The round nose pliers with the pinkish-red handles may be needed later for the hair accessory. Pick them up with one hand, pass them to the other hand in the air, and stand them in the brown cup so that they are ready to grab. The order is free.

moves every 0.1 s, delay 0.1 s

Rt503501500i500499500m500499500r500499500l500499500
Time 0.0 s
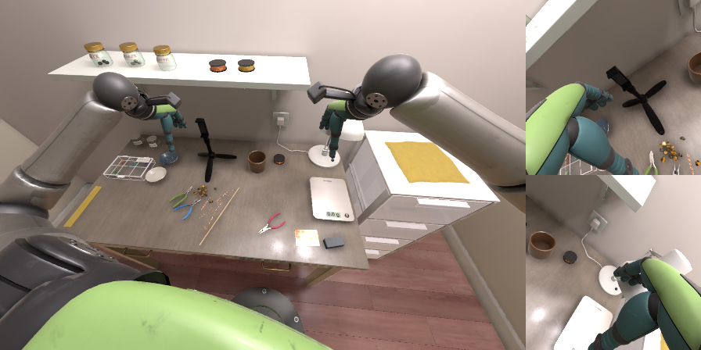C551 R544579345499600500503500600096t515488623i521606624m504606625r487607622l472604602e612557274 L429592365499600501497501400096t515512623i521394624m504394625r487393622l472396602e374583287

Rt500516501m500490500r500490501l500488506
Rt499520502i501485504r499481503l497485507
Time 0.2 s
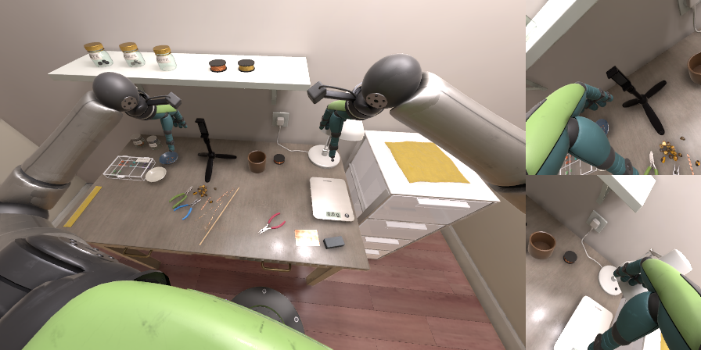C551 R544578345499600500503500600096t516489623i521605624m504606625r487606622l472603603e612557274 L429592365499600501497501400096t515512623i521394624m504394625r487393622l472396602e374583287

Rt498520501i502480504m500492500r497480502l496483506
Ri503480503r497480501l497482505
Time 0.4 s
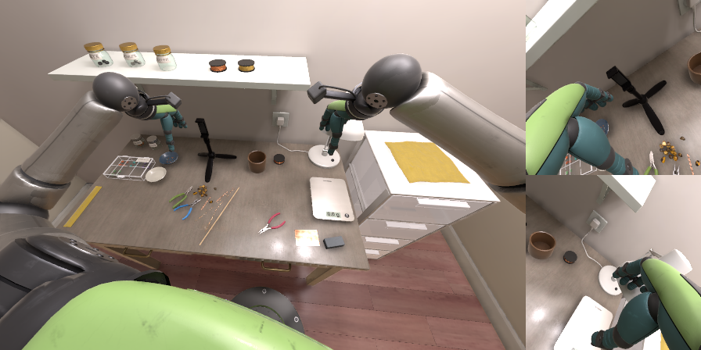C551 R544578345499600500503500600079t515504625i522598626m504598625r487594624l470592608e612557274 L429592365499600501497501400096t515512623i521394624m504394625r487393622l472396602e374583287

Ri502480501r499481499l498482503
Ri500480499r501481497l501483501
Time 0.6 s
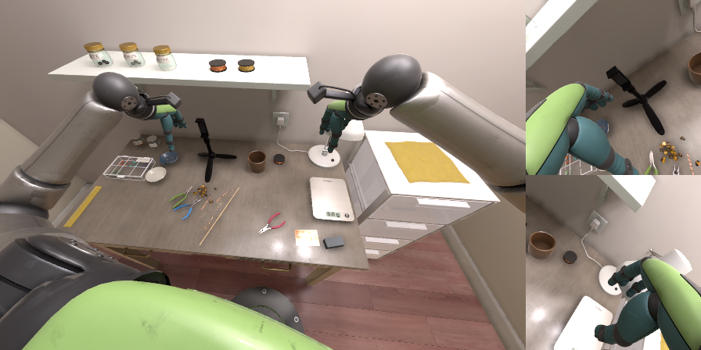C551 R544578345499600500503500600065t515510625i524584628m504596625r485582624l468582611e612557274 L429592365499600501497501400096t515512623i521394624m504394625r487393622l472396602e374583287

Ri499481498r502482496l504484500
Ri498481497r502483495l506485498
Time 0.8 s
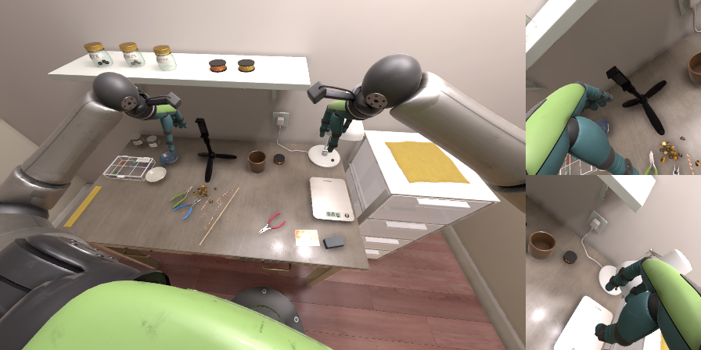C551 R544578345499600500503500600057t515511625i524571628m504596625r485569622l468570612e612557274 L429592365499600501497501400096t515512623i521394624m504394625r487393622l472396602e374583287

Ri498482495r502483493l506485497
Ri498482494r502484492l506485496
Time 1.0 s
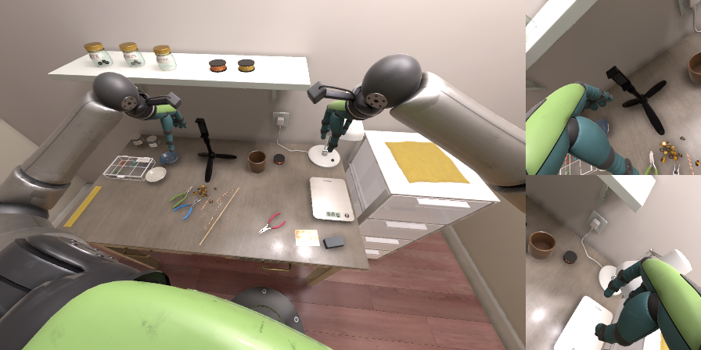C551 R544578345499600500503500600052t515512625i523560626m504596625r487559619l472561611e612557274 L429592365499600501497501400096t515512623i521394624m504394625r487393622l472396602e374583287

Ri498486494r502485491l505486495
Ri499490494r502489493l505486493
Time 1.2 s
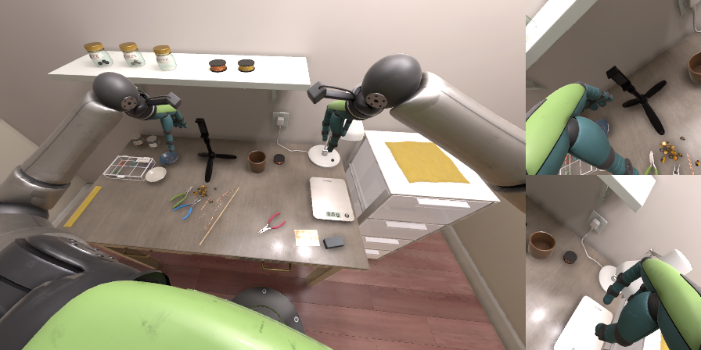C551 R544578345499600500503500600046t515512625i521549622m504596625r488548614l476552608e612557274 L429592365499600501497501400096t515512623i521394624m504394625r487393622l472396602e374583287

Rl505487492
Ri500496496l506488491 Lm500502500
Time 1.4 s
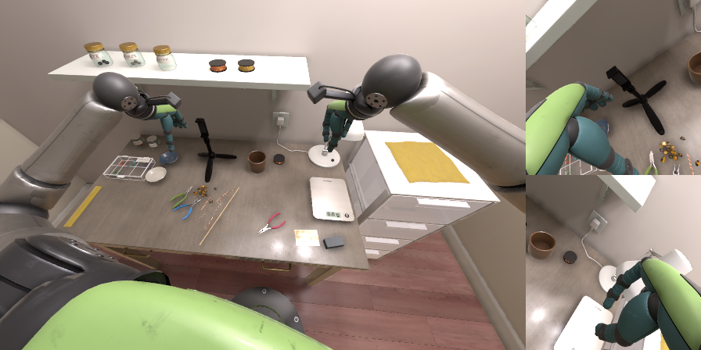C551 R544578345499600500503500600043t515512625i520543619m504596625r489541609l478543604e612557274 L429592365499600501497501400096t515512623i521394624m504394625r487393622l472396602e374583287

Ri499496496l505490491 Li498500500m500519499r500511501l500502501
Ri499496496l504493492 Li496500500m500544485r500542494l502524507
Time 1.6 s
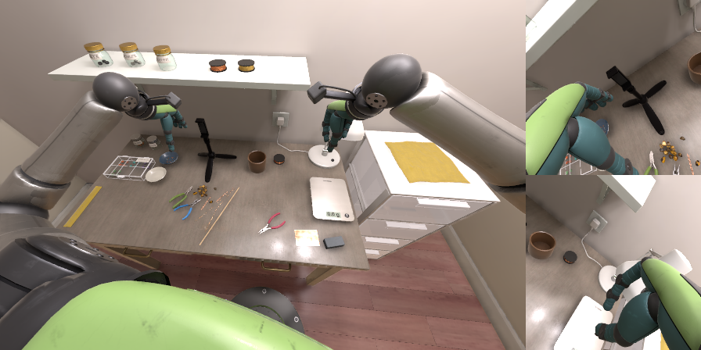C551 R544578345499600500503500600041t515512625i520540616m504596625r490540608l481535599e612557274 L429592365499600501497501400096t515512623i521394624m504395625r487393622l472396602e374583287

Ri499497496l502496494 Li495500500m502556462r502564467l506554496
Ri499497496l501497495 Lm502543456r503553448l507562468
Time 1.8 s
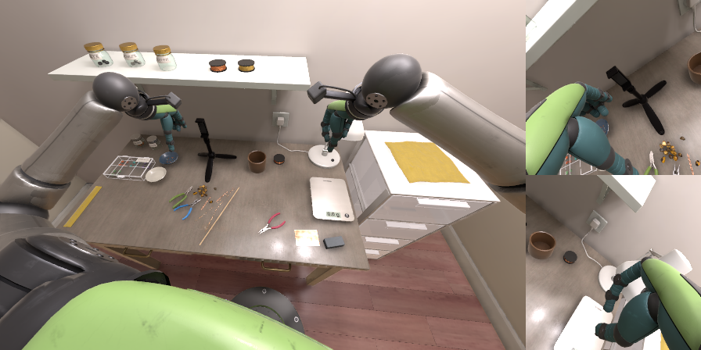C551 R544578345499600500503500600040t515512625i520538614m504596625r490540608l484531593e612557274 L429592365499600501497501400087t515512623i518395624m504426618r487420621l473409608e374583287

Ri500498496l501498495 Li498500500m502519467r502525452l504540454
Ri500498496l501498495 Lm501505486
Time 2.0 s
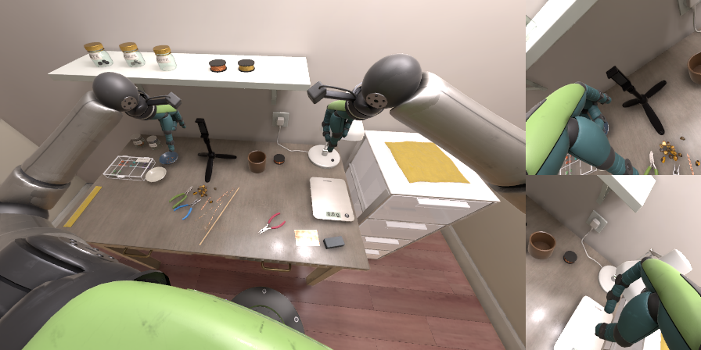C551 R544578345499600500503500600039t515512625i519536611m504596625r490540608l484529590e612557274 L429592365499600501497501400072t515512623i516396624m506455586r490460582l478458588e374583287

Ri500498495l500499495 Lm500502493l500500485
Ri500498495l500499495 Li499501500m500500495r500500497l501500494
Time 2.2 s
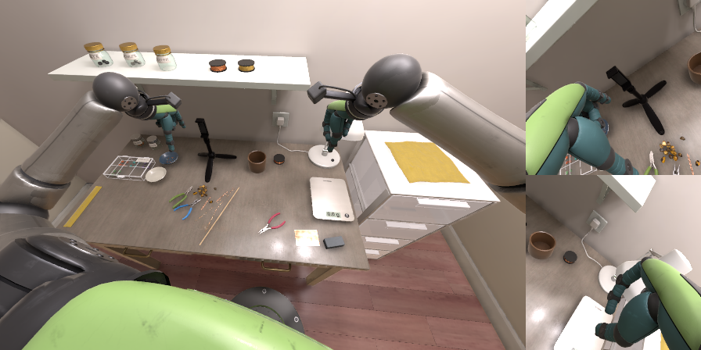C551 R544578345499600500503500600039t515512625i519535608m504596625r490540608l485528587e612557274 L429592365499600501497501400071t515512623i516395624m506456579r490460568l478461564e374583287

Ri500498495l500499496 L503502498500499500500t500494501i499506501l501500496
Ri500498495l500500495 L507506495500498500500t500489501i500511501
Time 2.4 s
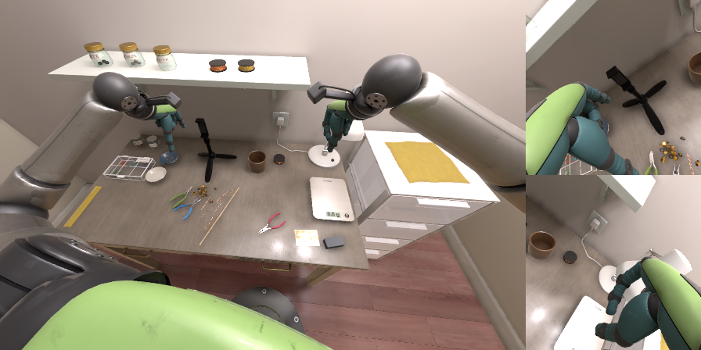C551 R544578345499600500503500600038t515512625i519533605m504596625r490540608l484527584e612557274 L429592365499600501497501400071t515512623i515396624m506457575r490460566l478461562e374583287

Ri500498495l500500495 L514513491500497500500t500488501i500514499
Ri500498495l500500495 L520519487500495500500t500489499i500513493
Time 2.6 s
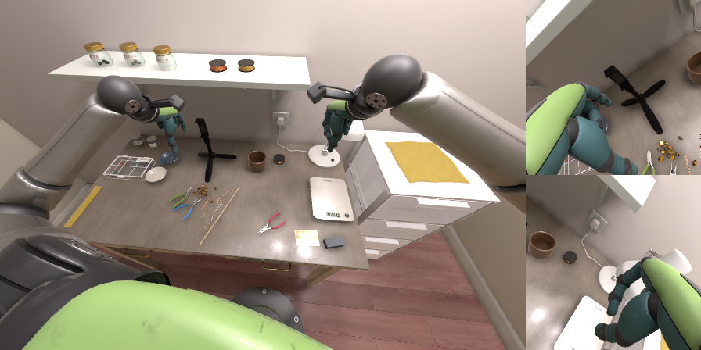C551 R544578345499600500503500600038t515511625i519532602m504596625r490540608l485527581e612557274 L431594364499600501499501400059t515504624i515404625m506456574r490460566l479461560e374583287

Ri500499495l500500495 L527524482500493500500t500490494i500513486
Ri500499495l500500495 L533529478500492500500t500488486i501512484
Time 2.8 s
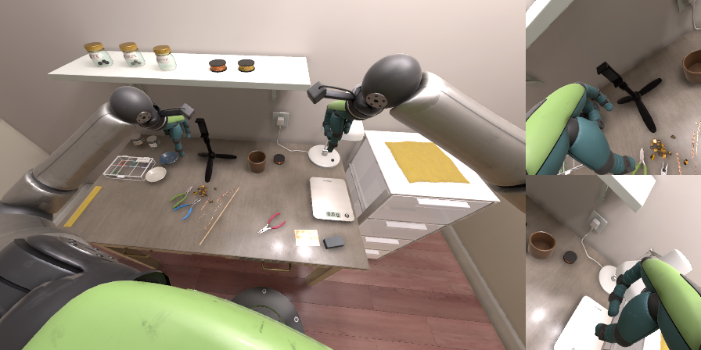C551 R544578345499600500503500600037t515511625i519531599m504596625r490540608l484527578e612557274 L436598361499600501504501400048t515498624i515414621m506456574r490460566l479461560e375584287

Ri500500495l500500495 L535532477499491500500t500489484i501511489
Ri500500495l500501495 L536533477499491500500t501490487i502510495
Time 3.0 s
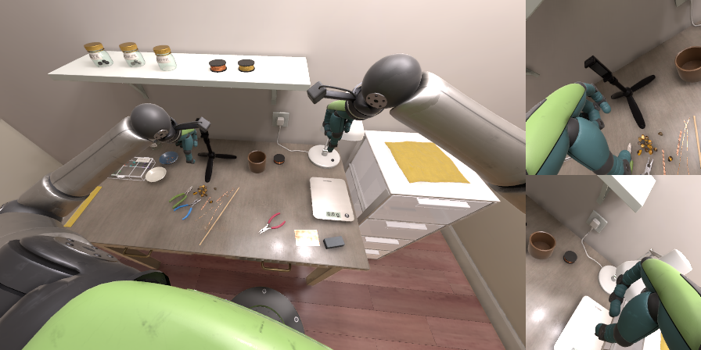C551 R544578345499600500503500600037t515511625i519530595m504596625r490540608l484527574e612556274 L443605356499600501510501400035t516489616i516422610m506456574r490460566l479461560e377587289

Ri500500495l499501496 L537533476500491500500t501489494i501506499
Ri500500495l499501496 L536532476500491500500t501489498i500505500
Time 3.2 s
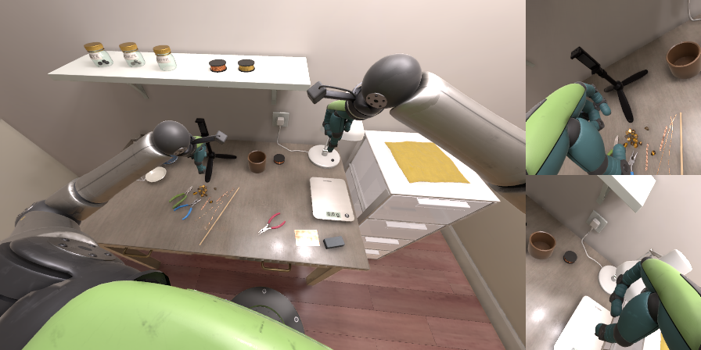C551 R544579345499600500503500600037t515511625i519530592m504596625r490540608l484528571e612556274 L451612351499600500517501401027t516484607i517428607m506456574r490460566l479461560e381593291

Ri500500495l499501496 L537533476500491500500t500498499i500504499
Ri500501495l499502496 L537533476499491500500t500493498i502511496m500500498r500500498l500500498
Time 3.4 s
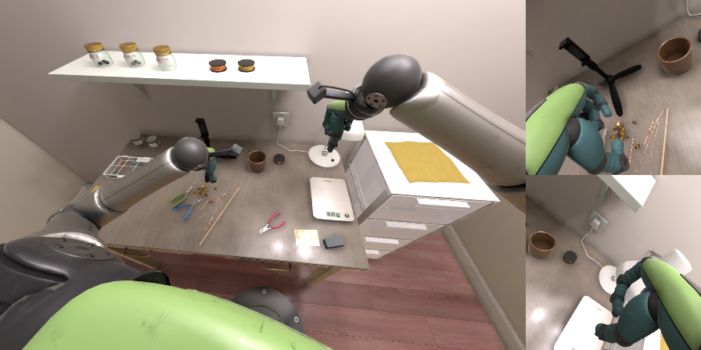C551 R544578345499600500503500600037t515511625i519530589m504596625r490540608l483528569e612556274 L459619346499600501524501403019t517477607i517430608m506456574r490460566l479461560e388601293

Ri500501495l499502496 L533528479499492500500t500501500i500501500m500500501r500500501l501500500
Ri500501495l499502496 L528524482500493500500t501499500m500500501r500500501e518504515
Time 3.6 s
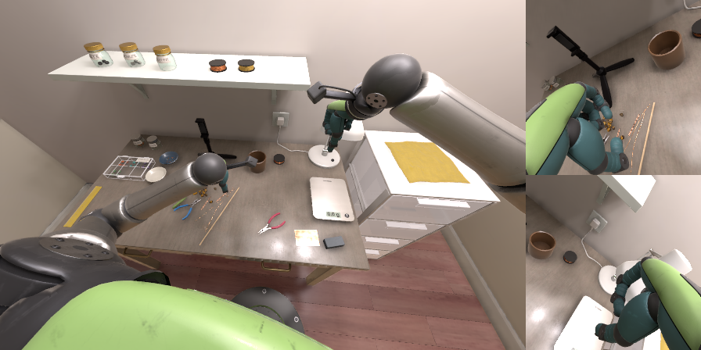C551 R544578345499600500503500600037t515511625i519531585m504596625r490540608l483529566e612556274 L467626340500600500530500405014t516475606i518436605m506456573r490460565l478461559e397609294

Ri500501496l499502496 L525522484500494500500t501499500i500500501m500500501r500500501l500500501e505475536
Rl499502496 L522522484499494500500t500499500i499498501e505461547
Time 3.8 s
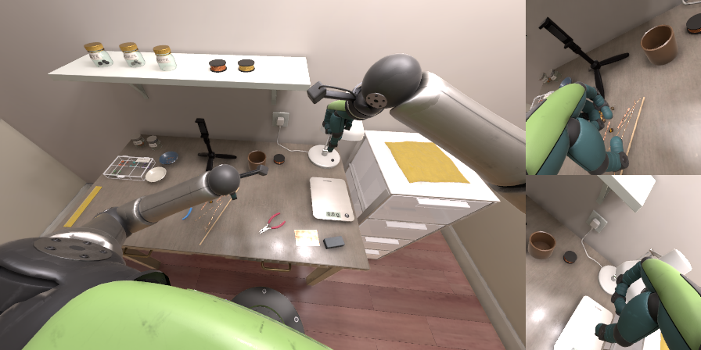C551 R544578345499600500503500600037t515511625i519532582m504596625r490540608l482531563e612556274 L473631337500600501535501406016t517476606i517433607m506456574r490460566l479461560e402611296

Rl499502496 L522523484498494500500t500497499i500503499l500500499e515463546
Rl499503496 L523523484499493500500t500500501i500498501l501500500e525469542
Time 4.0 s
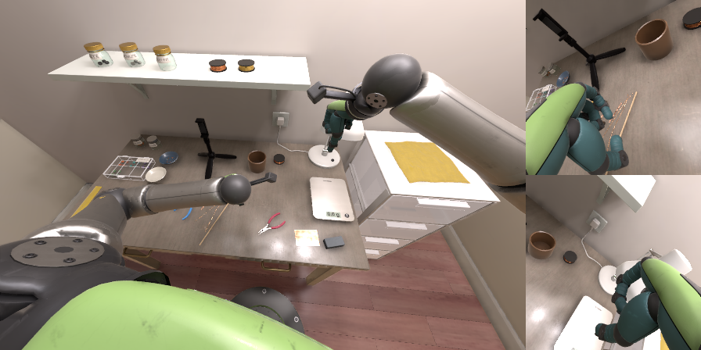C551 R544578345500600500503500600038t515511625i519532581m504596625r490540608l481532561e612556274 L479636333500600501539501408014t517474606i517433607m506456574r490460566l478461560e403603306

Rl499503497 L526525481499492500500e537477538
Rl499503497 L531529478499492500500t500501501e548484534
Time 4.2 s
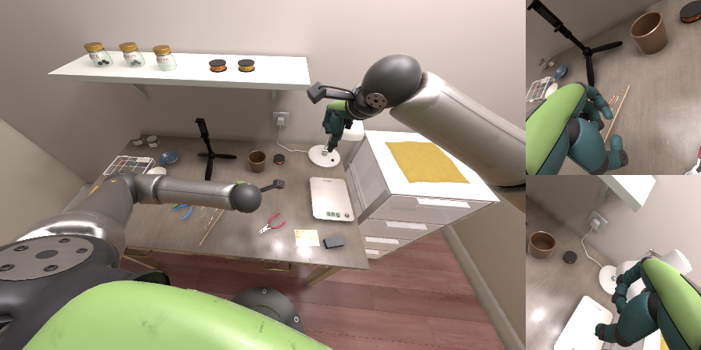C551 R544578345500600500503500600038t515511625i519532581m504596625r490540608l481534558e612556274 L484641330500600501544501410014t517474606i517433607m506456574r490460566l479461559e408597316

Rl499503497 L533532477499491500500e554494525
L533533477499491500500e554505514
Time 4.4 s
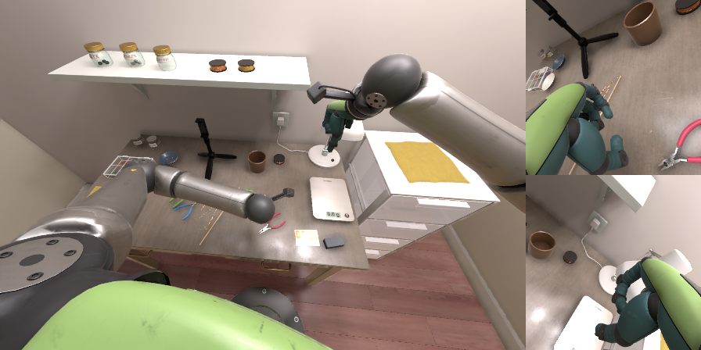C551 R544578345500600500503500600038t515511625i519532581m504596625r490540608l480536556e612556274 L491647325500600501549501413015t517474607i518432608m506456574r490460566l479461560e419593323

L528533481499492500500e543513502
L519533487499495500500e527517495
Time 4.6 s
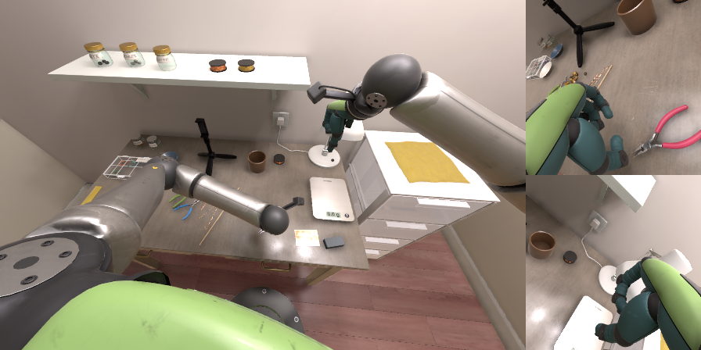C551 R544578345499600500503500600038t515511625i519532581m504596625r490540608l480537555e612556274 L498655321500600501555501416015t517474607i518432608m506456574r490460566l479461560e431594326

L509528492e513514493
L503522497500499499500e505510494
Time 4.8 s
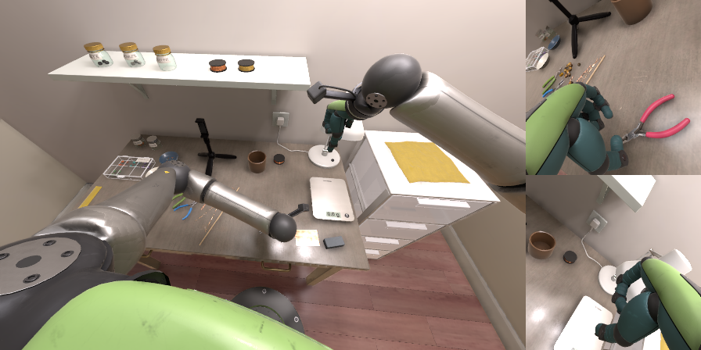C551 R544578345499600500503500600038t515511625i519532581m504596625r490540608l480537555e612556274 L502662318499600500558500418015t517474607i518432608m506456574r490460566l479461560e437598325

L501513499
L500505500500500500500
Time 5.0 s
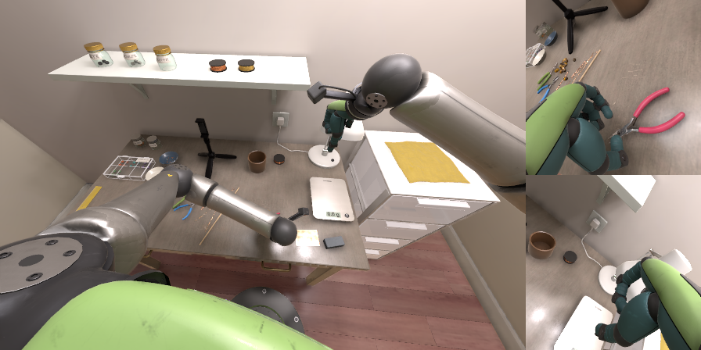C551 R544578345499600500503500600038t515511625i519532581m504596625r490540608l480537555e612556274 L502666318500600500558500419015t517474607i518432608m506456574r490460566l479461560e439600324

hold
hold
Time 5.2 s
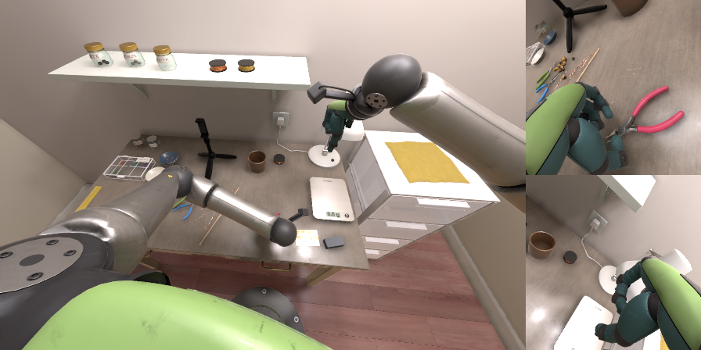C551 R544578345499600500503500600038t515511625i519532581m504596625r490540608l480537555e612557274 L502666318500600500558500419015t517474607i518432608m506456574r490460566l479461560e439601324

L502505501
L504512502500501500500
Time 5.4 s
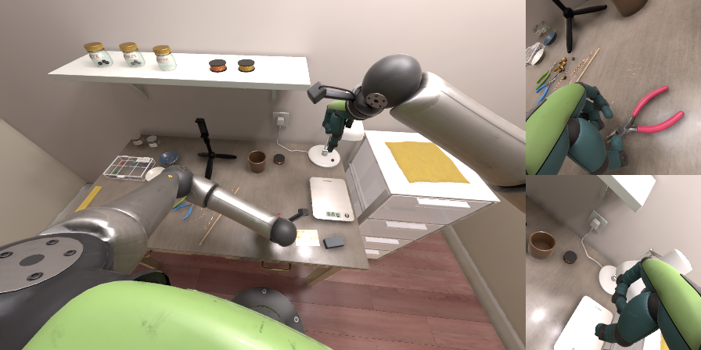C551 R544578345499600500503500600038t515511625i519532581m504596625r490540608l480537555e612557274 L502666318500600500558500419015t517474607i518432608m506456574r490460566l479461560e439601324

L503515502
L501515501
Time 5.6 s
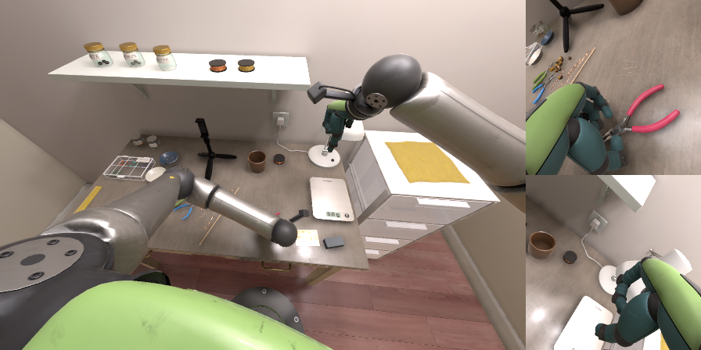C551 R544579345499600500503500600038t515511625i519532581m504596625r490540608l480537555e612557274 L503670319500600500557500418015t517474607i518432608m506456574r490460566l479461560e440601323

L501513500
L501509500
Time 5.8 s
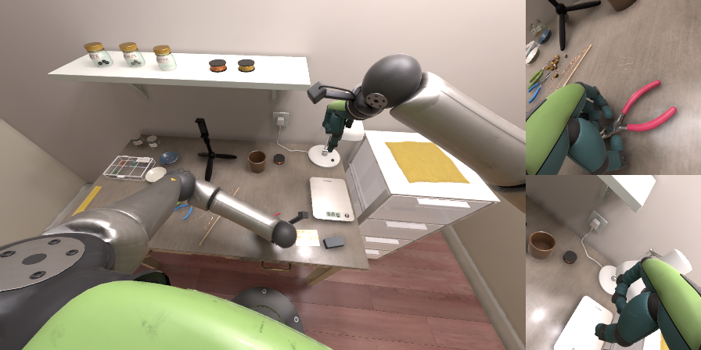C551 R544579345499600500503500600038t515511625i519532581m504596625r490540608l480537555e612557274 L503673319500600500557500418015t517474607i518432608m506456574r490460566l479461560e440603322

L500505500
Li499499501
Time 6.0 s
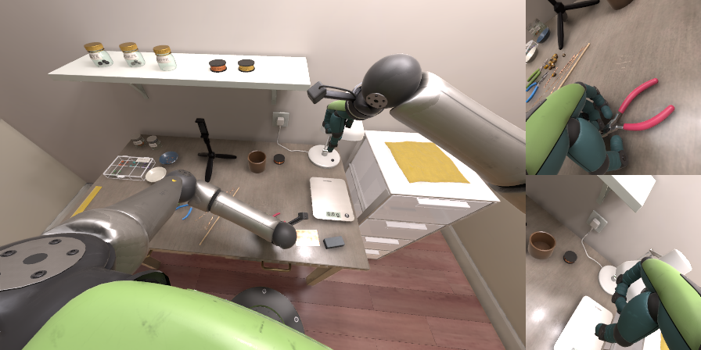C551 R544578345499600500503500600038t515511625i519532581m504596625r490540608l480537555e612557274 L504674319500600500557500418015t517474606i518432607m506456574r490460566l479461560e440603322

L500503500
hold
Lt501497500i500502501
Lt500495500i500504501
hold
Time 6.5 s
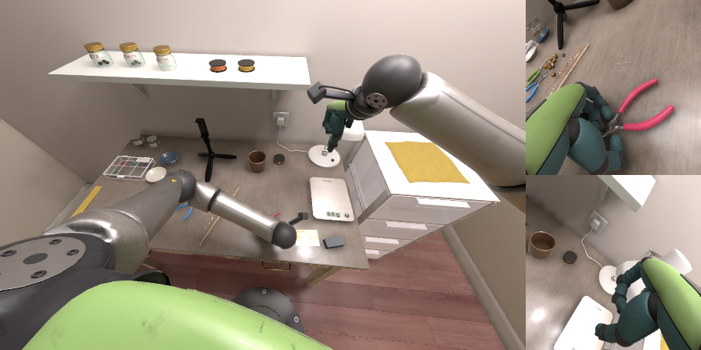C551 R544578345499600500503500600038t515511625i519532581m504596625r490540608l480537555e612557274 L504674319500600501557500418014t517474606i517433607m506456574r490460566l479461560e440604322

Lt500496500i500504501
Li500504501
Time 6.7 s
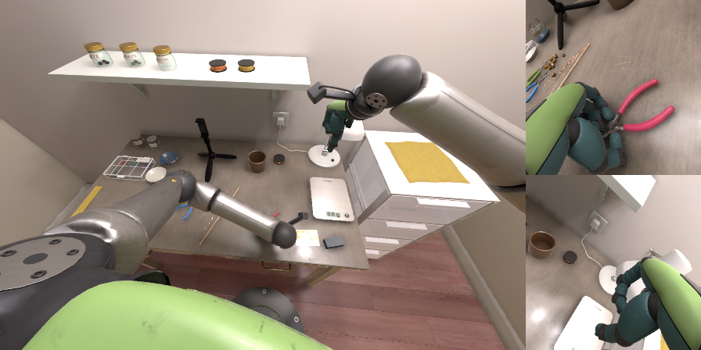C551 R544578345499600500503500600038t515511625i519532581m504596625r490540608l480537555e612557274 L504674319500600501557501418009t517470606i518435607m506456574r490460566l479461560e440604322

hold
Lt500498500i500504501
Lt500498500i500504501
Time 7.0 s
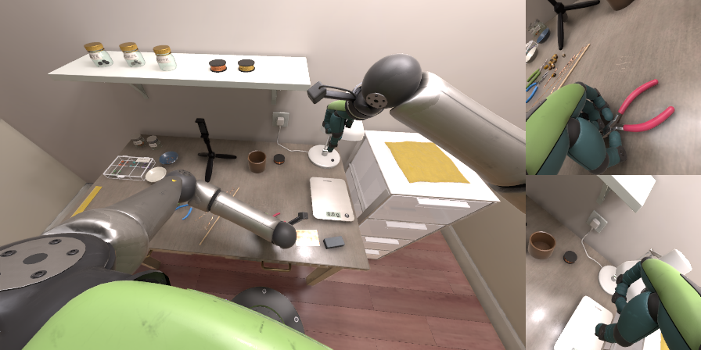C551 R544578345499600500503500600038t515511625i519532581m504596625r490540608l480537555e612557274 L504674319500600501557501418007t517469606i518437607m506456574r490460566l479461560e440603322

Lt500497500i500504501
Li500504501
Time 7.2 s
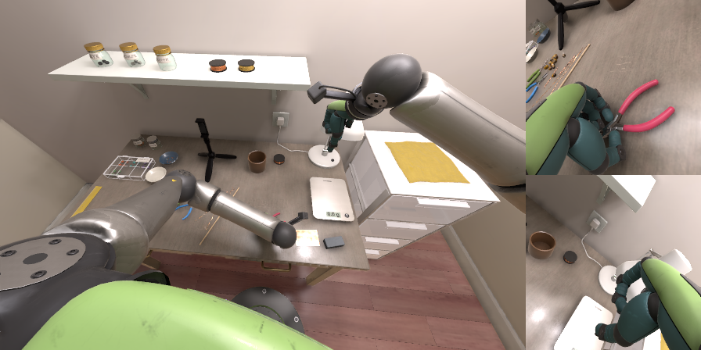C551 R544578345499600500503500600038t515511625i519532581m504596625r490540608l480537555e612557274 L504674319500600501557501418005t517467606i518438607m506456574r490460566l479461560e440603322

Lt501501500i500500501
Lt501497498i501504498m500500499r500500499l500500499
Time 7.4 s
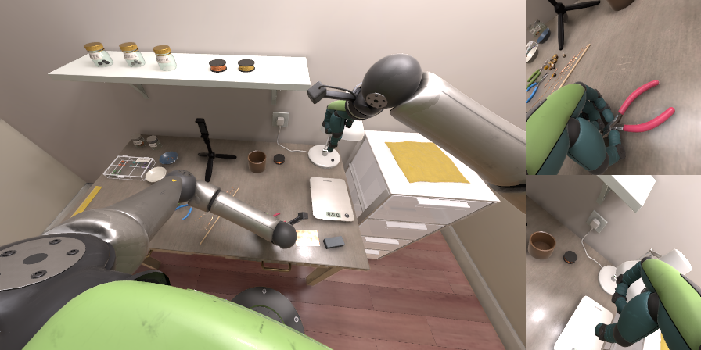C551 R544578345499600500503500600038t515511625i519532581m504596625r490540608l480537555e612557274 L504674319500600501557501418004t517467606i518439607m506456574r490460566l479461560e440603322

Lt501493496i501508496m500500497r500500497l500500497
Lt501490495i502510495
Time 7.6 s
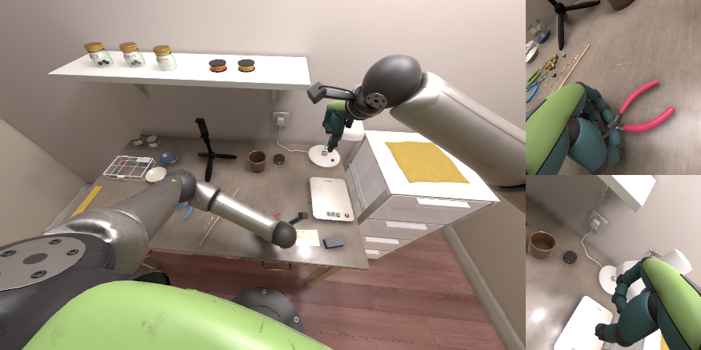C551 R544578345499600500503500600038t515511625i519532581m504596625r490540608l480537555e612557274 L504674319500600501557501418004t518467606i518439607m506456574r490460566l479461559e440603322

Lm500500497r500500497
Lt501491496i502509497m500500497r500500497l501499497
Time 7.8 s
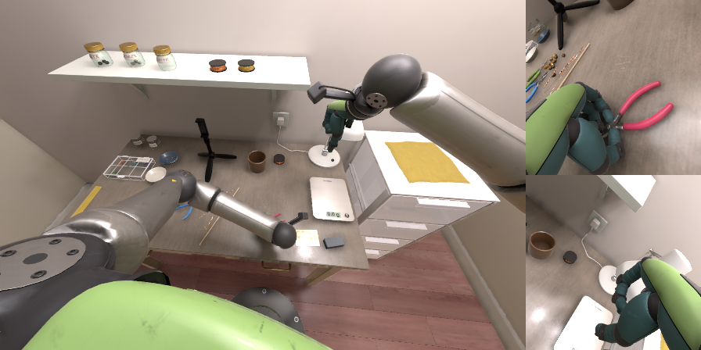C551 R544578345499600500503500600038t515511625i519532581m504596625r490540608l480537555e612557274 L504674319500600501557501418001t518465605i518441606m506456571r490460563l479461557e440604322

Lm500500497
Li501510496m500500497r500500497
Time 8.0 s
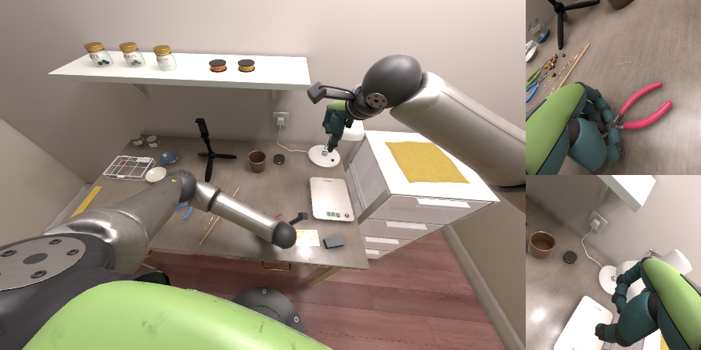C551 R544578345499600500503500600038t515511625i519532581m504596625r490540608l480537555e612557274 L504674319500600501557501418001t518465605i519441606m506456570r490460562l479461556e440604322

Lt501491496m500500497r500499497l500500498
hold
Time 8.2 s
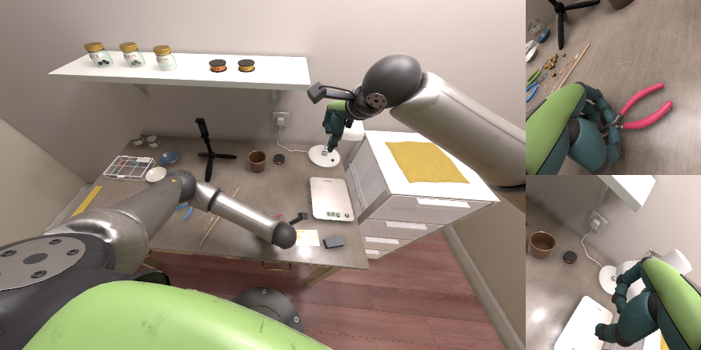C551 R544578345499600500503500600038t515511625i519532581m504596625r490540608l480537555e612557274 L504674319500600501557501418001t518465605i519441606m506456568r490460560l479460555e440604322

Lt501490495i502510496m500500497r500499498l500500498
L499499499
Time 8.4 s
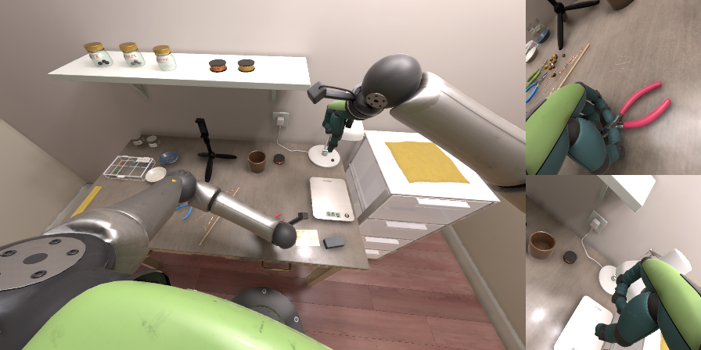C551 R544578345499600500503500600038t515511625i519532581m504596625r490540608l480537555e612557274 L504674319500600501557501418001t518465605i518441606m506456566r490460559l479460553e440604322

L499494499
L500486499m500499498r500499499l500499499e499493505
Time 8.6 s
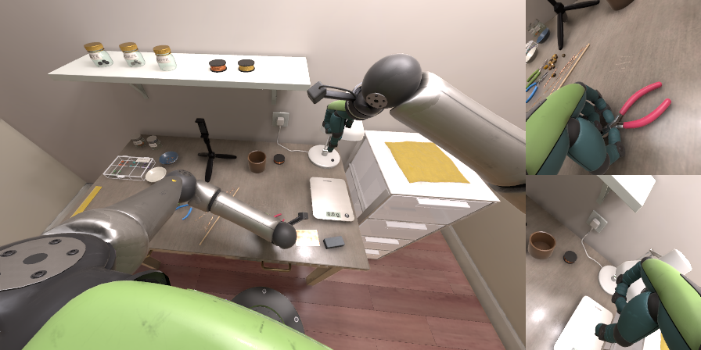C551 R544578345499600500503500600038t515511625i519532581m504596625r490540608l480537555e612557274 L504674319500600500557500418001t518465606i519441607m506456564r490459558l479460552e440603322

L500479500e499490507
R498502499500500502500 L500471503500502498500e493487508
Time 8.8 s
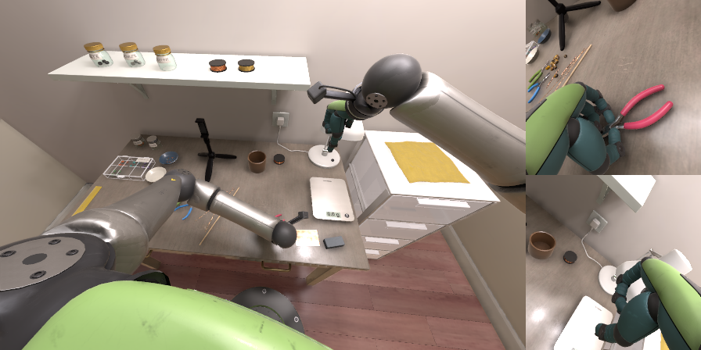C551 R544578345499600500503500600038t515511625i519532581m504596625r490540608l480537555e612557274 L503671319500600500557500418001t518465606i519441607m506456564r490459557l479460552e440602323

R496504497500500505500 L499466506501504495500r499499499l500499499e486483509
R493507495501500509500 L497470510502506490500e476480509
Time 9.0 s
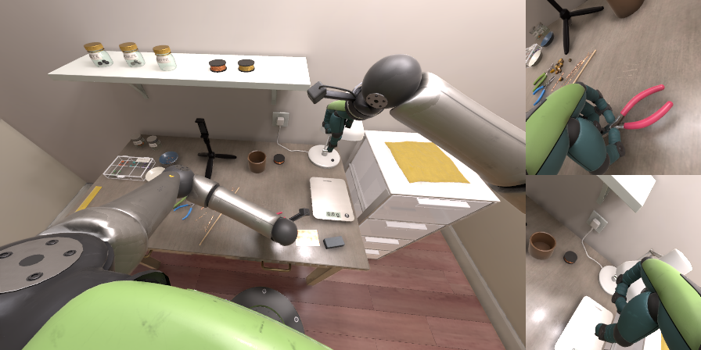C551 R544579345498600500503500600038t515511625i519532581m504596625r490540608l480537555e612557274 L503665319501600500556499417001t518465606i519441607m506455563r490458557l478459552e439600324

R491510494501500512500 L496477514502508487500
R488514493502501515500 L495482516503510485500
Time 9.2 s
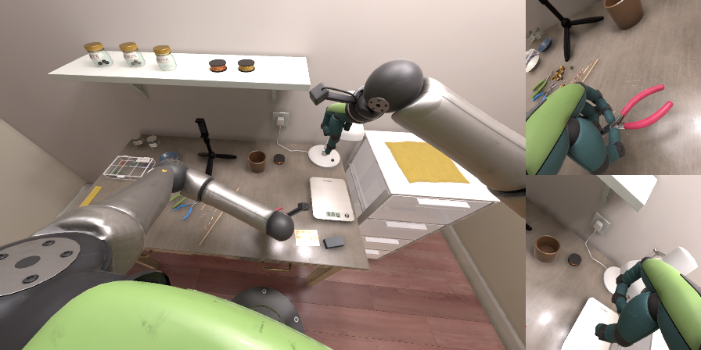C551 R542580344492600501503499600038t515511625i519532581m504596625r490540608l480537555e613559273 L503658321508600502553497415001t518465606i519441607m506455563r490458556l478458551e434595326

R486515491502501517500 L496485516503510485500
R485516490502500519500 L496486515503510485500
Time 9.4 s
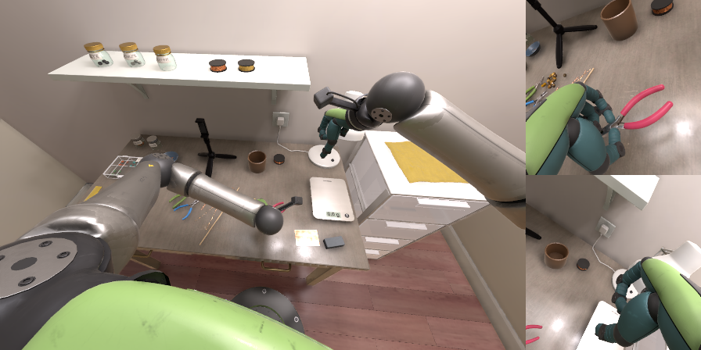C551 R539583343482598502503498600038t515511625i519532581m504596625r490540608l480537555e615564271 L503654325519598503546494411001t518465606i519441607m506455563r490458556l478458551e426591327

R485516491502500519500 L496486516503510484500
R485516491502501518500 L496487516503510484500
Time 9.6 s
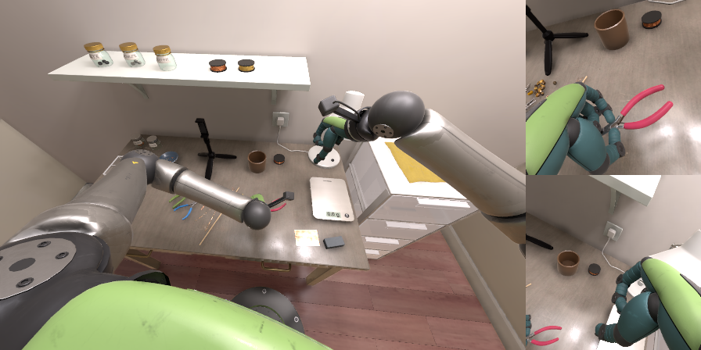C551 R536586341468595504504497600038t515511625i519532581m504596625r490540608l480537555e616571267 L502651328530595503538491408001t518465606i519441607m506455563r490458556l478458551e417587326

R485517492501501519500 L496486516503510485500
R487518494501500519500 L496486516503510485500e464480486
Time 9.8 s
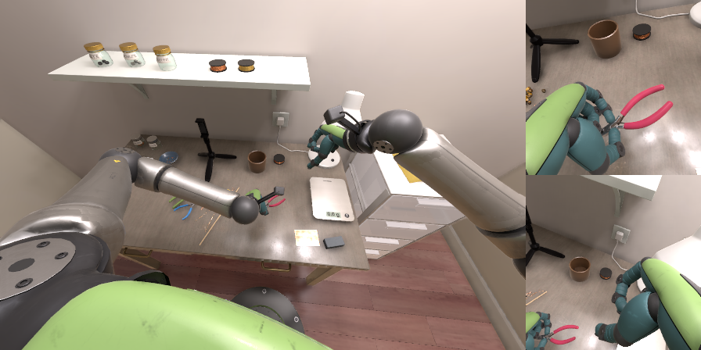C551 R532589339456589505505497600038t515511625i519532581m504596625r490540608l480537555e617577263 L502648331541591502530489405001t518465606i519441607m506455563r490458556l478458551e408583323

R489517496502500519500 L496486516503510485500e467481485
R489517497502501519500 L495487516503510484500e469483482
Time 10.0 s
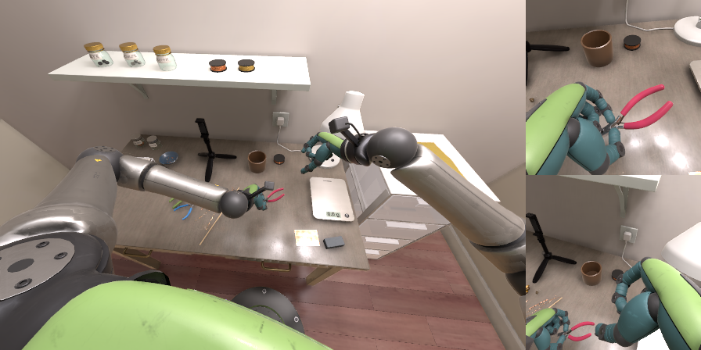C551 R529593338443582506505497600038t515511625i519532581m504596625r490540608l480537555e618584259 L502645335550586501521489403001t518465606i519441607m506455563r490458556l478458551e401579320

R489518498502501519500 L496487517503510484500
R490518501502501519500 L496487517503510484500t501490495i502510495r500499499
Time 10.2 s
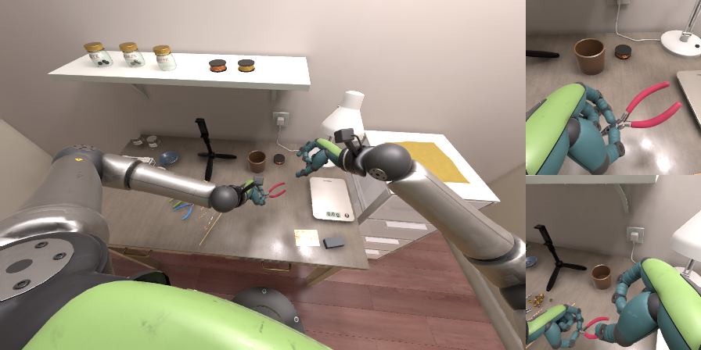C551 R526596337432573507506496600038t515511625i519532581m504596625r490540608l480537555e617591254 L501642338560580499512489401000t518464606i519443607m506455563r490458556l478458551e394576317

R492518503502501519500 L496486517503509484500
R493518505502500519500 L496487516503509484500
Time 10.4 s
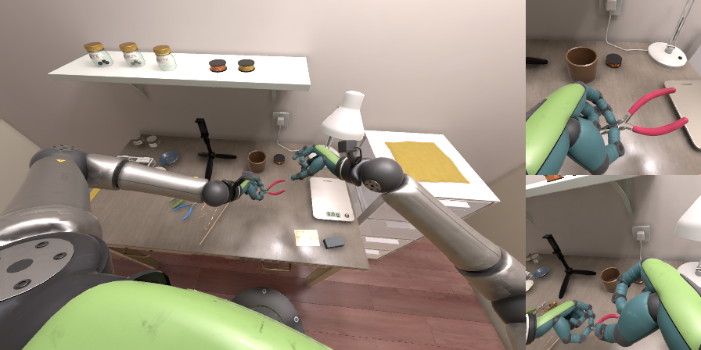C551 R523599337423563509508496600037t515511625i519532581m504596625r490540608l480537555e616597250 L501639342568573496503491400000t518464606i520443607m506455563r490458556l478458551e389573313

R493518506502500519500e493519486 L497488516503510485500
R494518507502501519500e493515490 L497490513502509488500t502489494
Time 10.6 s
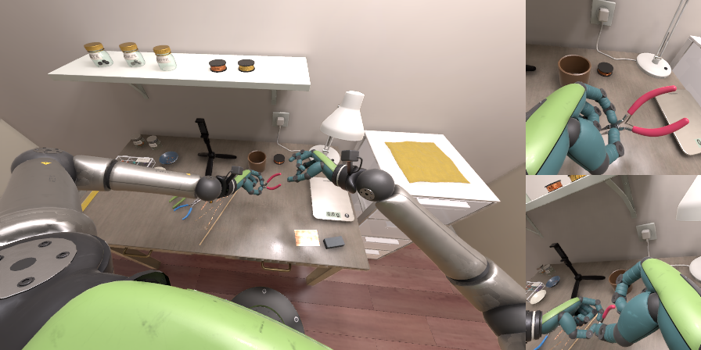C551 R521603338414551510508495600037t515511625i519532581m504596625r490540608l480537555e614602246 L500635345576565492496493400000t517464606i522444607m506455563r490457556l478458551e385572310

R494518507502500519500e493511494 L497491511502507490500
R495517507502500517500e495507498 L498493508502505492500
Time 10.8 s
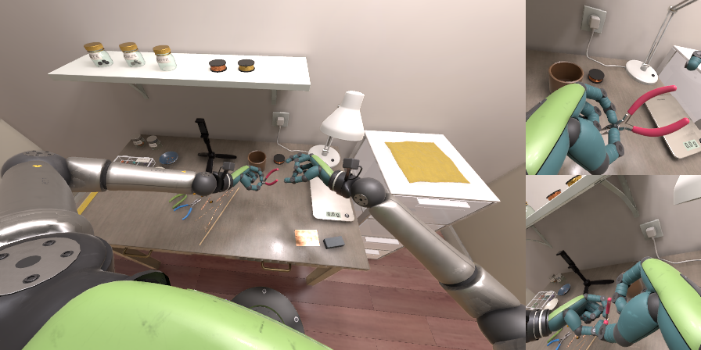C551 R520606340408538511509495599037t515511625i519532581m504596625r490540608l480537555e613605244 L500633348581558488488496401000t517464606i522444607m506455563r490457556l478458551e383572307

R496515508501501515500e491511498 L499496505501503494500
R496514508501501514500e478525493 L500498503
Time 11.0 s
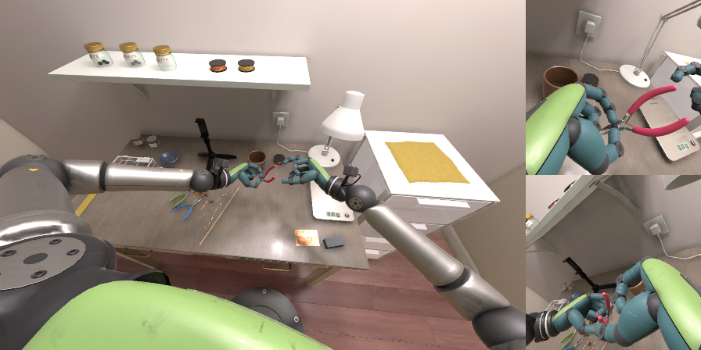C551 R518609341404526511510495599037t515511625i519532581m504596625r490540608l480537555e612607243 L499631350583553485484498401000t517464606i522444607m506455563r490457556l478458551e382573306

R495513507501501514500
R496511505501501512500
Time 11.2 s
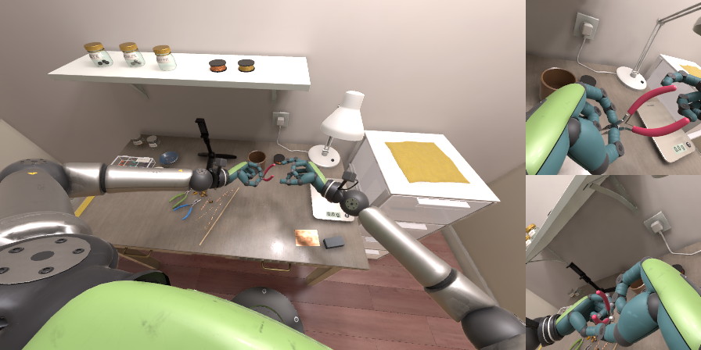C551 R517612343402516511511496599037t515511625i519532581m504596625r490540608l480537555e608612242 L499631350585551484482499402000t517464606i522444608m506455563r490457556l478458551e382574305

R497508503501500508500
R498505502501500505500
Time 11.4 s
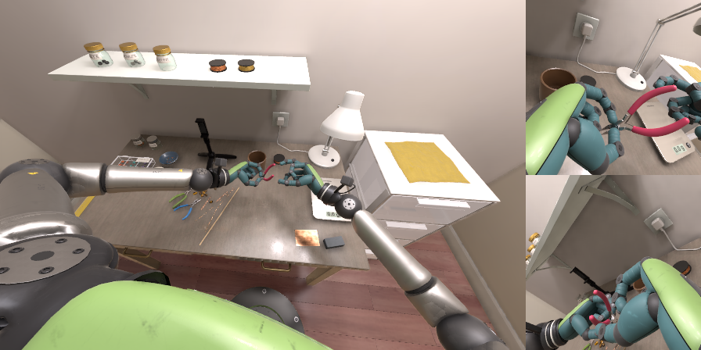C551 R517614344401506512512496599037t515511625i519532581m504596625r490540608l480537555e599620239 L499631351585551484483499402000t517464606i522444608m506455563r490457556l478458551e382574305

hold
Lt503489493i499510493
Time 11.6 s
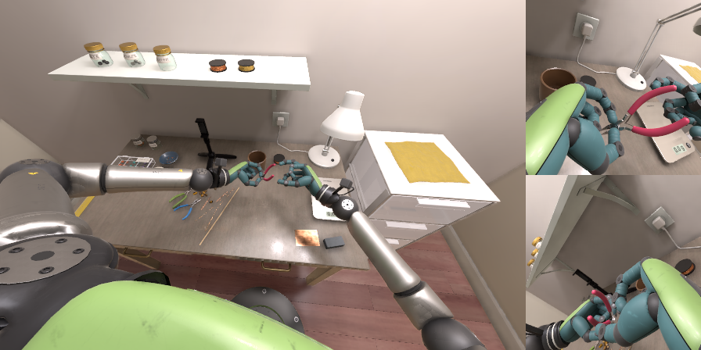C551 R516615345401502512512496599037t515511625i519532581m504596625r490540608l480537555e595623237 L499631351585551485483499402000t517464606i522444608m506455563r490457556l478458551e382575305

hold
hold
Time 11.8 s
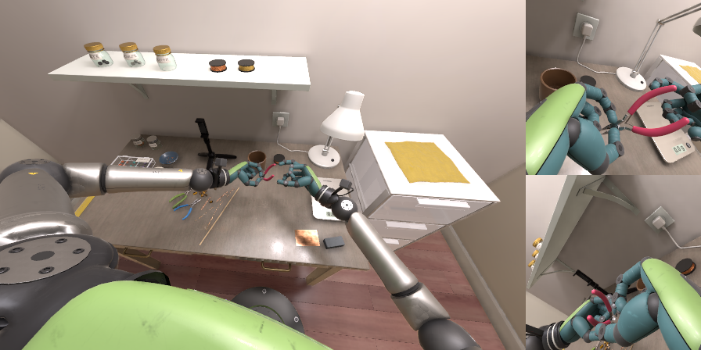C551 R516615345401502512512496599037t515511625i519532581m504596625r490540608l480537555e594624237 L499631350585551485483499402000t517464606i522443608m506455563r490457556l478458551e382575305

hold
R499500500502499500500
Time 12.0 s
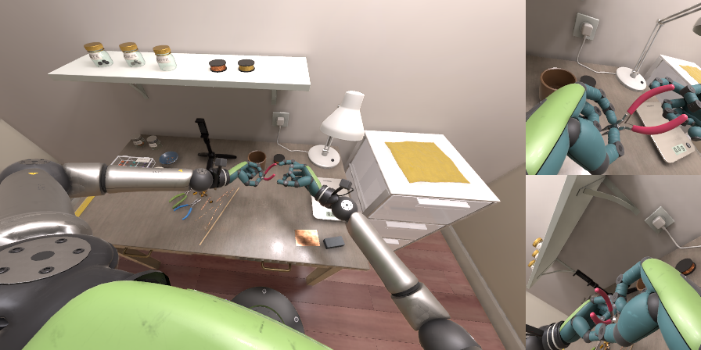C551 R516615345401502512512496599037t515511625i519532581m504596625r490540608l480537555e594624237 L499631350585551485483499402000t517464606i521443608m506455563r490457556l478458551e382575305

R497500500505499499500
R494500500508498498500
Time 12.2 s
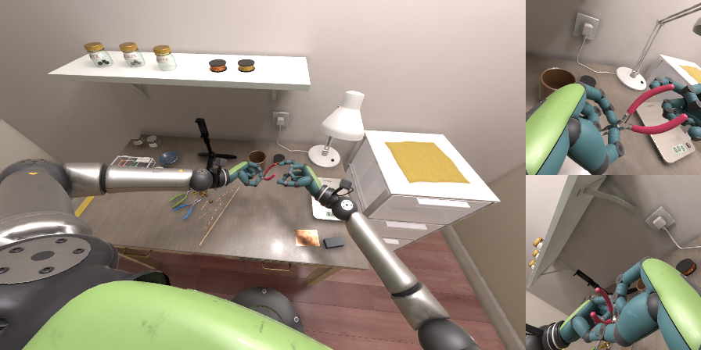C551 R516615345401502512512495599037t515511625i519532581m504596625r490540608l480537555e593624237 L499631350585551485483499402000t517464606i521443608m506455563r490457556l478458551e382575305

R491500500510496498500
R486501500511495498500
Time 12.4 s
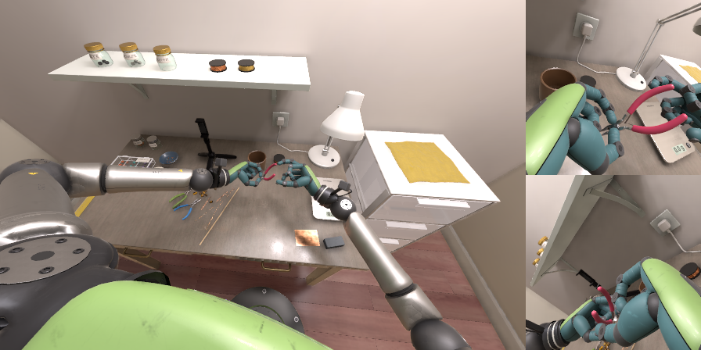C551 R515615345401503511510489599037t515511625i519532581m504596625r490540608l480537555e590626237 L499631350585551485483499402000t517464606i521443608m506455563r490457556l478458551e382575305

R481501501511496498500
R479501501508497499500 Lt504488494
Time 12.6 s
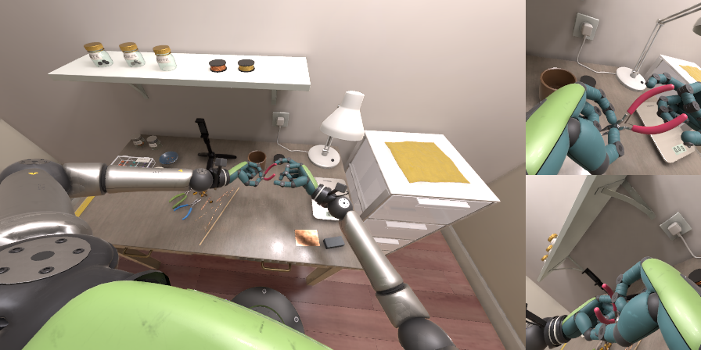C551 R512616345400504507506481598037t515511625i519532581m504596625r490540608l480537555e584628238 L499631350585551485483499402000t517464606i521443608m506455563r490457556l478458551e382575305

R480500501
R484501500501500500500
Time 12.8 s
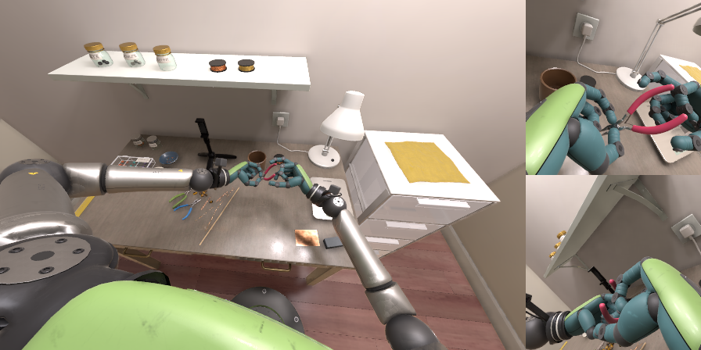C551 R508616345400504505504474597037t515511625i519532581m504596625r490540608l480537555e579630239 L499631350585551485483499402000t517464606i521443608m506455563r490457556l478458551e382575305

R488501500
hold
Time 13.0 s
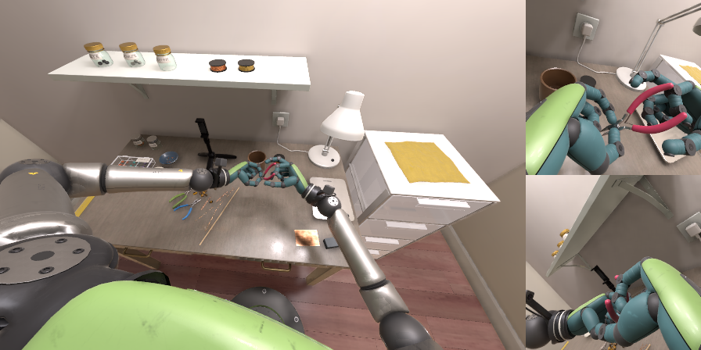C551 R504616345400504505504473596037t515511625i519532581m504596625r490540608l480537555e577630240 L499631350585551485483499402000t517464606i521443608m506455563r490457556l478458551e382575305

Ri501499500r500501501 L500500500500501500500
Rr499502503
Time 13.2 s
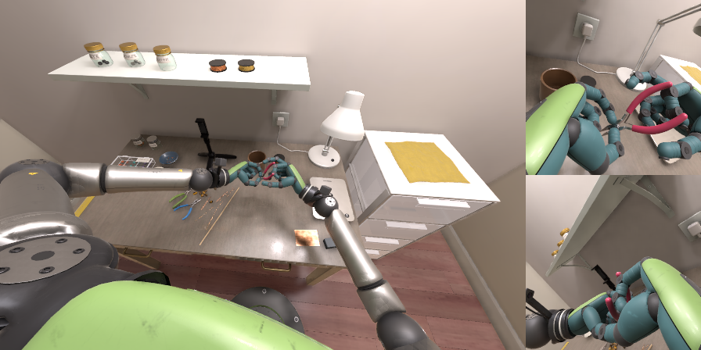C551 R503616345400504505504473596037t515511625i519532580m504596625r490539607l480537555e576631240 L499631351585551485483499402000t517464606i521443608m506455563r490457556l478458551e382575304

Ri501499501r499503504
Rt500510500i500500501m500493500r500504504
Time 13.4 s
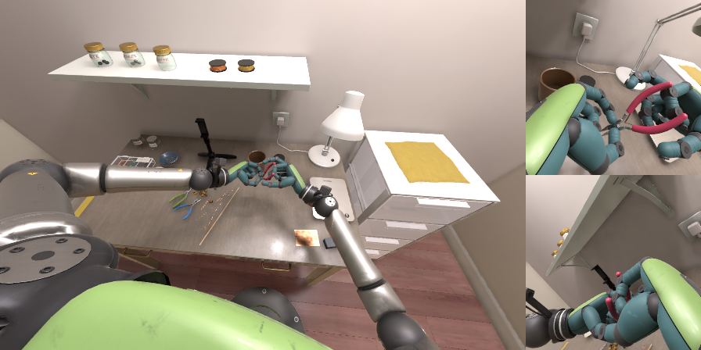C551 R503616345400504505504473596037t515511625i520531580m504596625r490539608l480537555e576631240 L499631351585551484482499402000t517464606i521443608m506455563r490457556l478458551e381574304

Rt498512501i499501501m500491500
R498499500t499520498i499502501m499495502r499504503
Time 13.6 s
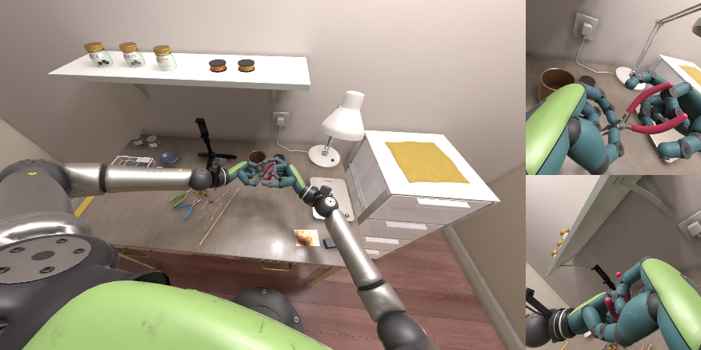C551 R503616345400504505504473596035t515513625i520531581m504595625r490540609l480537555e576631240 L499630351585551484482499402000t517464606i521443608m506455563r490457556l478458551e381574304

Rt501520496i499503500m498495501r500503502
Rt503520496i499503500m499495501r500502500
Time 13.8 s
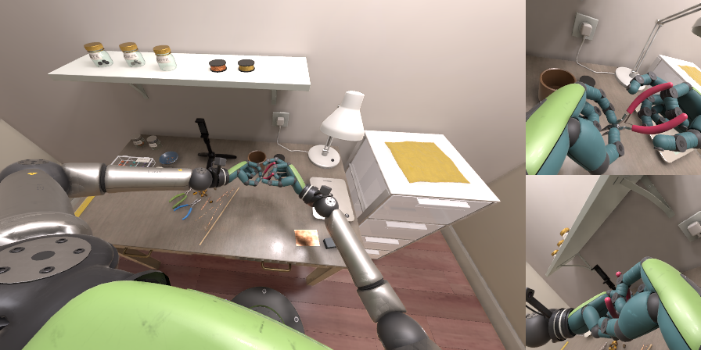C551 R503616345400504505504473596022t513523625i519531581m504589626r490541610l480537555e576631240 L499630351585550484482499402000t517464606i521443608m506455563r490457556l478458551e381574304

Rt503519495m500493501r500501499 Lt505489494
R499499500t502518494i500501500m500493500r500498498
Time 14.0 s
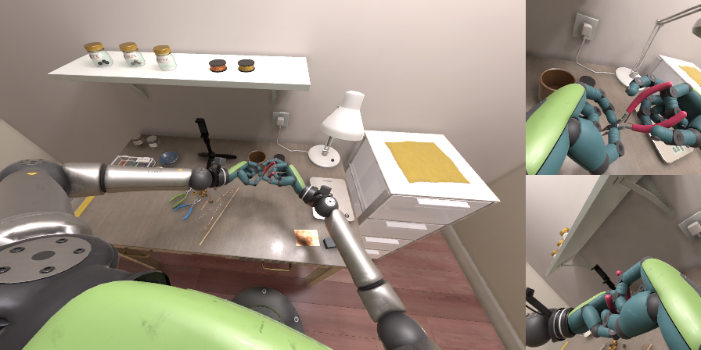C551 R503616345400504505504473596013t515532623i519533581m502587627r489542610l480537555e576631240 L499630351585550484482499402000t518464606i521443608m506455563r490457556l478458551e381574304

Rt500519493i501497500m500493500r500497498
Rt498519492i501496499m500493500r500498499
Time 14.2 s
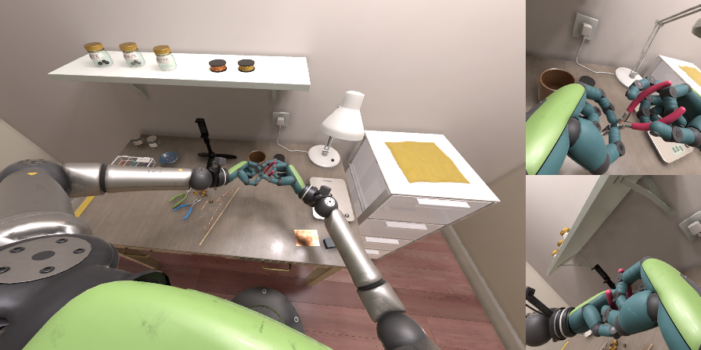C551 R502616345400504505504473596005t517538622i518534580m503582627r489542609l480537555e576631240 L499630351585550484482499402000t519464606i521443608m506455563r490457556l478458551e381575304

Rt496518492i501496499m500493500r500499500
Rt495518492i501496499m500493500
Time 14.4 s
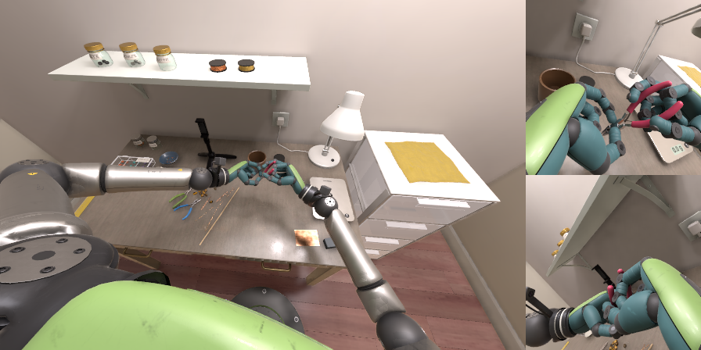C551 R502616345400504505504474596000t518541621i519533579m503579627r490540608l480537555e576631240 L499630351585550484482499402000t519464606i521443608m506455563r490457556l478458551e381575304

hold
hold
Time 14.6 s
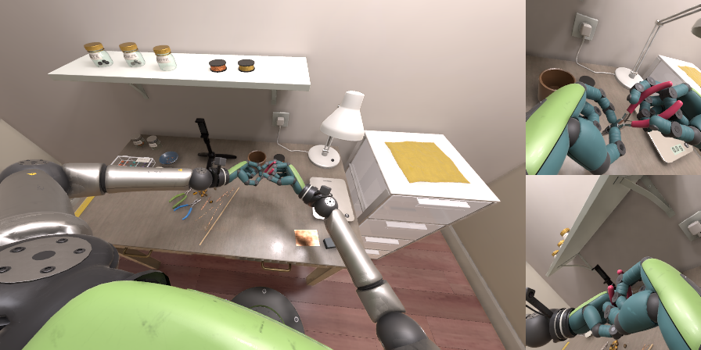C551 R502616345400504505504474596000t517541621i520533578m503577627r490540608l480537555e576631240 L499630351585550484482499402000t519464606i521443608m506455563r490457556l478458551e381575304

Rt500517492i499499502
Rt499517492
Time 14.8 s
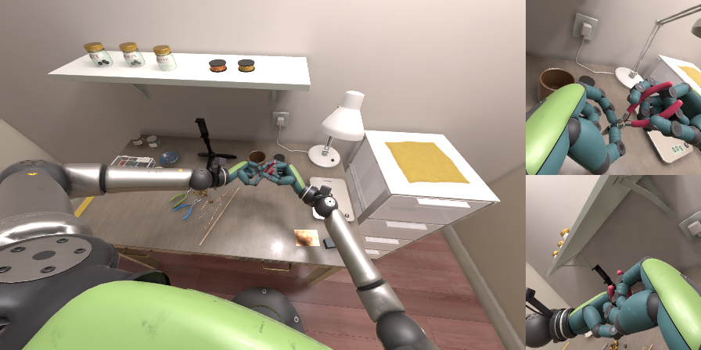C551 R502616345400503505504474596000t517541622i520533578m503576627r490540608l480537555e576631240 L499630351585550484482499402000t519464606i521443608m506455563r490457556l478458551e381575304

Rt498517492
Rt497517493
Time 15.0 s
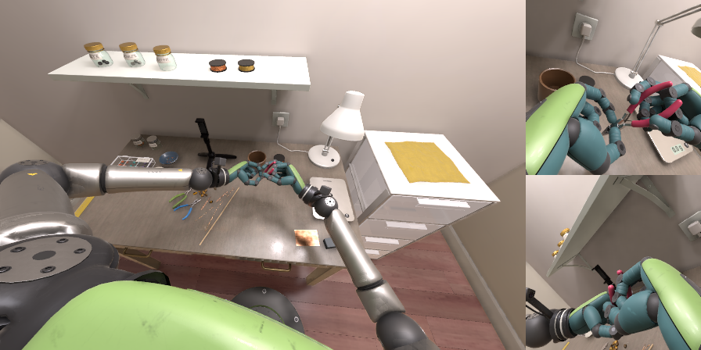C551 R503616345400503505504474596000t517541621i519533578m502576628r490540608l480537555e576631240 L499630351585550484482499402000t519464606i521443608m506455563r490457556l478458551e381575304

Rt496517493 Lt503491496i499510494r500500501
Rt495517492i501498501 Lt502493497i499508495m500500501
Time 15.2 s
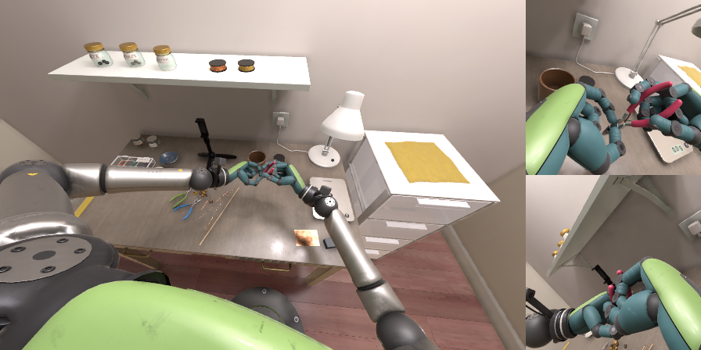C551 R502616345400503505504474596000t517541621i519533578m502576628r490540608l480537555e576631240 L499630351585550484482499402000t519464606i521443608m506455563r490457556l478458551e381575304

Lt501497499i500503498m500500501r500500501
Rt500516492i500499502 Lt501500500i501500500m500500499r500500499
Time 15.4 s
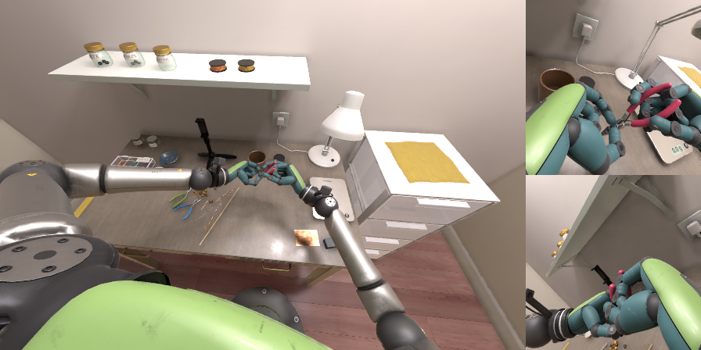C551 R503616345400503505504474596000t516542621i519533577m502576628r490540608l480537555e576631240 L499630351585550484482499402000t519464605i519443607m506455563r490457556l478458551e381575304

Rt500515493 Lt500501500i501499500m500500499
Lt500503500i501498500
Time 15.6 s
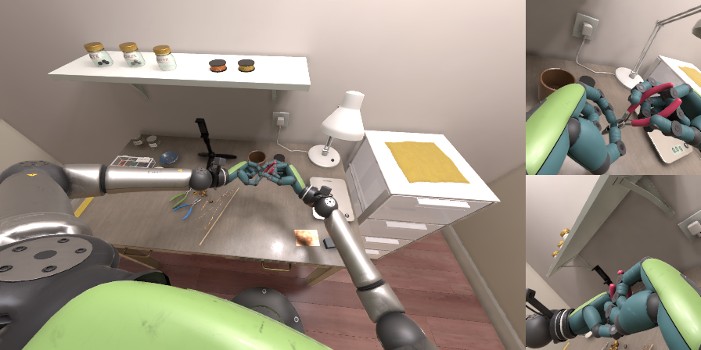C551 R503616345400503505504474596000t516542621i520533577m502576628r490540608l480537555e576631239 L499630351585550484482499402000t519464605i520442607m506455563r490457556l478458551e381575304

Ri500500503m500495499 Lt500504502i501497501
Ri501500503 Lt500506501i501493501m500500502r500500501l500500501
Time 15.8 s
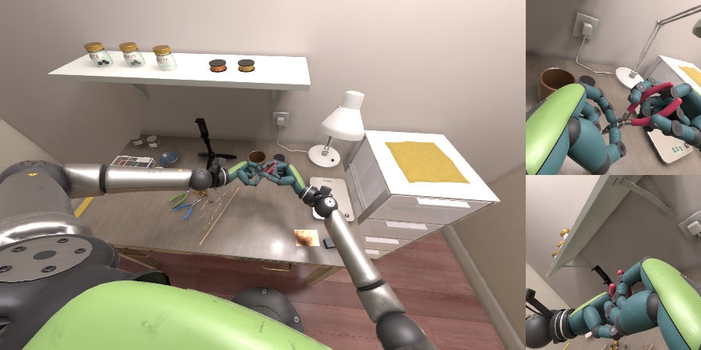C551 R502616345400503505504473596000t516543620i519533578m502577628r490540608l480537555e576631239 L499630351585550484482499402002t519466605i521441607m506455562r490457556l478458551e381575304

Rt499515493i501499502r500501501 Lt498510502i498490501m500501506r500500503l501502503
Lt498508501i497492500r500503505l501502505
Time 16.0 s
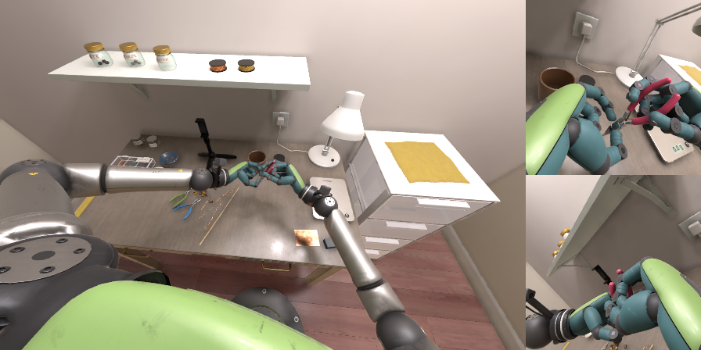C551 R502616345400504505504473596000t516543620i520534578m502577627r490540608l480537555e576631240 L499631350585551484482499402007t519469606i521437608m506455563r490457556l478458551e382575304

Lt498505500i497495500m500500506r500502506l500501503
Li498498500m500500506r500501503l501502503
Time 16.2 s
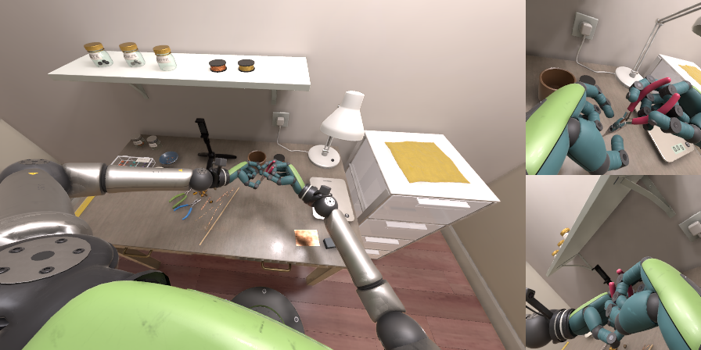C551 R502616345400504505504473596000t516544620i520534578m502577627r490540608l480537555e576631240 L499631350585551484482499402016t518475607i519431608m506456568r490459560l479460554e382575305

Lm500500505r500500502l501501504
Li499500500m500500504r500500502
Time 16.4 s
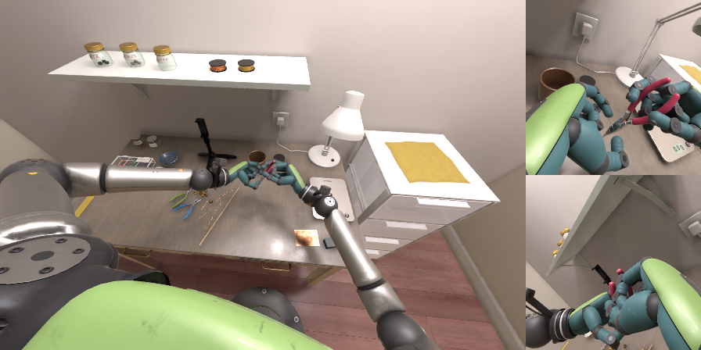C551 R502616345400504505504473596000t516544620i520534578m502577627r490540608l480537555e576631240 L499631350585551484482499402017t517475607i518430608m506456571r490459562l479461556e382574305

Lm500500502
Lr500500502
Lr500500502l500500501
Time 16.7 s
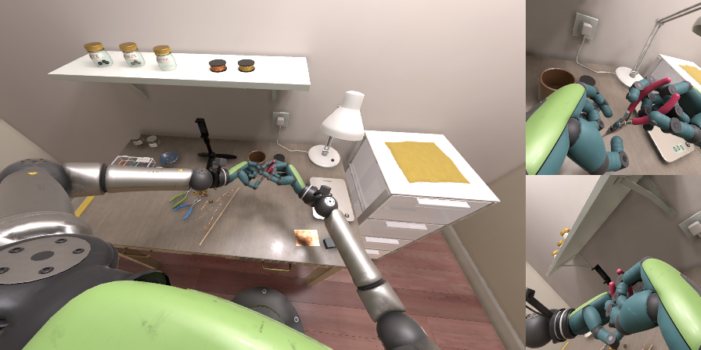C551 R502616345400504505504473596000t516544620i520534578m502577627r490540608l480537555e576631240 L499631350585551484482499402017t517476607i517430608m506456574r490459564l479461559e382574305

Lr500500502
hold
L496497501
L490494502
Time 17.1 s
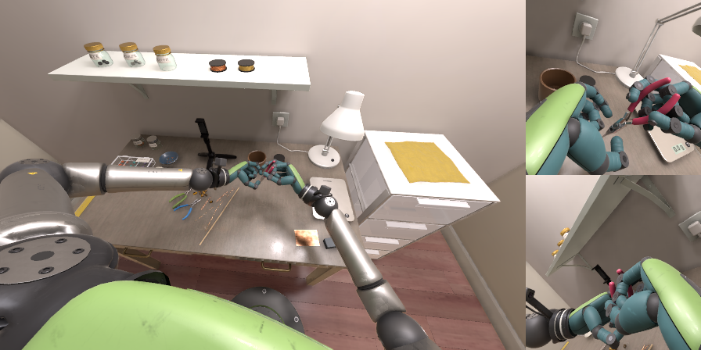C551 R502616345400504505504473596000t516544620i520534578m502577627r490540608l480537555e576631240 L499631351585551484482499402017t517476607i517430608m506456574r490459565l479461559e382574305

L482490504500499500500e488492487
L474487506500499501500e484488483
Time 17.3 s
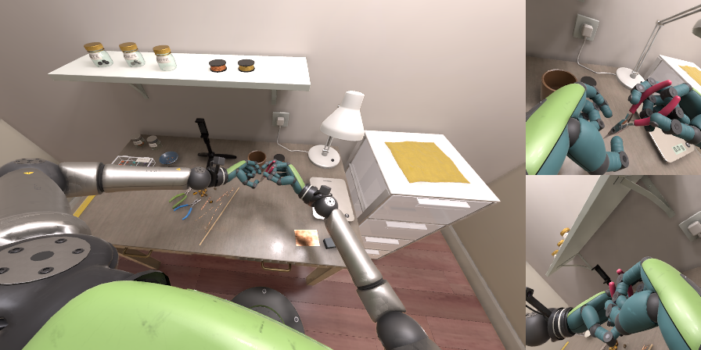C551 R502616345400504505504473596000t516544620i520534578m502577627r490540608l480537555e576631240 L497629351585551484482499402017t517476607i517430608m506456574r490459566l479461559e380573304

R499501504500501499500 L467490510500496504500e485479486
R498501508500503498500 L464496516501492508500e488474490
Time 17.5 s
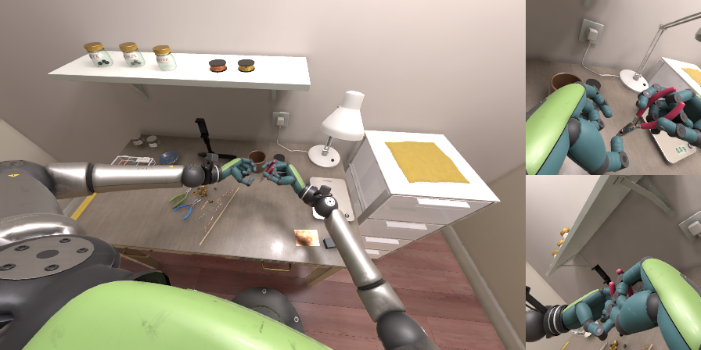C551 R502616345400504505504473596000t516544620i520534578m502577627r490540608l480537555e576631240 L492627352584552485483499401017t517476607i517430608m506456574r490459566l479461559e377571300

R496502515500506497500 L464502519501489510500e491477493
R494503521499509496500 L465506518501489511500e494483494
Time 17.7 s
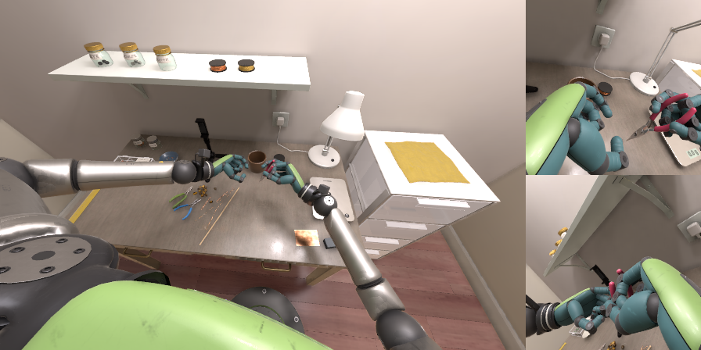C551 R502617347400505507505473596000t516544620i520534578m502577627r490540608l480537555e576630241 L484626356582556490489499401017t517476607i517430608m506456574r490459566l479461559e374565298

R492505527499512494500e501492518 L470507516501490511500
R492507532499514493500e505488523 L476506514500491509500
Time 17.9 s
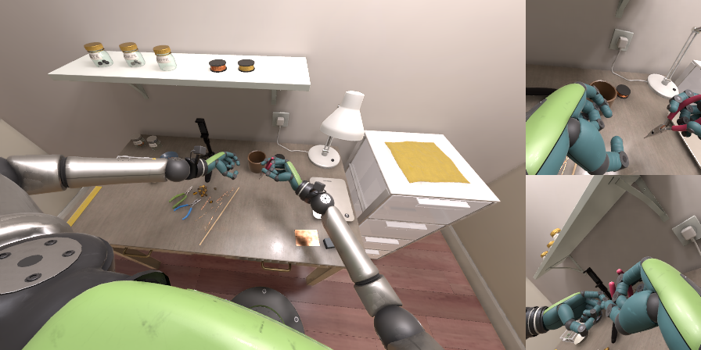C551 R501617351401508513511474596000t516544620i520534578m502577627r490540608l480537555e575629243 L476627360578563497497499400017t517476607i517430608m506456574r490459566l479461559e373561296

R492506529499513494500 L484504510500494506500
R492503523499510496500e523473533 L491502505500497504500
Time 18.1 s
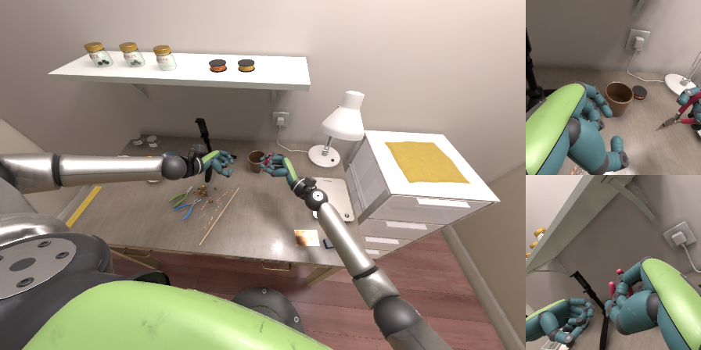C551 R499619359404514523519474595000t516544620i520534578m502577627r490540608l480537555e576627248 L470629363573568502504499400017t517476607i517430608m506456574r490459566l479461559e372559296

R494503520500509496500e533458542 L494501503500498503500
R497505523499510495500e527453545 L496501503
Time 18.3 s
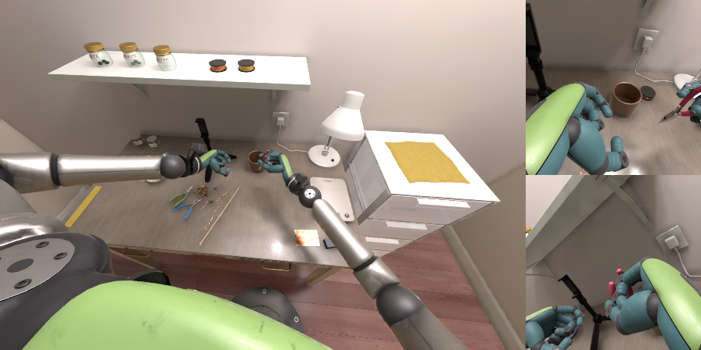C551 R497619364406516530525474593000t516544620i520534578m502577627r490540608l480537555e579622255 L468629364571570504507499400017t517476607i517430608m506456574r490459566l479461559e372559295

R496507529499512494500e505461541 L498501502500499501500
R492508535499515493500
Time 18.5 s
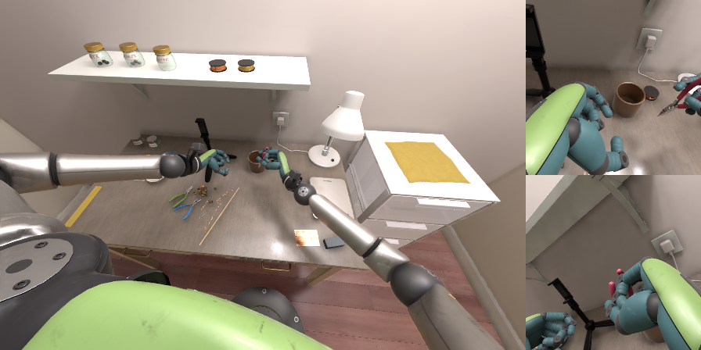C551 R496620369409519536531473591000t516544620i520534578m502577627r490540608l480537555e585612264 L467630365570571505508499400017t517476607i517430608m506456574r490459566l479461559e372559295

R491508536499516492500
R490507534498515492500
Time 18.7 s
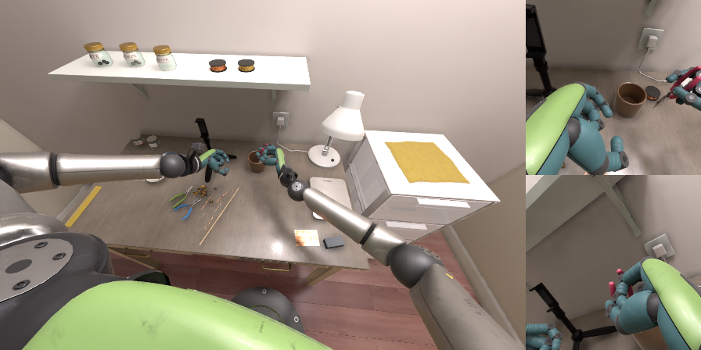C551 R495622377414524546539472588000t516544620i520534578m502577627r490540608l480537555e582606272 L467630365570572505508499400017t517476607i517430608m506456574r490459566l479461559e372559295

R491505529498513493500
R492504523499510495500
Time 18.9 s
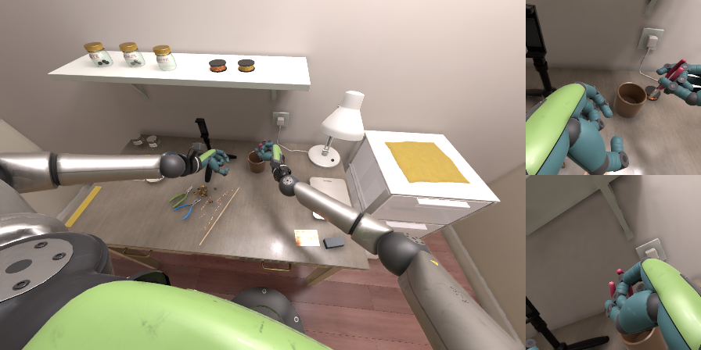C551 R493624384422529555547471583000t516544620i520534578m502577627r490540608l480537555e576603277 L467630365570572505508499400017t517476607i517430608m506456574r490459566l479461559e372559295

R494503516500507497500
R496501511500505498500
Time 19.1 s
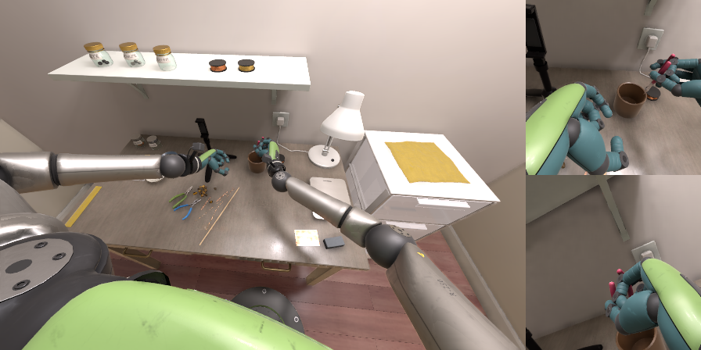C551 R491625390427533560552469580000t516544620i520534578m502577627r490540608l480537555e569602280 L467630365570572505508499400017t517476607i517430608m506456574r490459566l479461559e372559295

R498500505
hold
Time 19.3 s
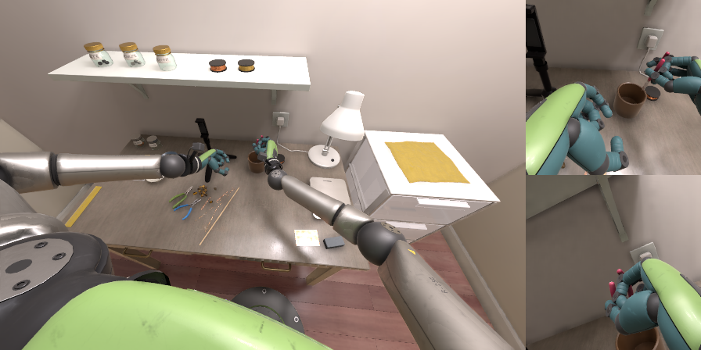C551 R491626392430534563555468578000t516544620i520534578m502577627r490540608l480537555e566601281 L467630365570572505508499400017t517476607i517430608m506456574r490459566l479461559e372559295

R500500500
hold
R500502500
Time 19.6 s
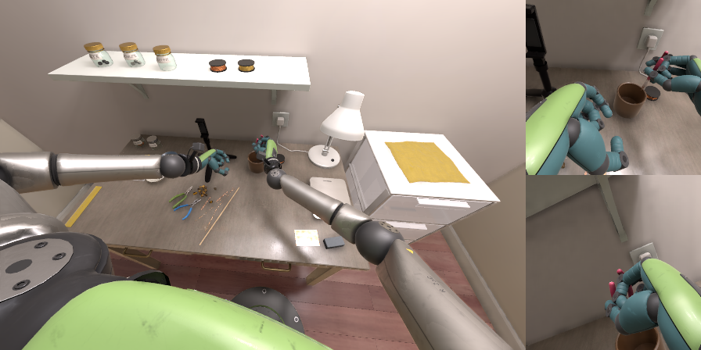C551 R490626393431534563555468577000t516544620i520534578m502577627r490540608l480537555e565601282 L467630365570572505508499400017t517476607i517430608m506456574r490459566l479461559e372559295

R500508501500499500500
R500515502500498500500
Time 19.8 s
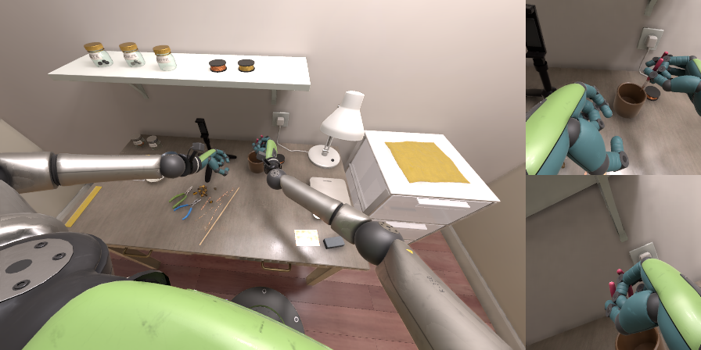C551 R490626393430534563555468577000t516544620i520534578m502577627r490540608l480537555e565601282 L467630365570572505508499400017t517476607i517430608m506456574r490459566l479461559e372559295

R500525502500498501500
R501531501500498501500e485507497
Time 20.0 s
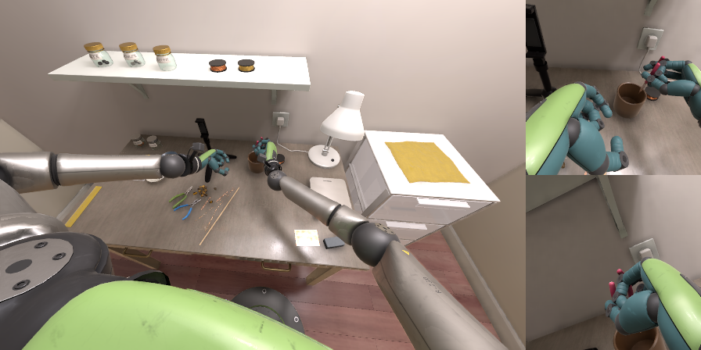C551 R491630393429534562554468578000t516544620i520534578m502577627r490540608l480537555e563602281 L467630365570572505508499400017t517476607i517430608m506456574r490459566l479461559e372559295

R501532499e485505498
R502528498e487504498
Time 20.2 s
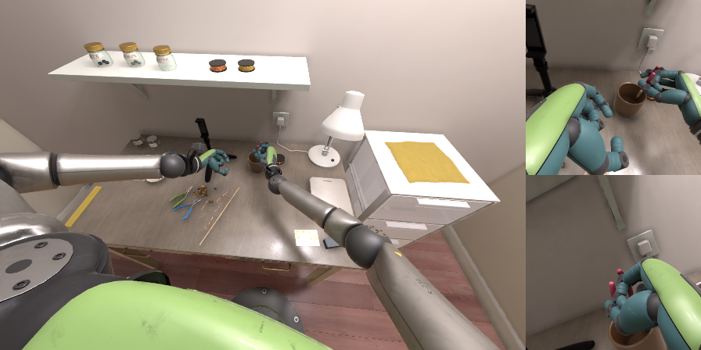C551 R491637394428533561553469579000t516544620i520534578m502577627r490540608l480537555e560604280 L467630365570572505508499400017t517476607i517430608m506456574r490459566l479461559e372559295

R502520498
R502515499
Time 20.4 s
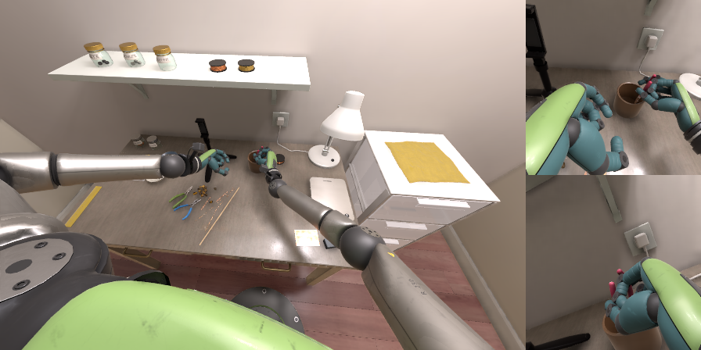C551 R491643393428533561553469579000t516544620i520534578m502577627r490540608l480537555e557605280 L467630365570572505508499400017t517476607i517430608m506456574r490459566l479461559e372559295

R501511499
R501507499
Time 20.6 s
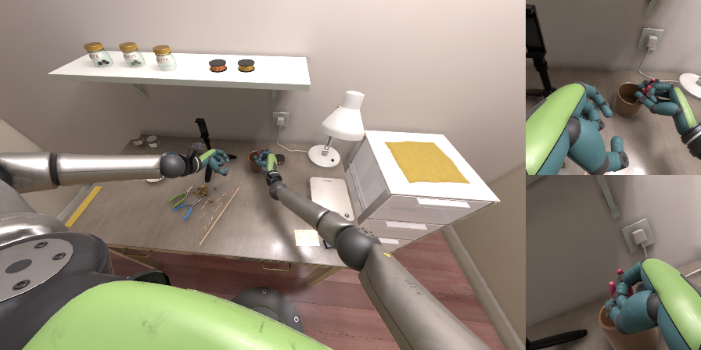C551 R491646393428533561553469579000t516544620i520534578m502577627r490540608l480537555e555605280 L467630365570572505508499400017t517476607i517430608m506456574r490459566l479461559e372559295

R500504500
hold
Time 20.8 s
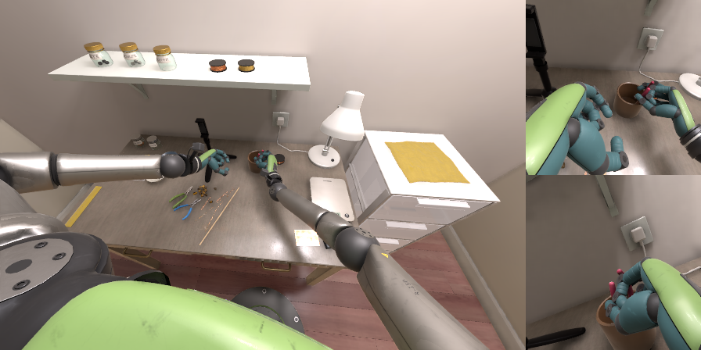C551 R492647393428533561553469579000t516544620i520534578m502577627r490540608l480537555e554605280 L467630365570572505508499400017t517476607i517430608m506456574r490459566l479461559e372559295

hold
hold
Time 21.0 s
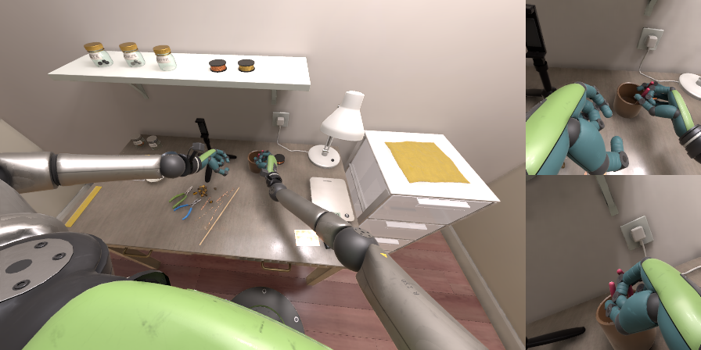C551 R491647393428533561553469579000t516544620i520534578m502577627r490540608l480537555e553605280 L467630365570572505508499400017t517476607i517430608m506456574r490459566l479461559e372559295

R500501500499500499500
R500502500498500498500
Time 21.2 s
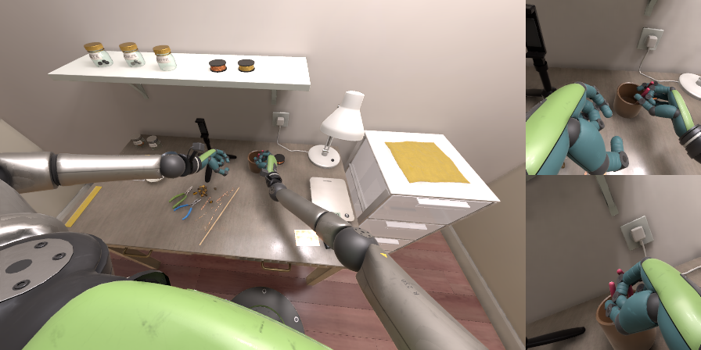C551 R491647393428534561553469579000t516544620i520534578m502577627r490540608l480537555e553605280 L467630365570572505508499400017t517476607i517430608m506456574r490459566l479461559e372559295

R500502500
R500501500
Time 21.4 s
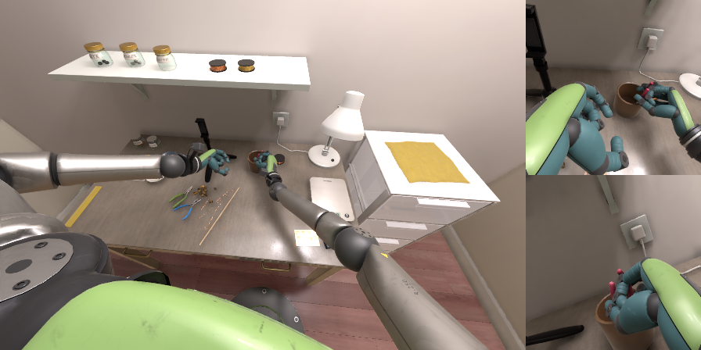C551 R491648393429535561552469580000t516544620i520534578m502577627r490540608l480537555e554605280 L467630365570572505508499400017t517476607i517430608m506456574r490459566l479461559e372559295

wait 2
Rt501513494i499498501m500509501
Ri498497500r500501501
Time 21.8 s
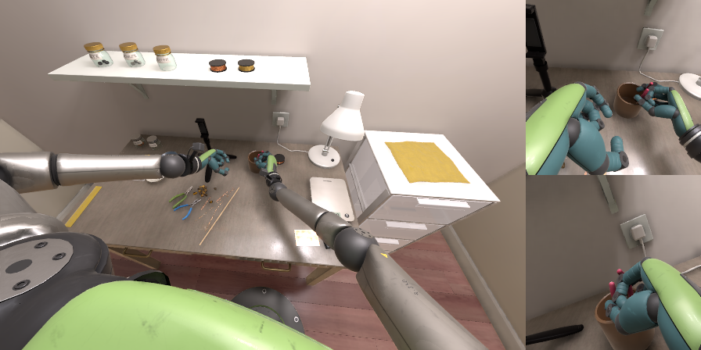C551 R491648393429536561552469580000t516544620i520534578m502577627r490540608l480537555e553606280 L467630365570572505508499400017t517476607i517430608m506456574r490459566l479461559e372559295

Rt501514494i498497499m500510501r500501502
Rt500514493m500510500
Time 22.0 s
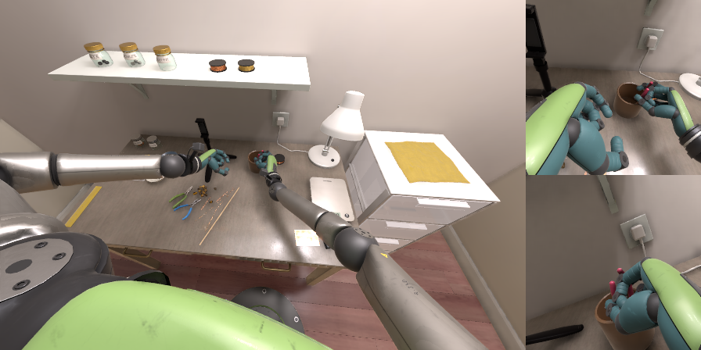C551 R491648393429536561552469580000t516545619i519534577m502584628r490540608l480537555e553606280 L467630365570572505508499400017t517476607i517430608m506456574r490459566l479461559e372559295

Rt500515493i500496499m500510500
Ri501496499m499509500
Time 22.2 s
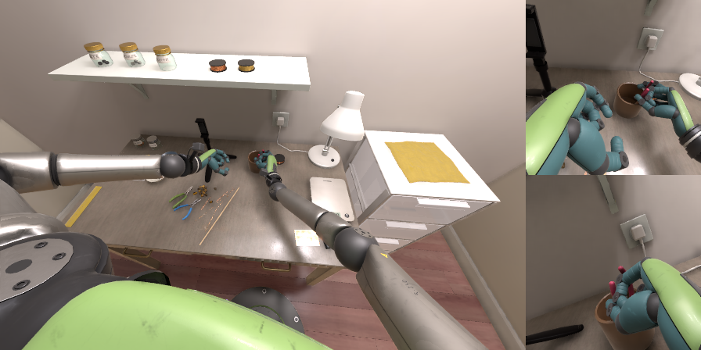C551 R491648393429536561552469580001t516546619i519534577m502590629r490540609l480537555e554606280 L467630365570572505508499400017t517476607i517430608m506456574r490459566l479461559e372559295

Rt501515493m499508499r500501500
hold
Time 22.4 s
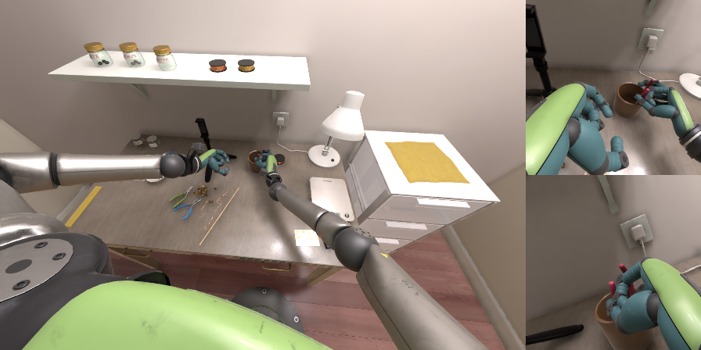C551 R491648393429536561552469580004t515546619i519534577m501597629r490540609l480537555e554606280 L467630365570572505508499400017t517476607i517430608m506456574r490459566l479461559e372559295

Rt503514494i500499502m500497500r500500499
Rt503514493m500494500r500499498
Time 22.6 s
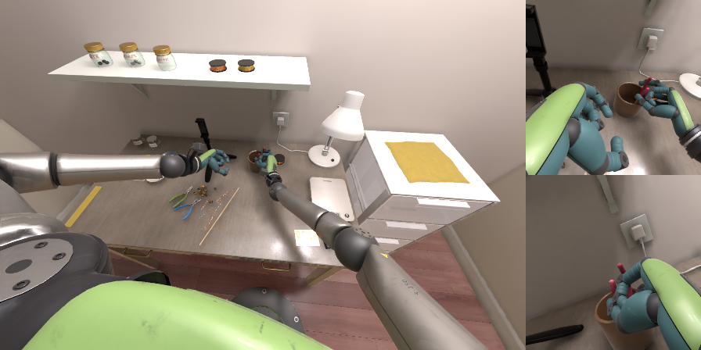C551 R491648393429536561552469580005t516548618i520534577m501601628r490541609l480537555e554606280 L467630365570572505508499400017t517476607i517430608m506456574r490459566l479461559e372559295

Rt503514493m500493500r500498498
Rt503514493i500498501m500494500
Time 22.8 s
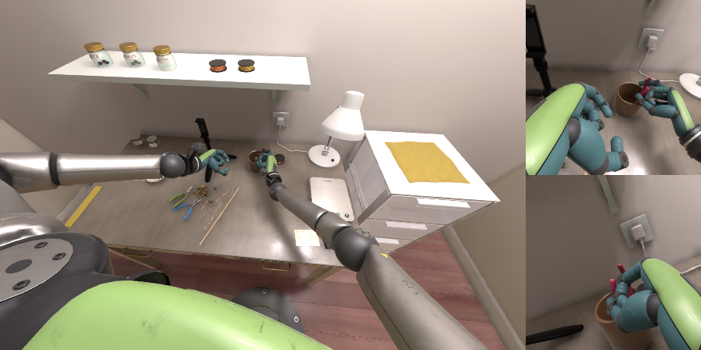C551 R491648393429536561552469580003t517549618i520535577m501598628r490540608l480537555e553606280 L467630365570572505508499400017t517476607i517430608m506456574r490459566l479461559e372559295

Rt503514493m501494500r500499500
Rt502494503i500497500m500503500r500500502
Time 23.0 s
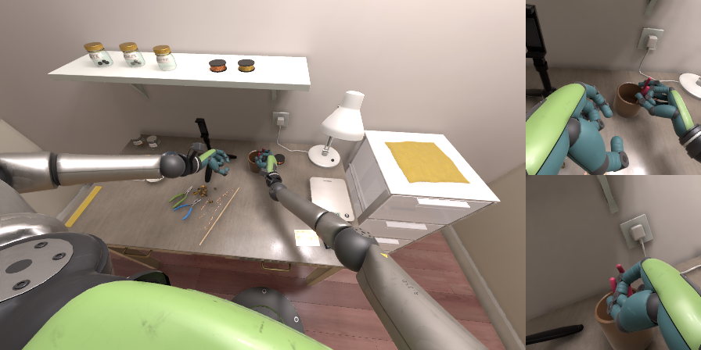C551 R491648393429536561552469580001t517550617i520536577m500596628r490539607l480537555e553606280 L467630365570572505508499400017t517476607i517430608m506456574r490459566l479461559e372559295

Rt503484505m500510499r500501503
Rt506483505r500502503
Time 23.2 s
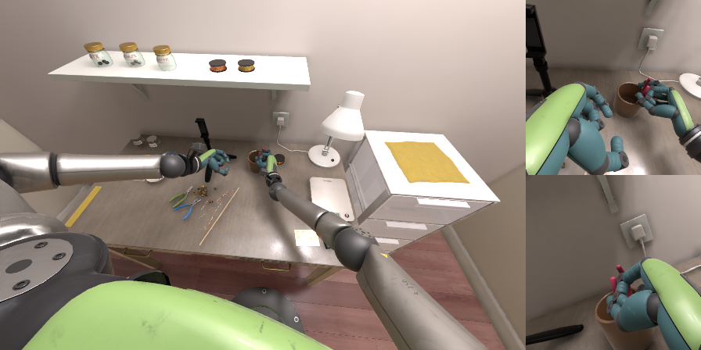C551 R491648393429536561552469580000t518550617i520536577m501594628r490539607l480537555e553606280 L467630365570572505508499400017t517476607i517430608m506456574r490459566l479461559e372559295

Rt504482504i500498502m500510499r500501500
Rt498486501m500510498r500501499
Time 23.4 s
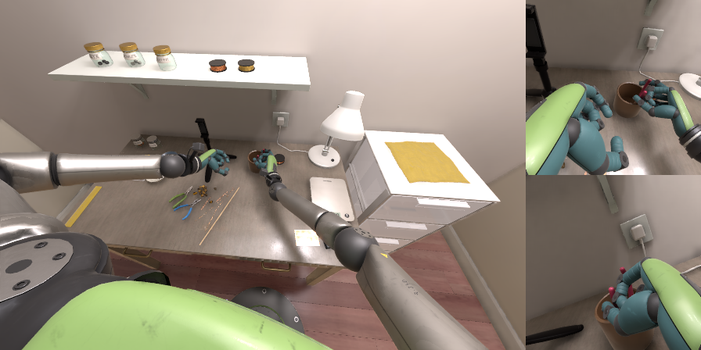C551 R491648393429536561552469580015t520538621i520533577m500602627r490540609l480537555e553606280 L467630365570572505508499400017t517476607i517430608m506456574r490459566l479461559e372559295

Rt494488501i500499503m499510498
Rt494489500m499509498
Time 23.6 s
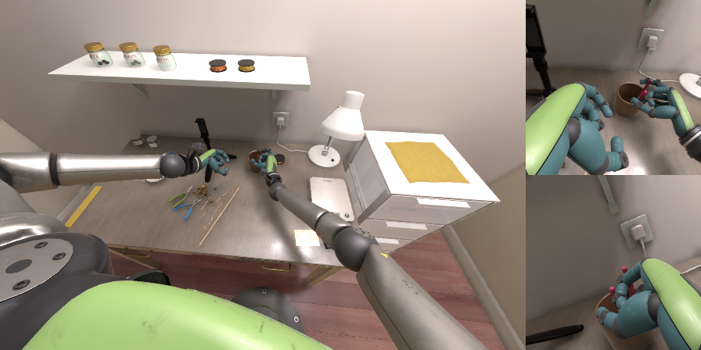C551 R491648393429536561552469580027t522528623i520532578m500608627r490540609l480537555e554606280 L467630365570572505508499400017t517476607i517430608m506456574r490459566l479461559e372559295

Rt495487500m501507498
Rt497491501m502508498
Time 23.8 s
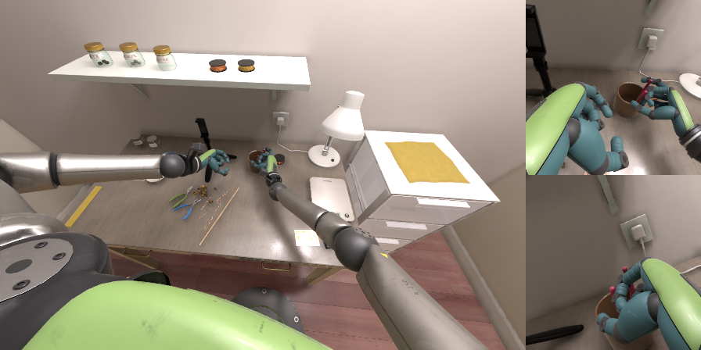C551 R491648393429536561552469580036t517522623i520532580m500614625r490540608l480537555e554606280 L467630365570572505508499400017t517476607i517430608m506456574r490459566l479461559e372559295

Rt499496501m503507498
Rt500501501m503505498
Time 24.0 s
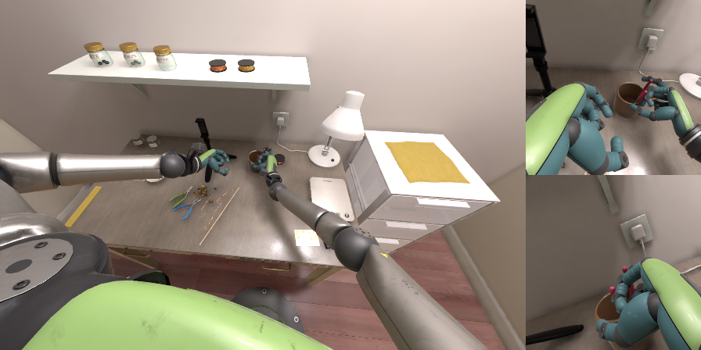C551 R491648393429536561552469580045t515515623i520532580m501618624r490541608l480537555e554606280 L467630365570572505508499400017t517476607i517430608m506456574r490459566l479461559e372559295

hold
hold
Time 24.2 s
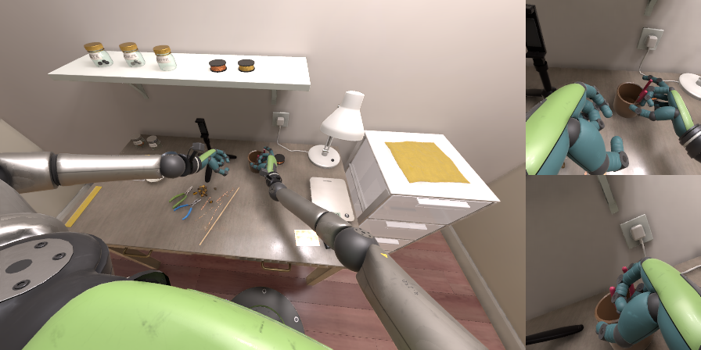C551 R491648393429536561552469580048t515514624i520532580m503622623r490541608l480537555e554606280 L467630365570572505508499400017t517476607i517430608m506456574r490459566l479461559e372559295

R501499499
R503499498
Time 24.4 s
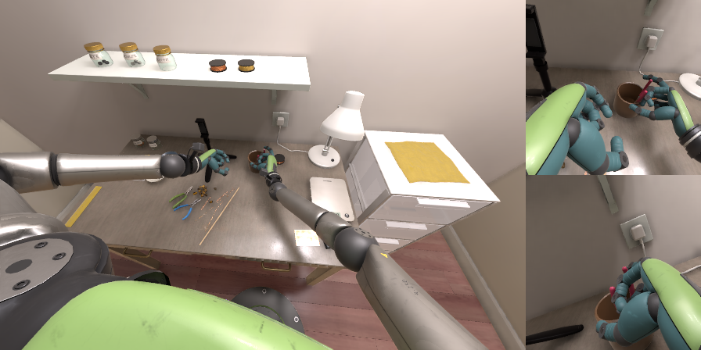C551 R491648393429536561552469580047t515515624i520532580m504623622r490541608l480537555e554606280 L467630365570572505508499400017t517476607i517430608m506456574r490459566l479461559e372559295

R504499497
R504498496
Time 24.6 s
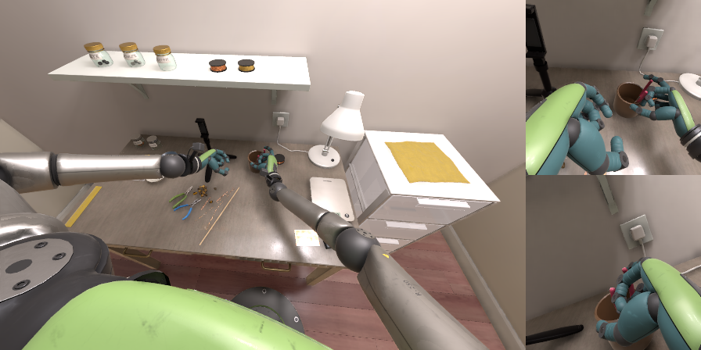C551 R492648392429536561552469580047t515515624i520532580m504623622r490541608l480537555e555606279 L467630365570572505508499400017t517476607i517430608m506456574r490459566l479461559e372559295

R506497494
R509495492
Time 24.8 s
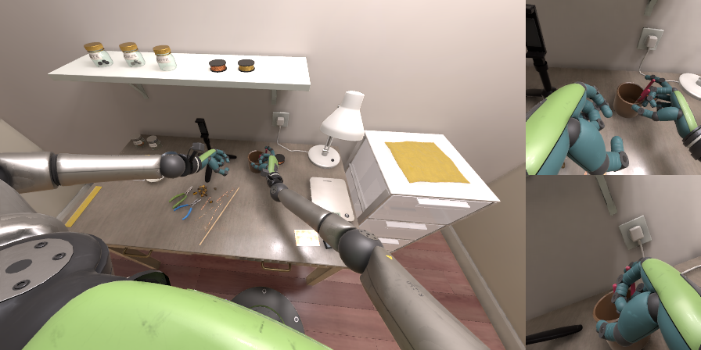C551 R493647391429536561552469579047t515515624i520532580m504623622r490541608l480537555e557607279 L467630365570572505508499400017t517476607i517430608m506456574r490459566l479461559e372559295

R516492487
R521489482e541503488
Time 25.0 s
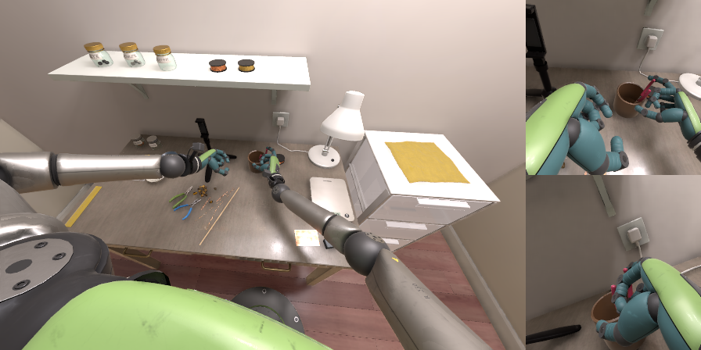C551 R495646390429536561552469579047t515515624i520532580m504623622r490541608l480537555e561608277 L467630365570572505508499400017t517476607i517430608m506456574r490459566l479461559e372559295

R526484477e548499487
R529478475500500500500
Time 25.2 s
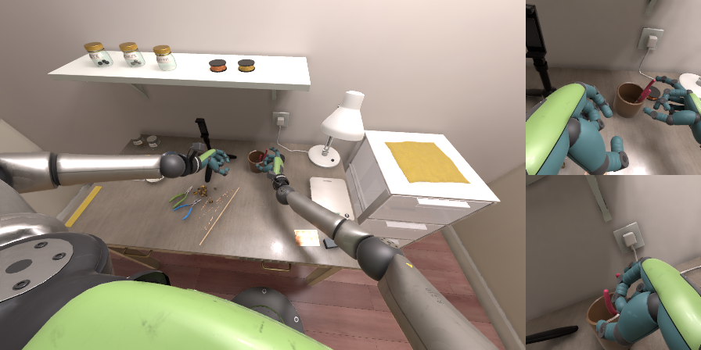C551 R499644386429536561553469579047t515515624i520532580m504623622r490541608l480537555e570609275 L467630365570572505508499400017t517476607i517430608m506456574r490459566l479461559e372559295

R531474473
R530472474
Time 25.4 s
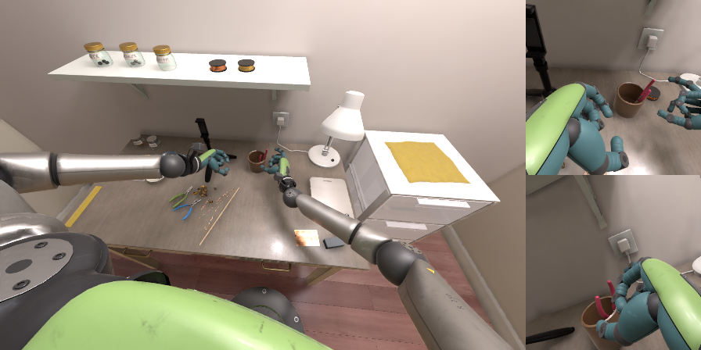C551 R506639381429536561553469579047t515515624i520532580m504623622r490541608l480537555e580608271 L467630365570572505508499400017t517476607i517430608m506456574r490459566l479461559e372559295

R526475478
R521479482
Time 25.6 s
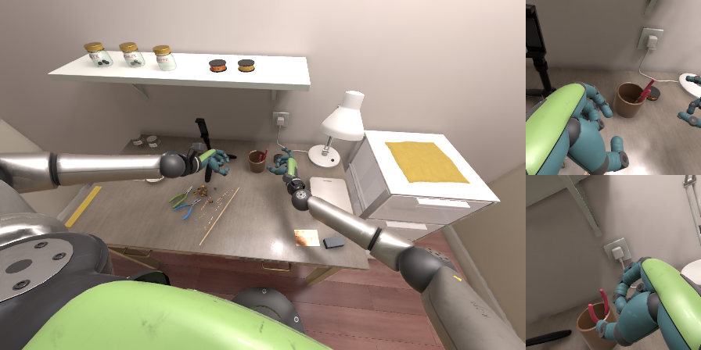C551 R512634375429536561553469579047t515515624i520532580m504623622r490541608l480537555e591606268 L467630365570572505508499400017t517476607i517430608m506456574r490459566l479461559e372559295

R515485487
R510490491
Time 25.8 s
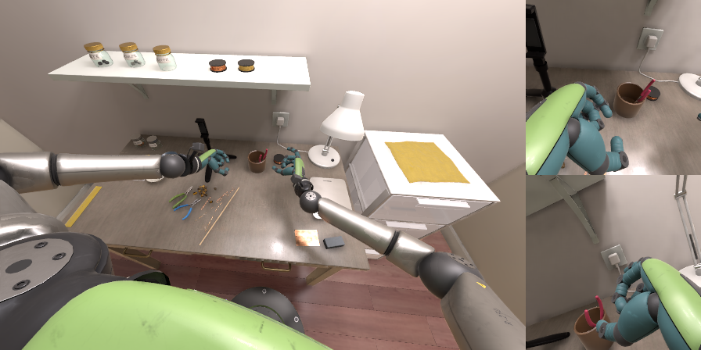C551 R517629371429536561553469579047t515515624i520532580m504623622r490541608l480537555e597603265 L467630365570572505508499400017t517476607i517430608m506456574r490459566l479461559e372559295

R505495496
hold
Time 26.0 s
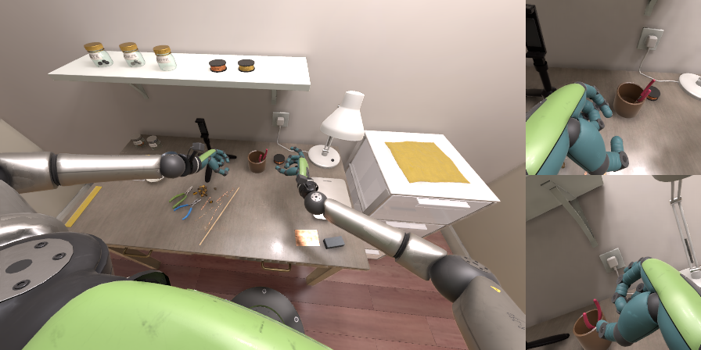C551 R519627369429536561553469579047t515515624i520532580m504623622r490541608l480537555e601602263 L467630365570572505508499400017t517476607i517430608m506456574r490459566l479461559e372559295

hold
hold
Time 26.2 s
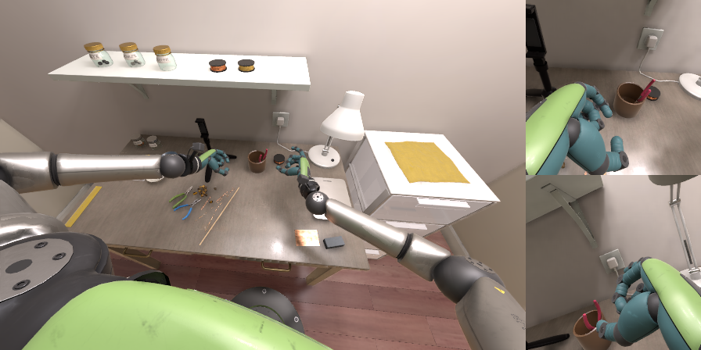C551 R520626368429536561553469579047t515515624i520532580m504623622r490541608l480537555e601602263 L467630365570572505508499400017t517476607i517430608m506456574r490459566l479461559e372559295

hold
hold
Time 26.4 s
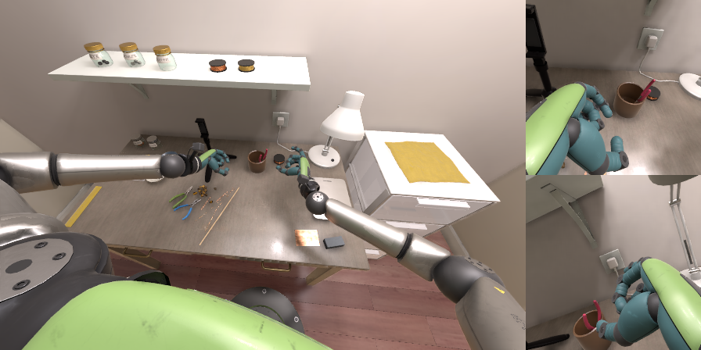C551 R520626368429536561553469579047t515515624i520532580m504623622r490541608l480537555e601602263 L467630365570572505508499400017t517476607i517430608m506456574r490459566l479461559e372559295

hold
hold
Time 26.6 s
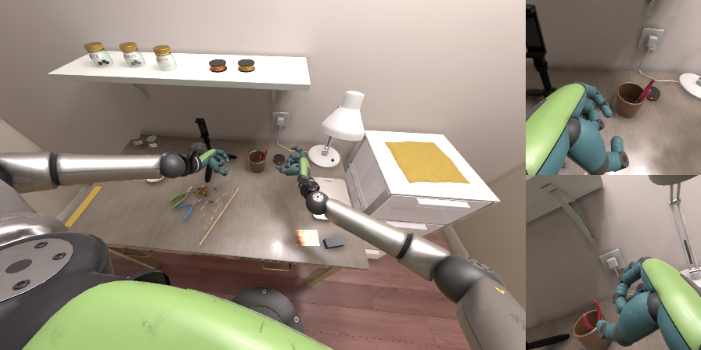C551 R520626368429536561552469579047t515515624i520532580m504623622r490541608l480537555e601602263 L467630365570572505508499400017t517476607i517430608m506456574r490459566l479461559e372559295

hold
hold
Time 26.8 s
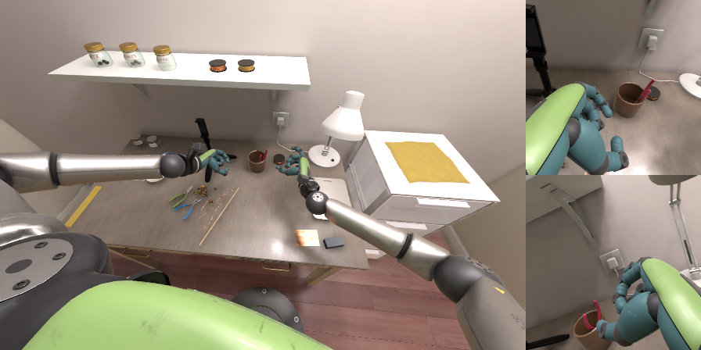C551 R520626369429536561552469579047t515515624i520532580m504623622r490541608l480537555e601602263 L467630365570572505508499400017t517476607i517430608m506456574r490459566l479461559e372559295

done
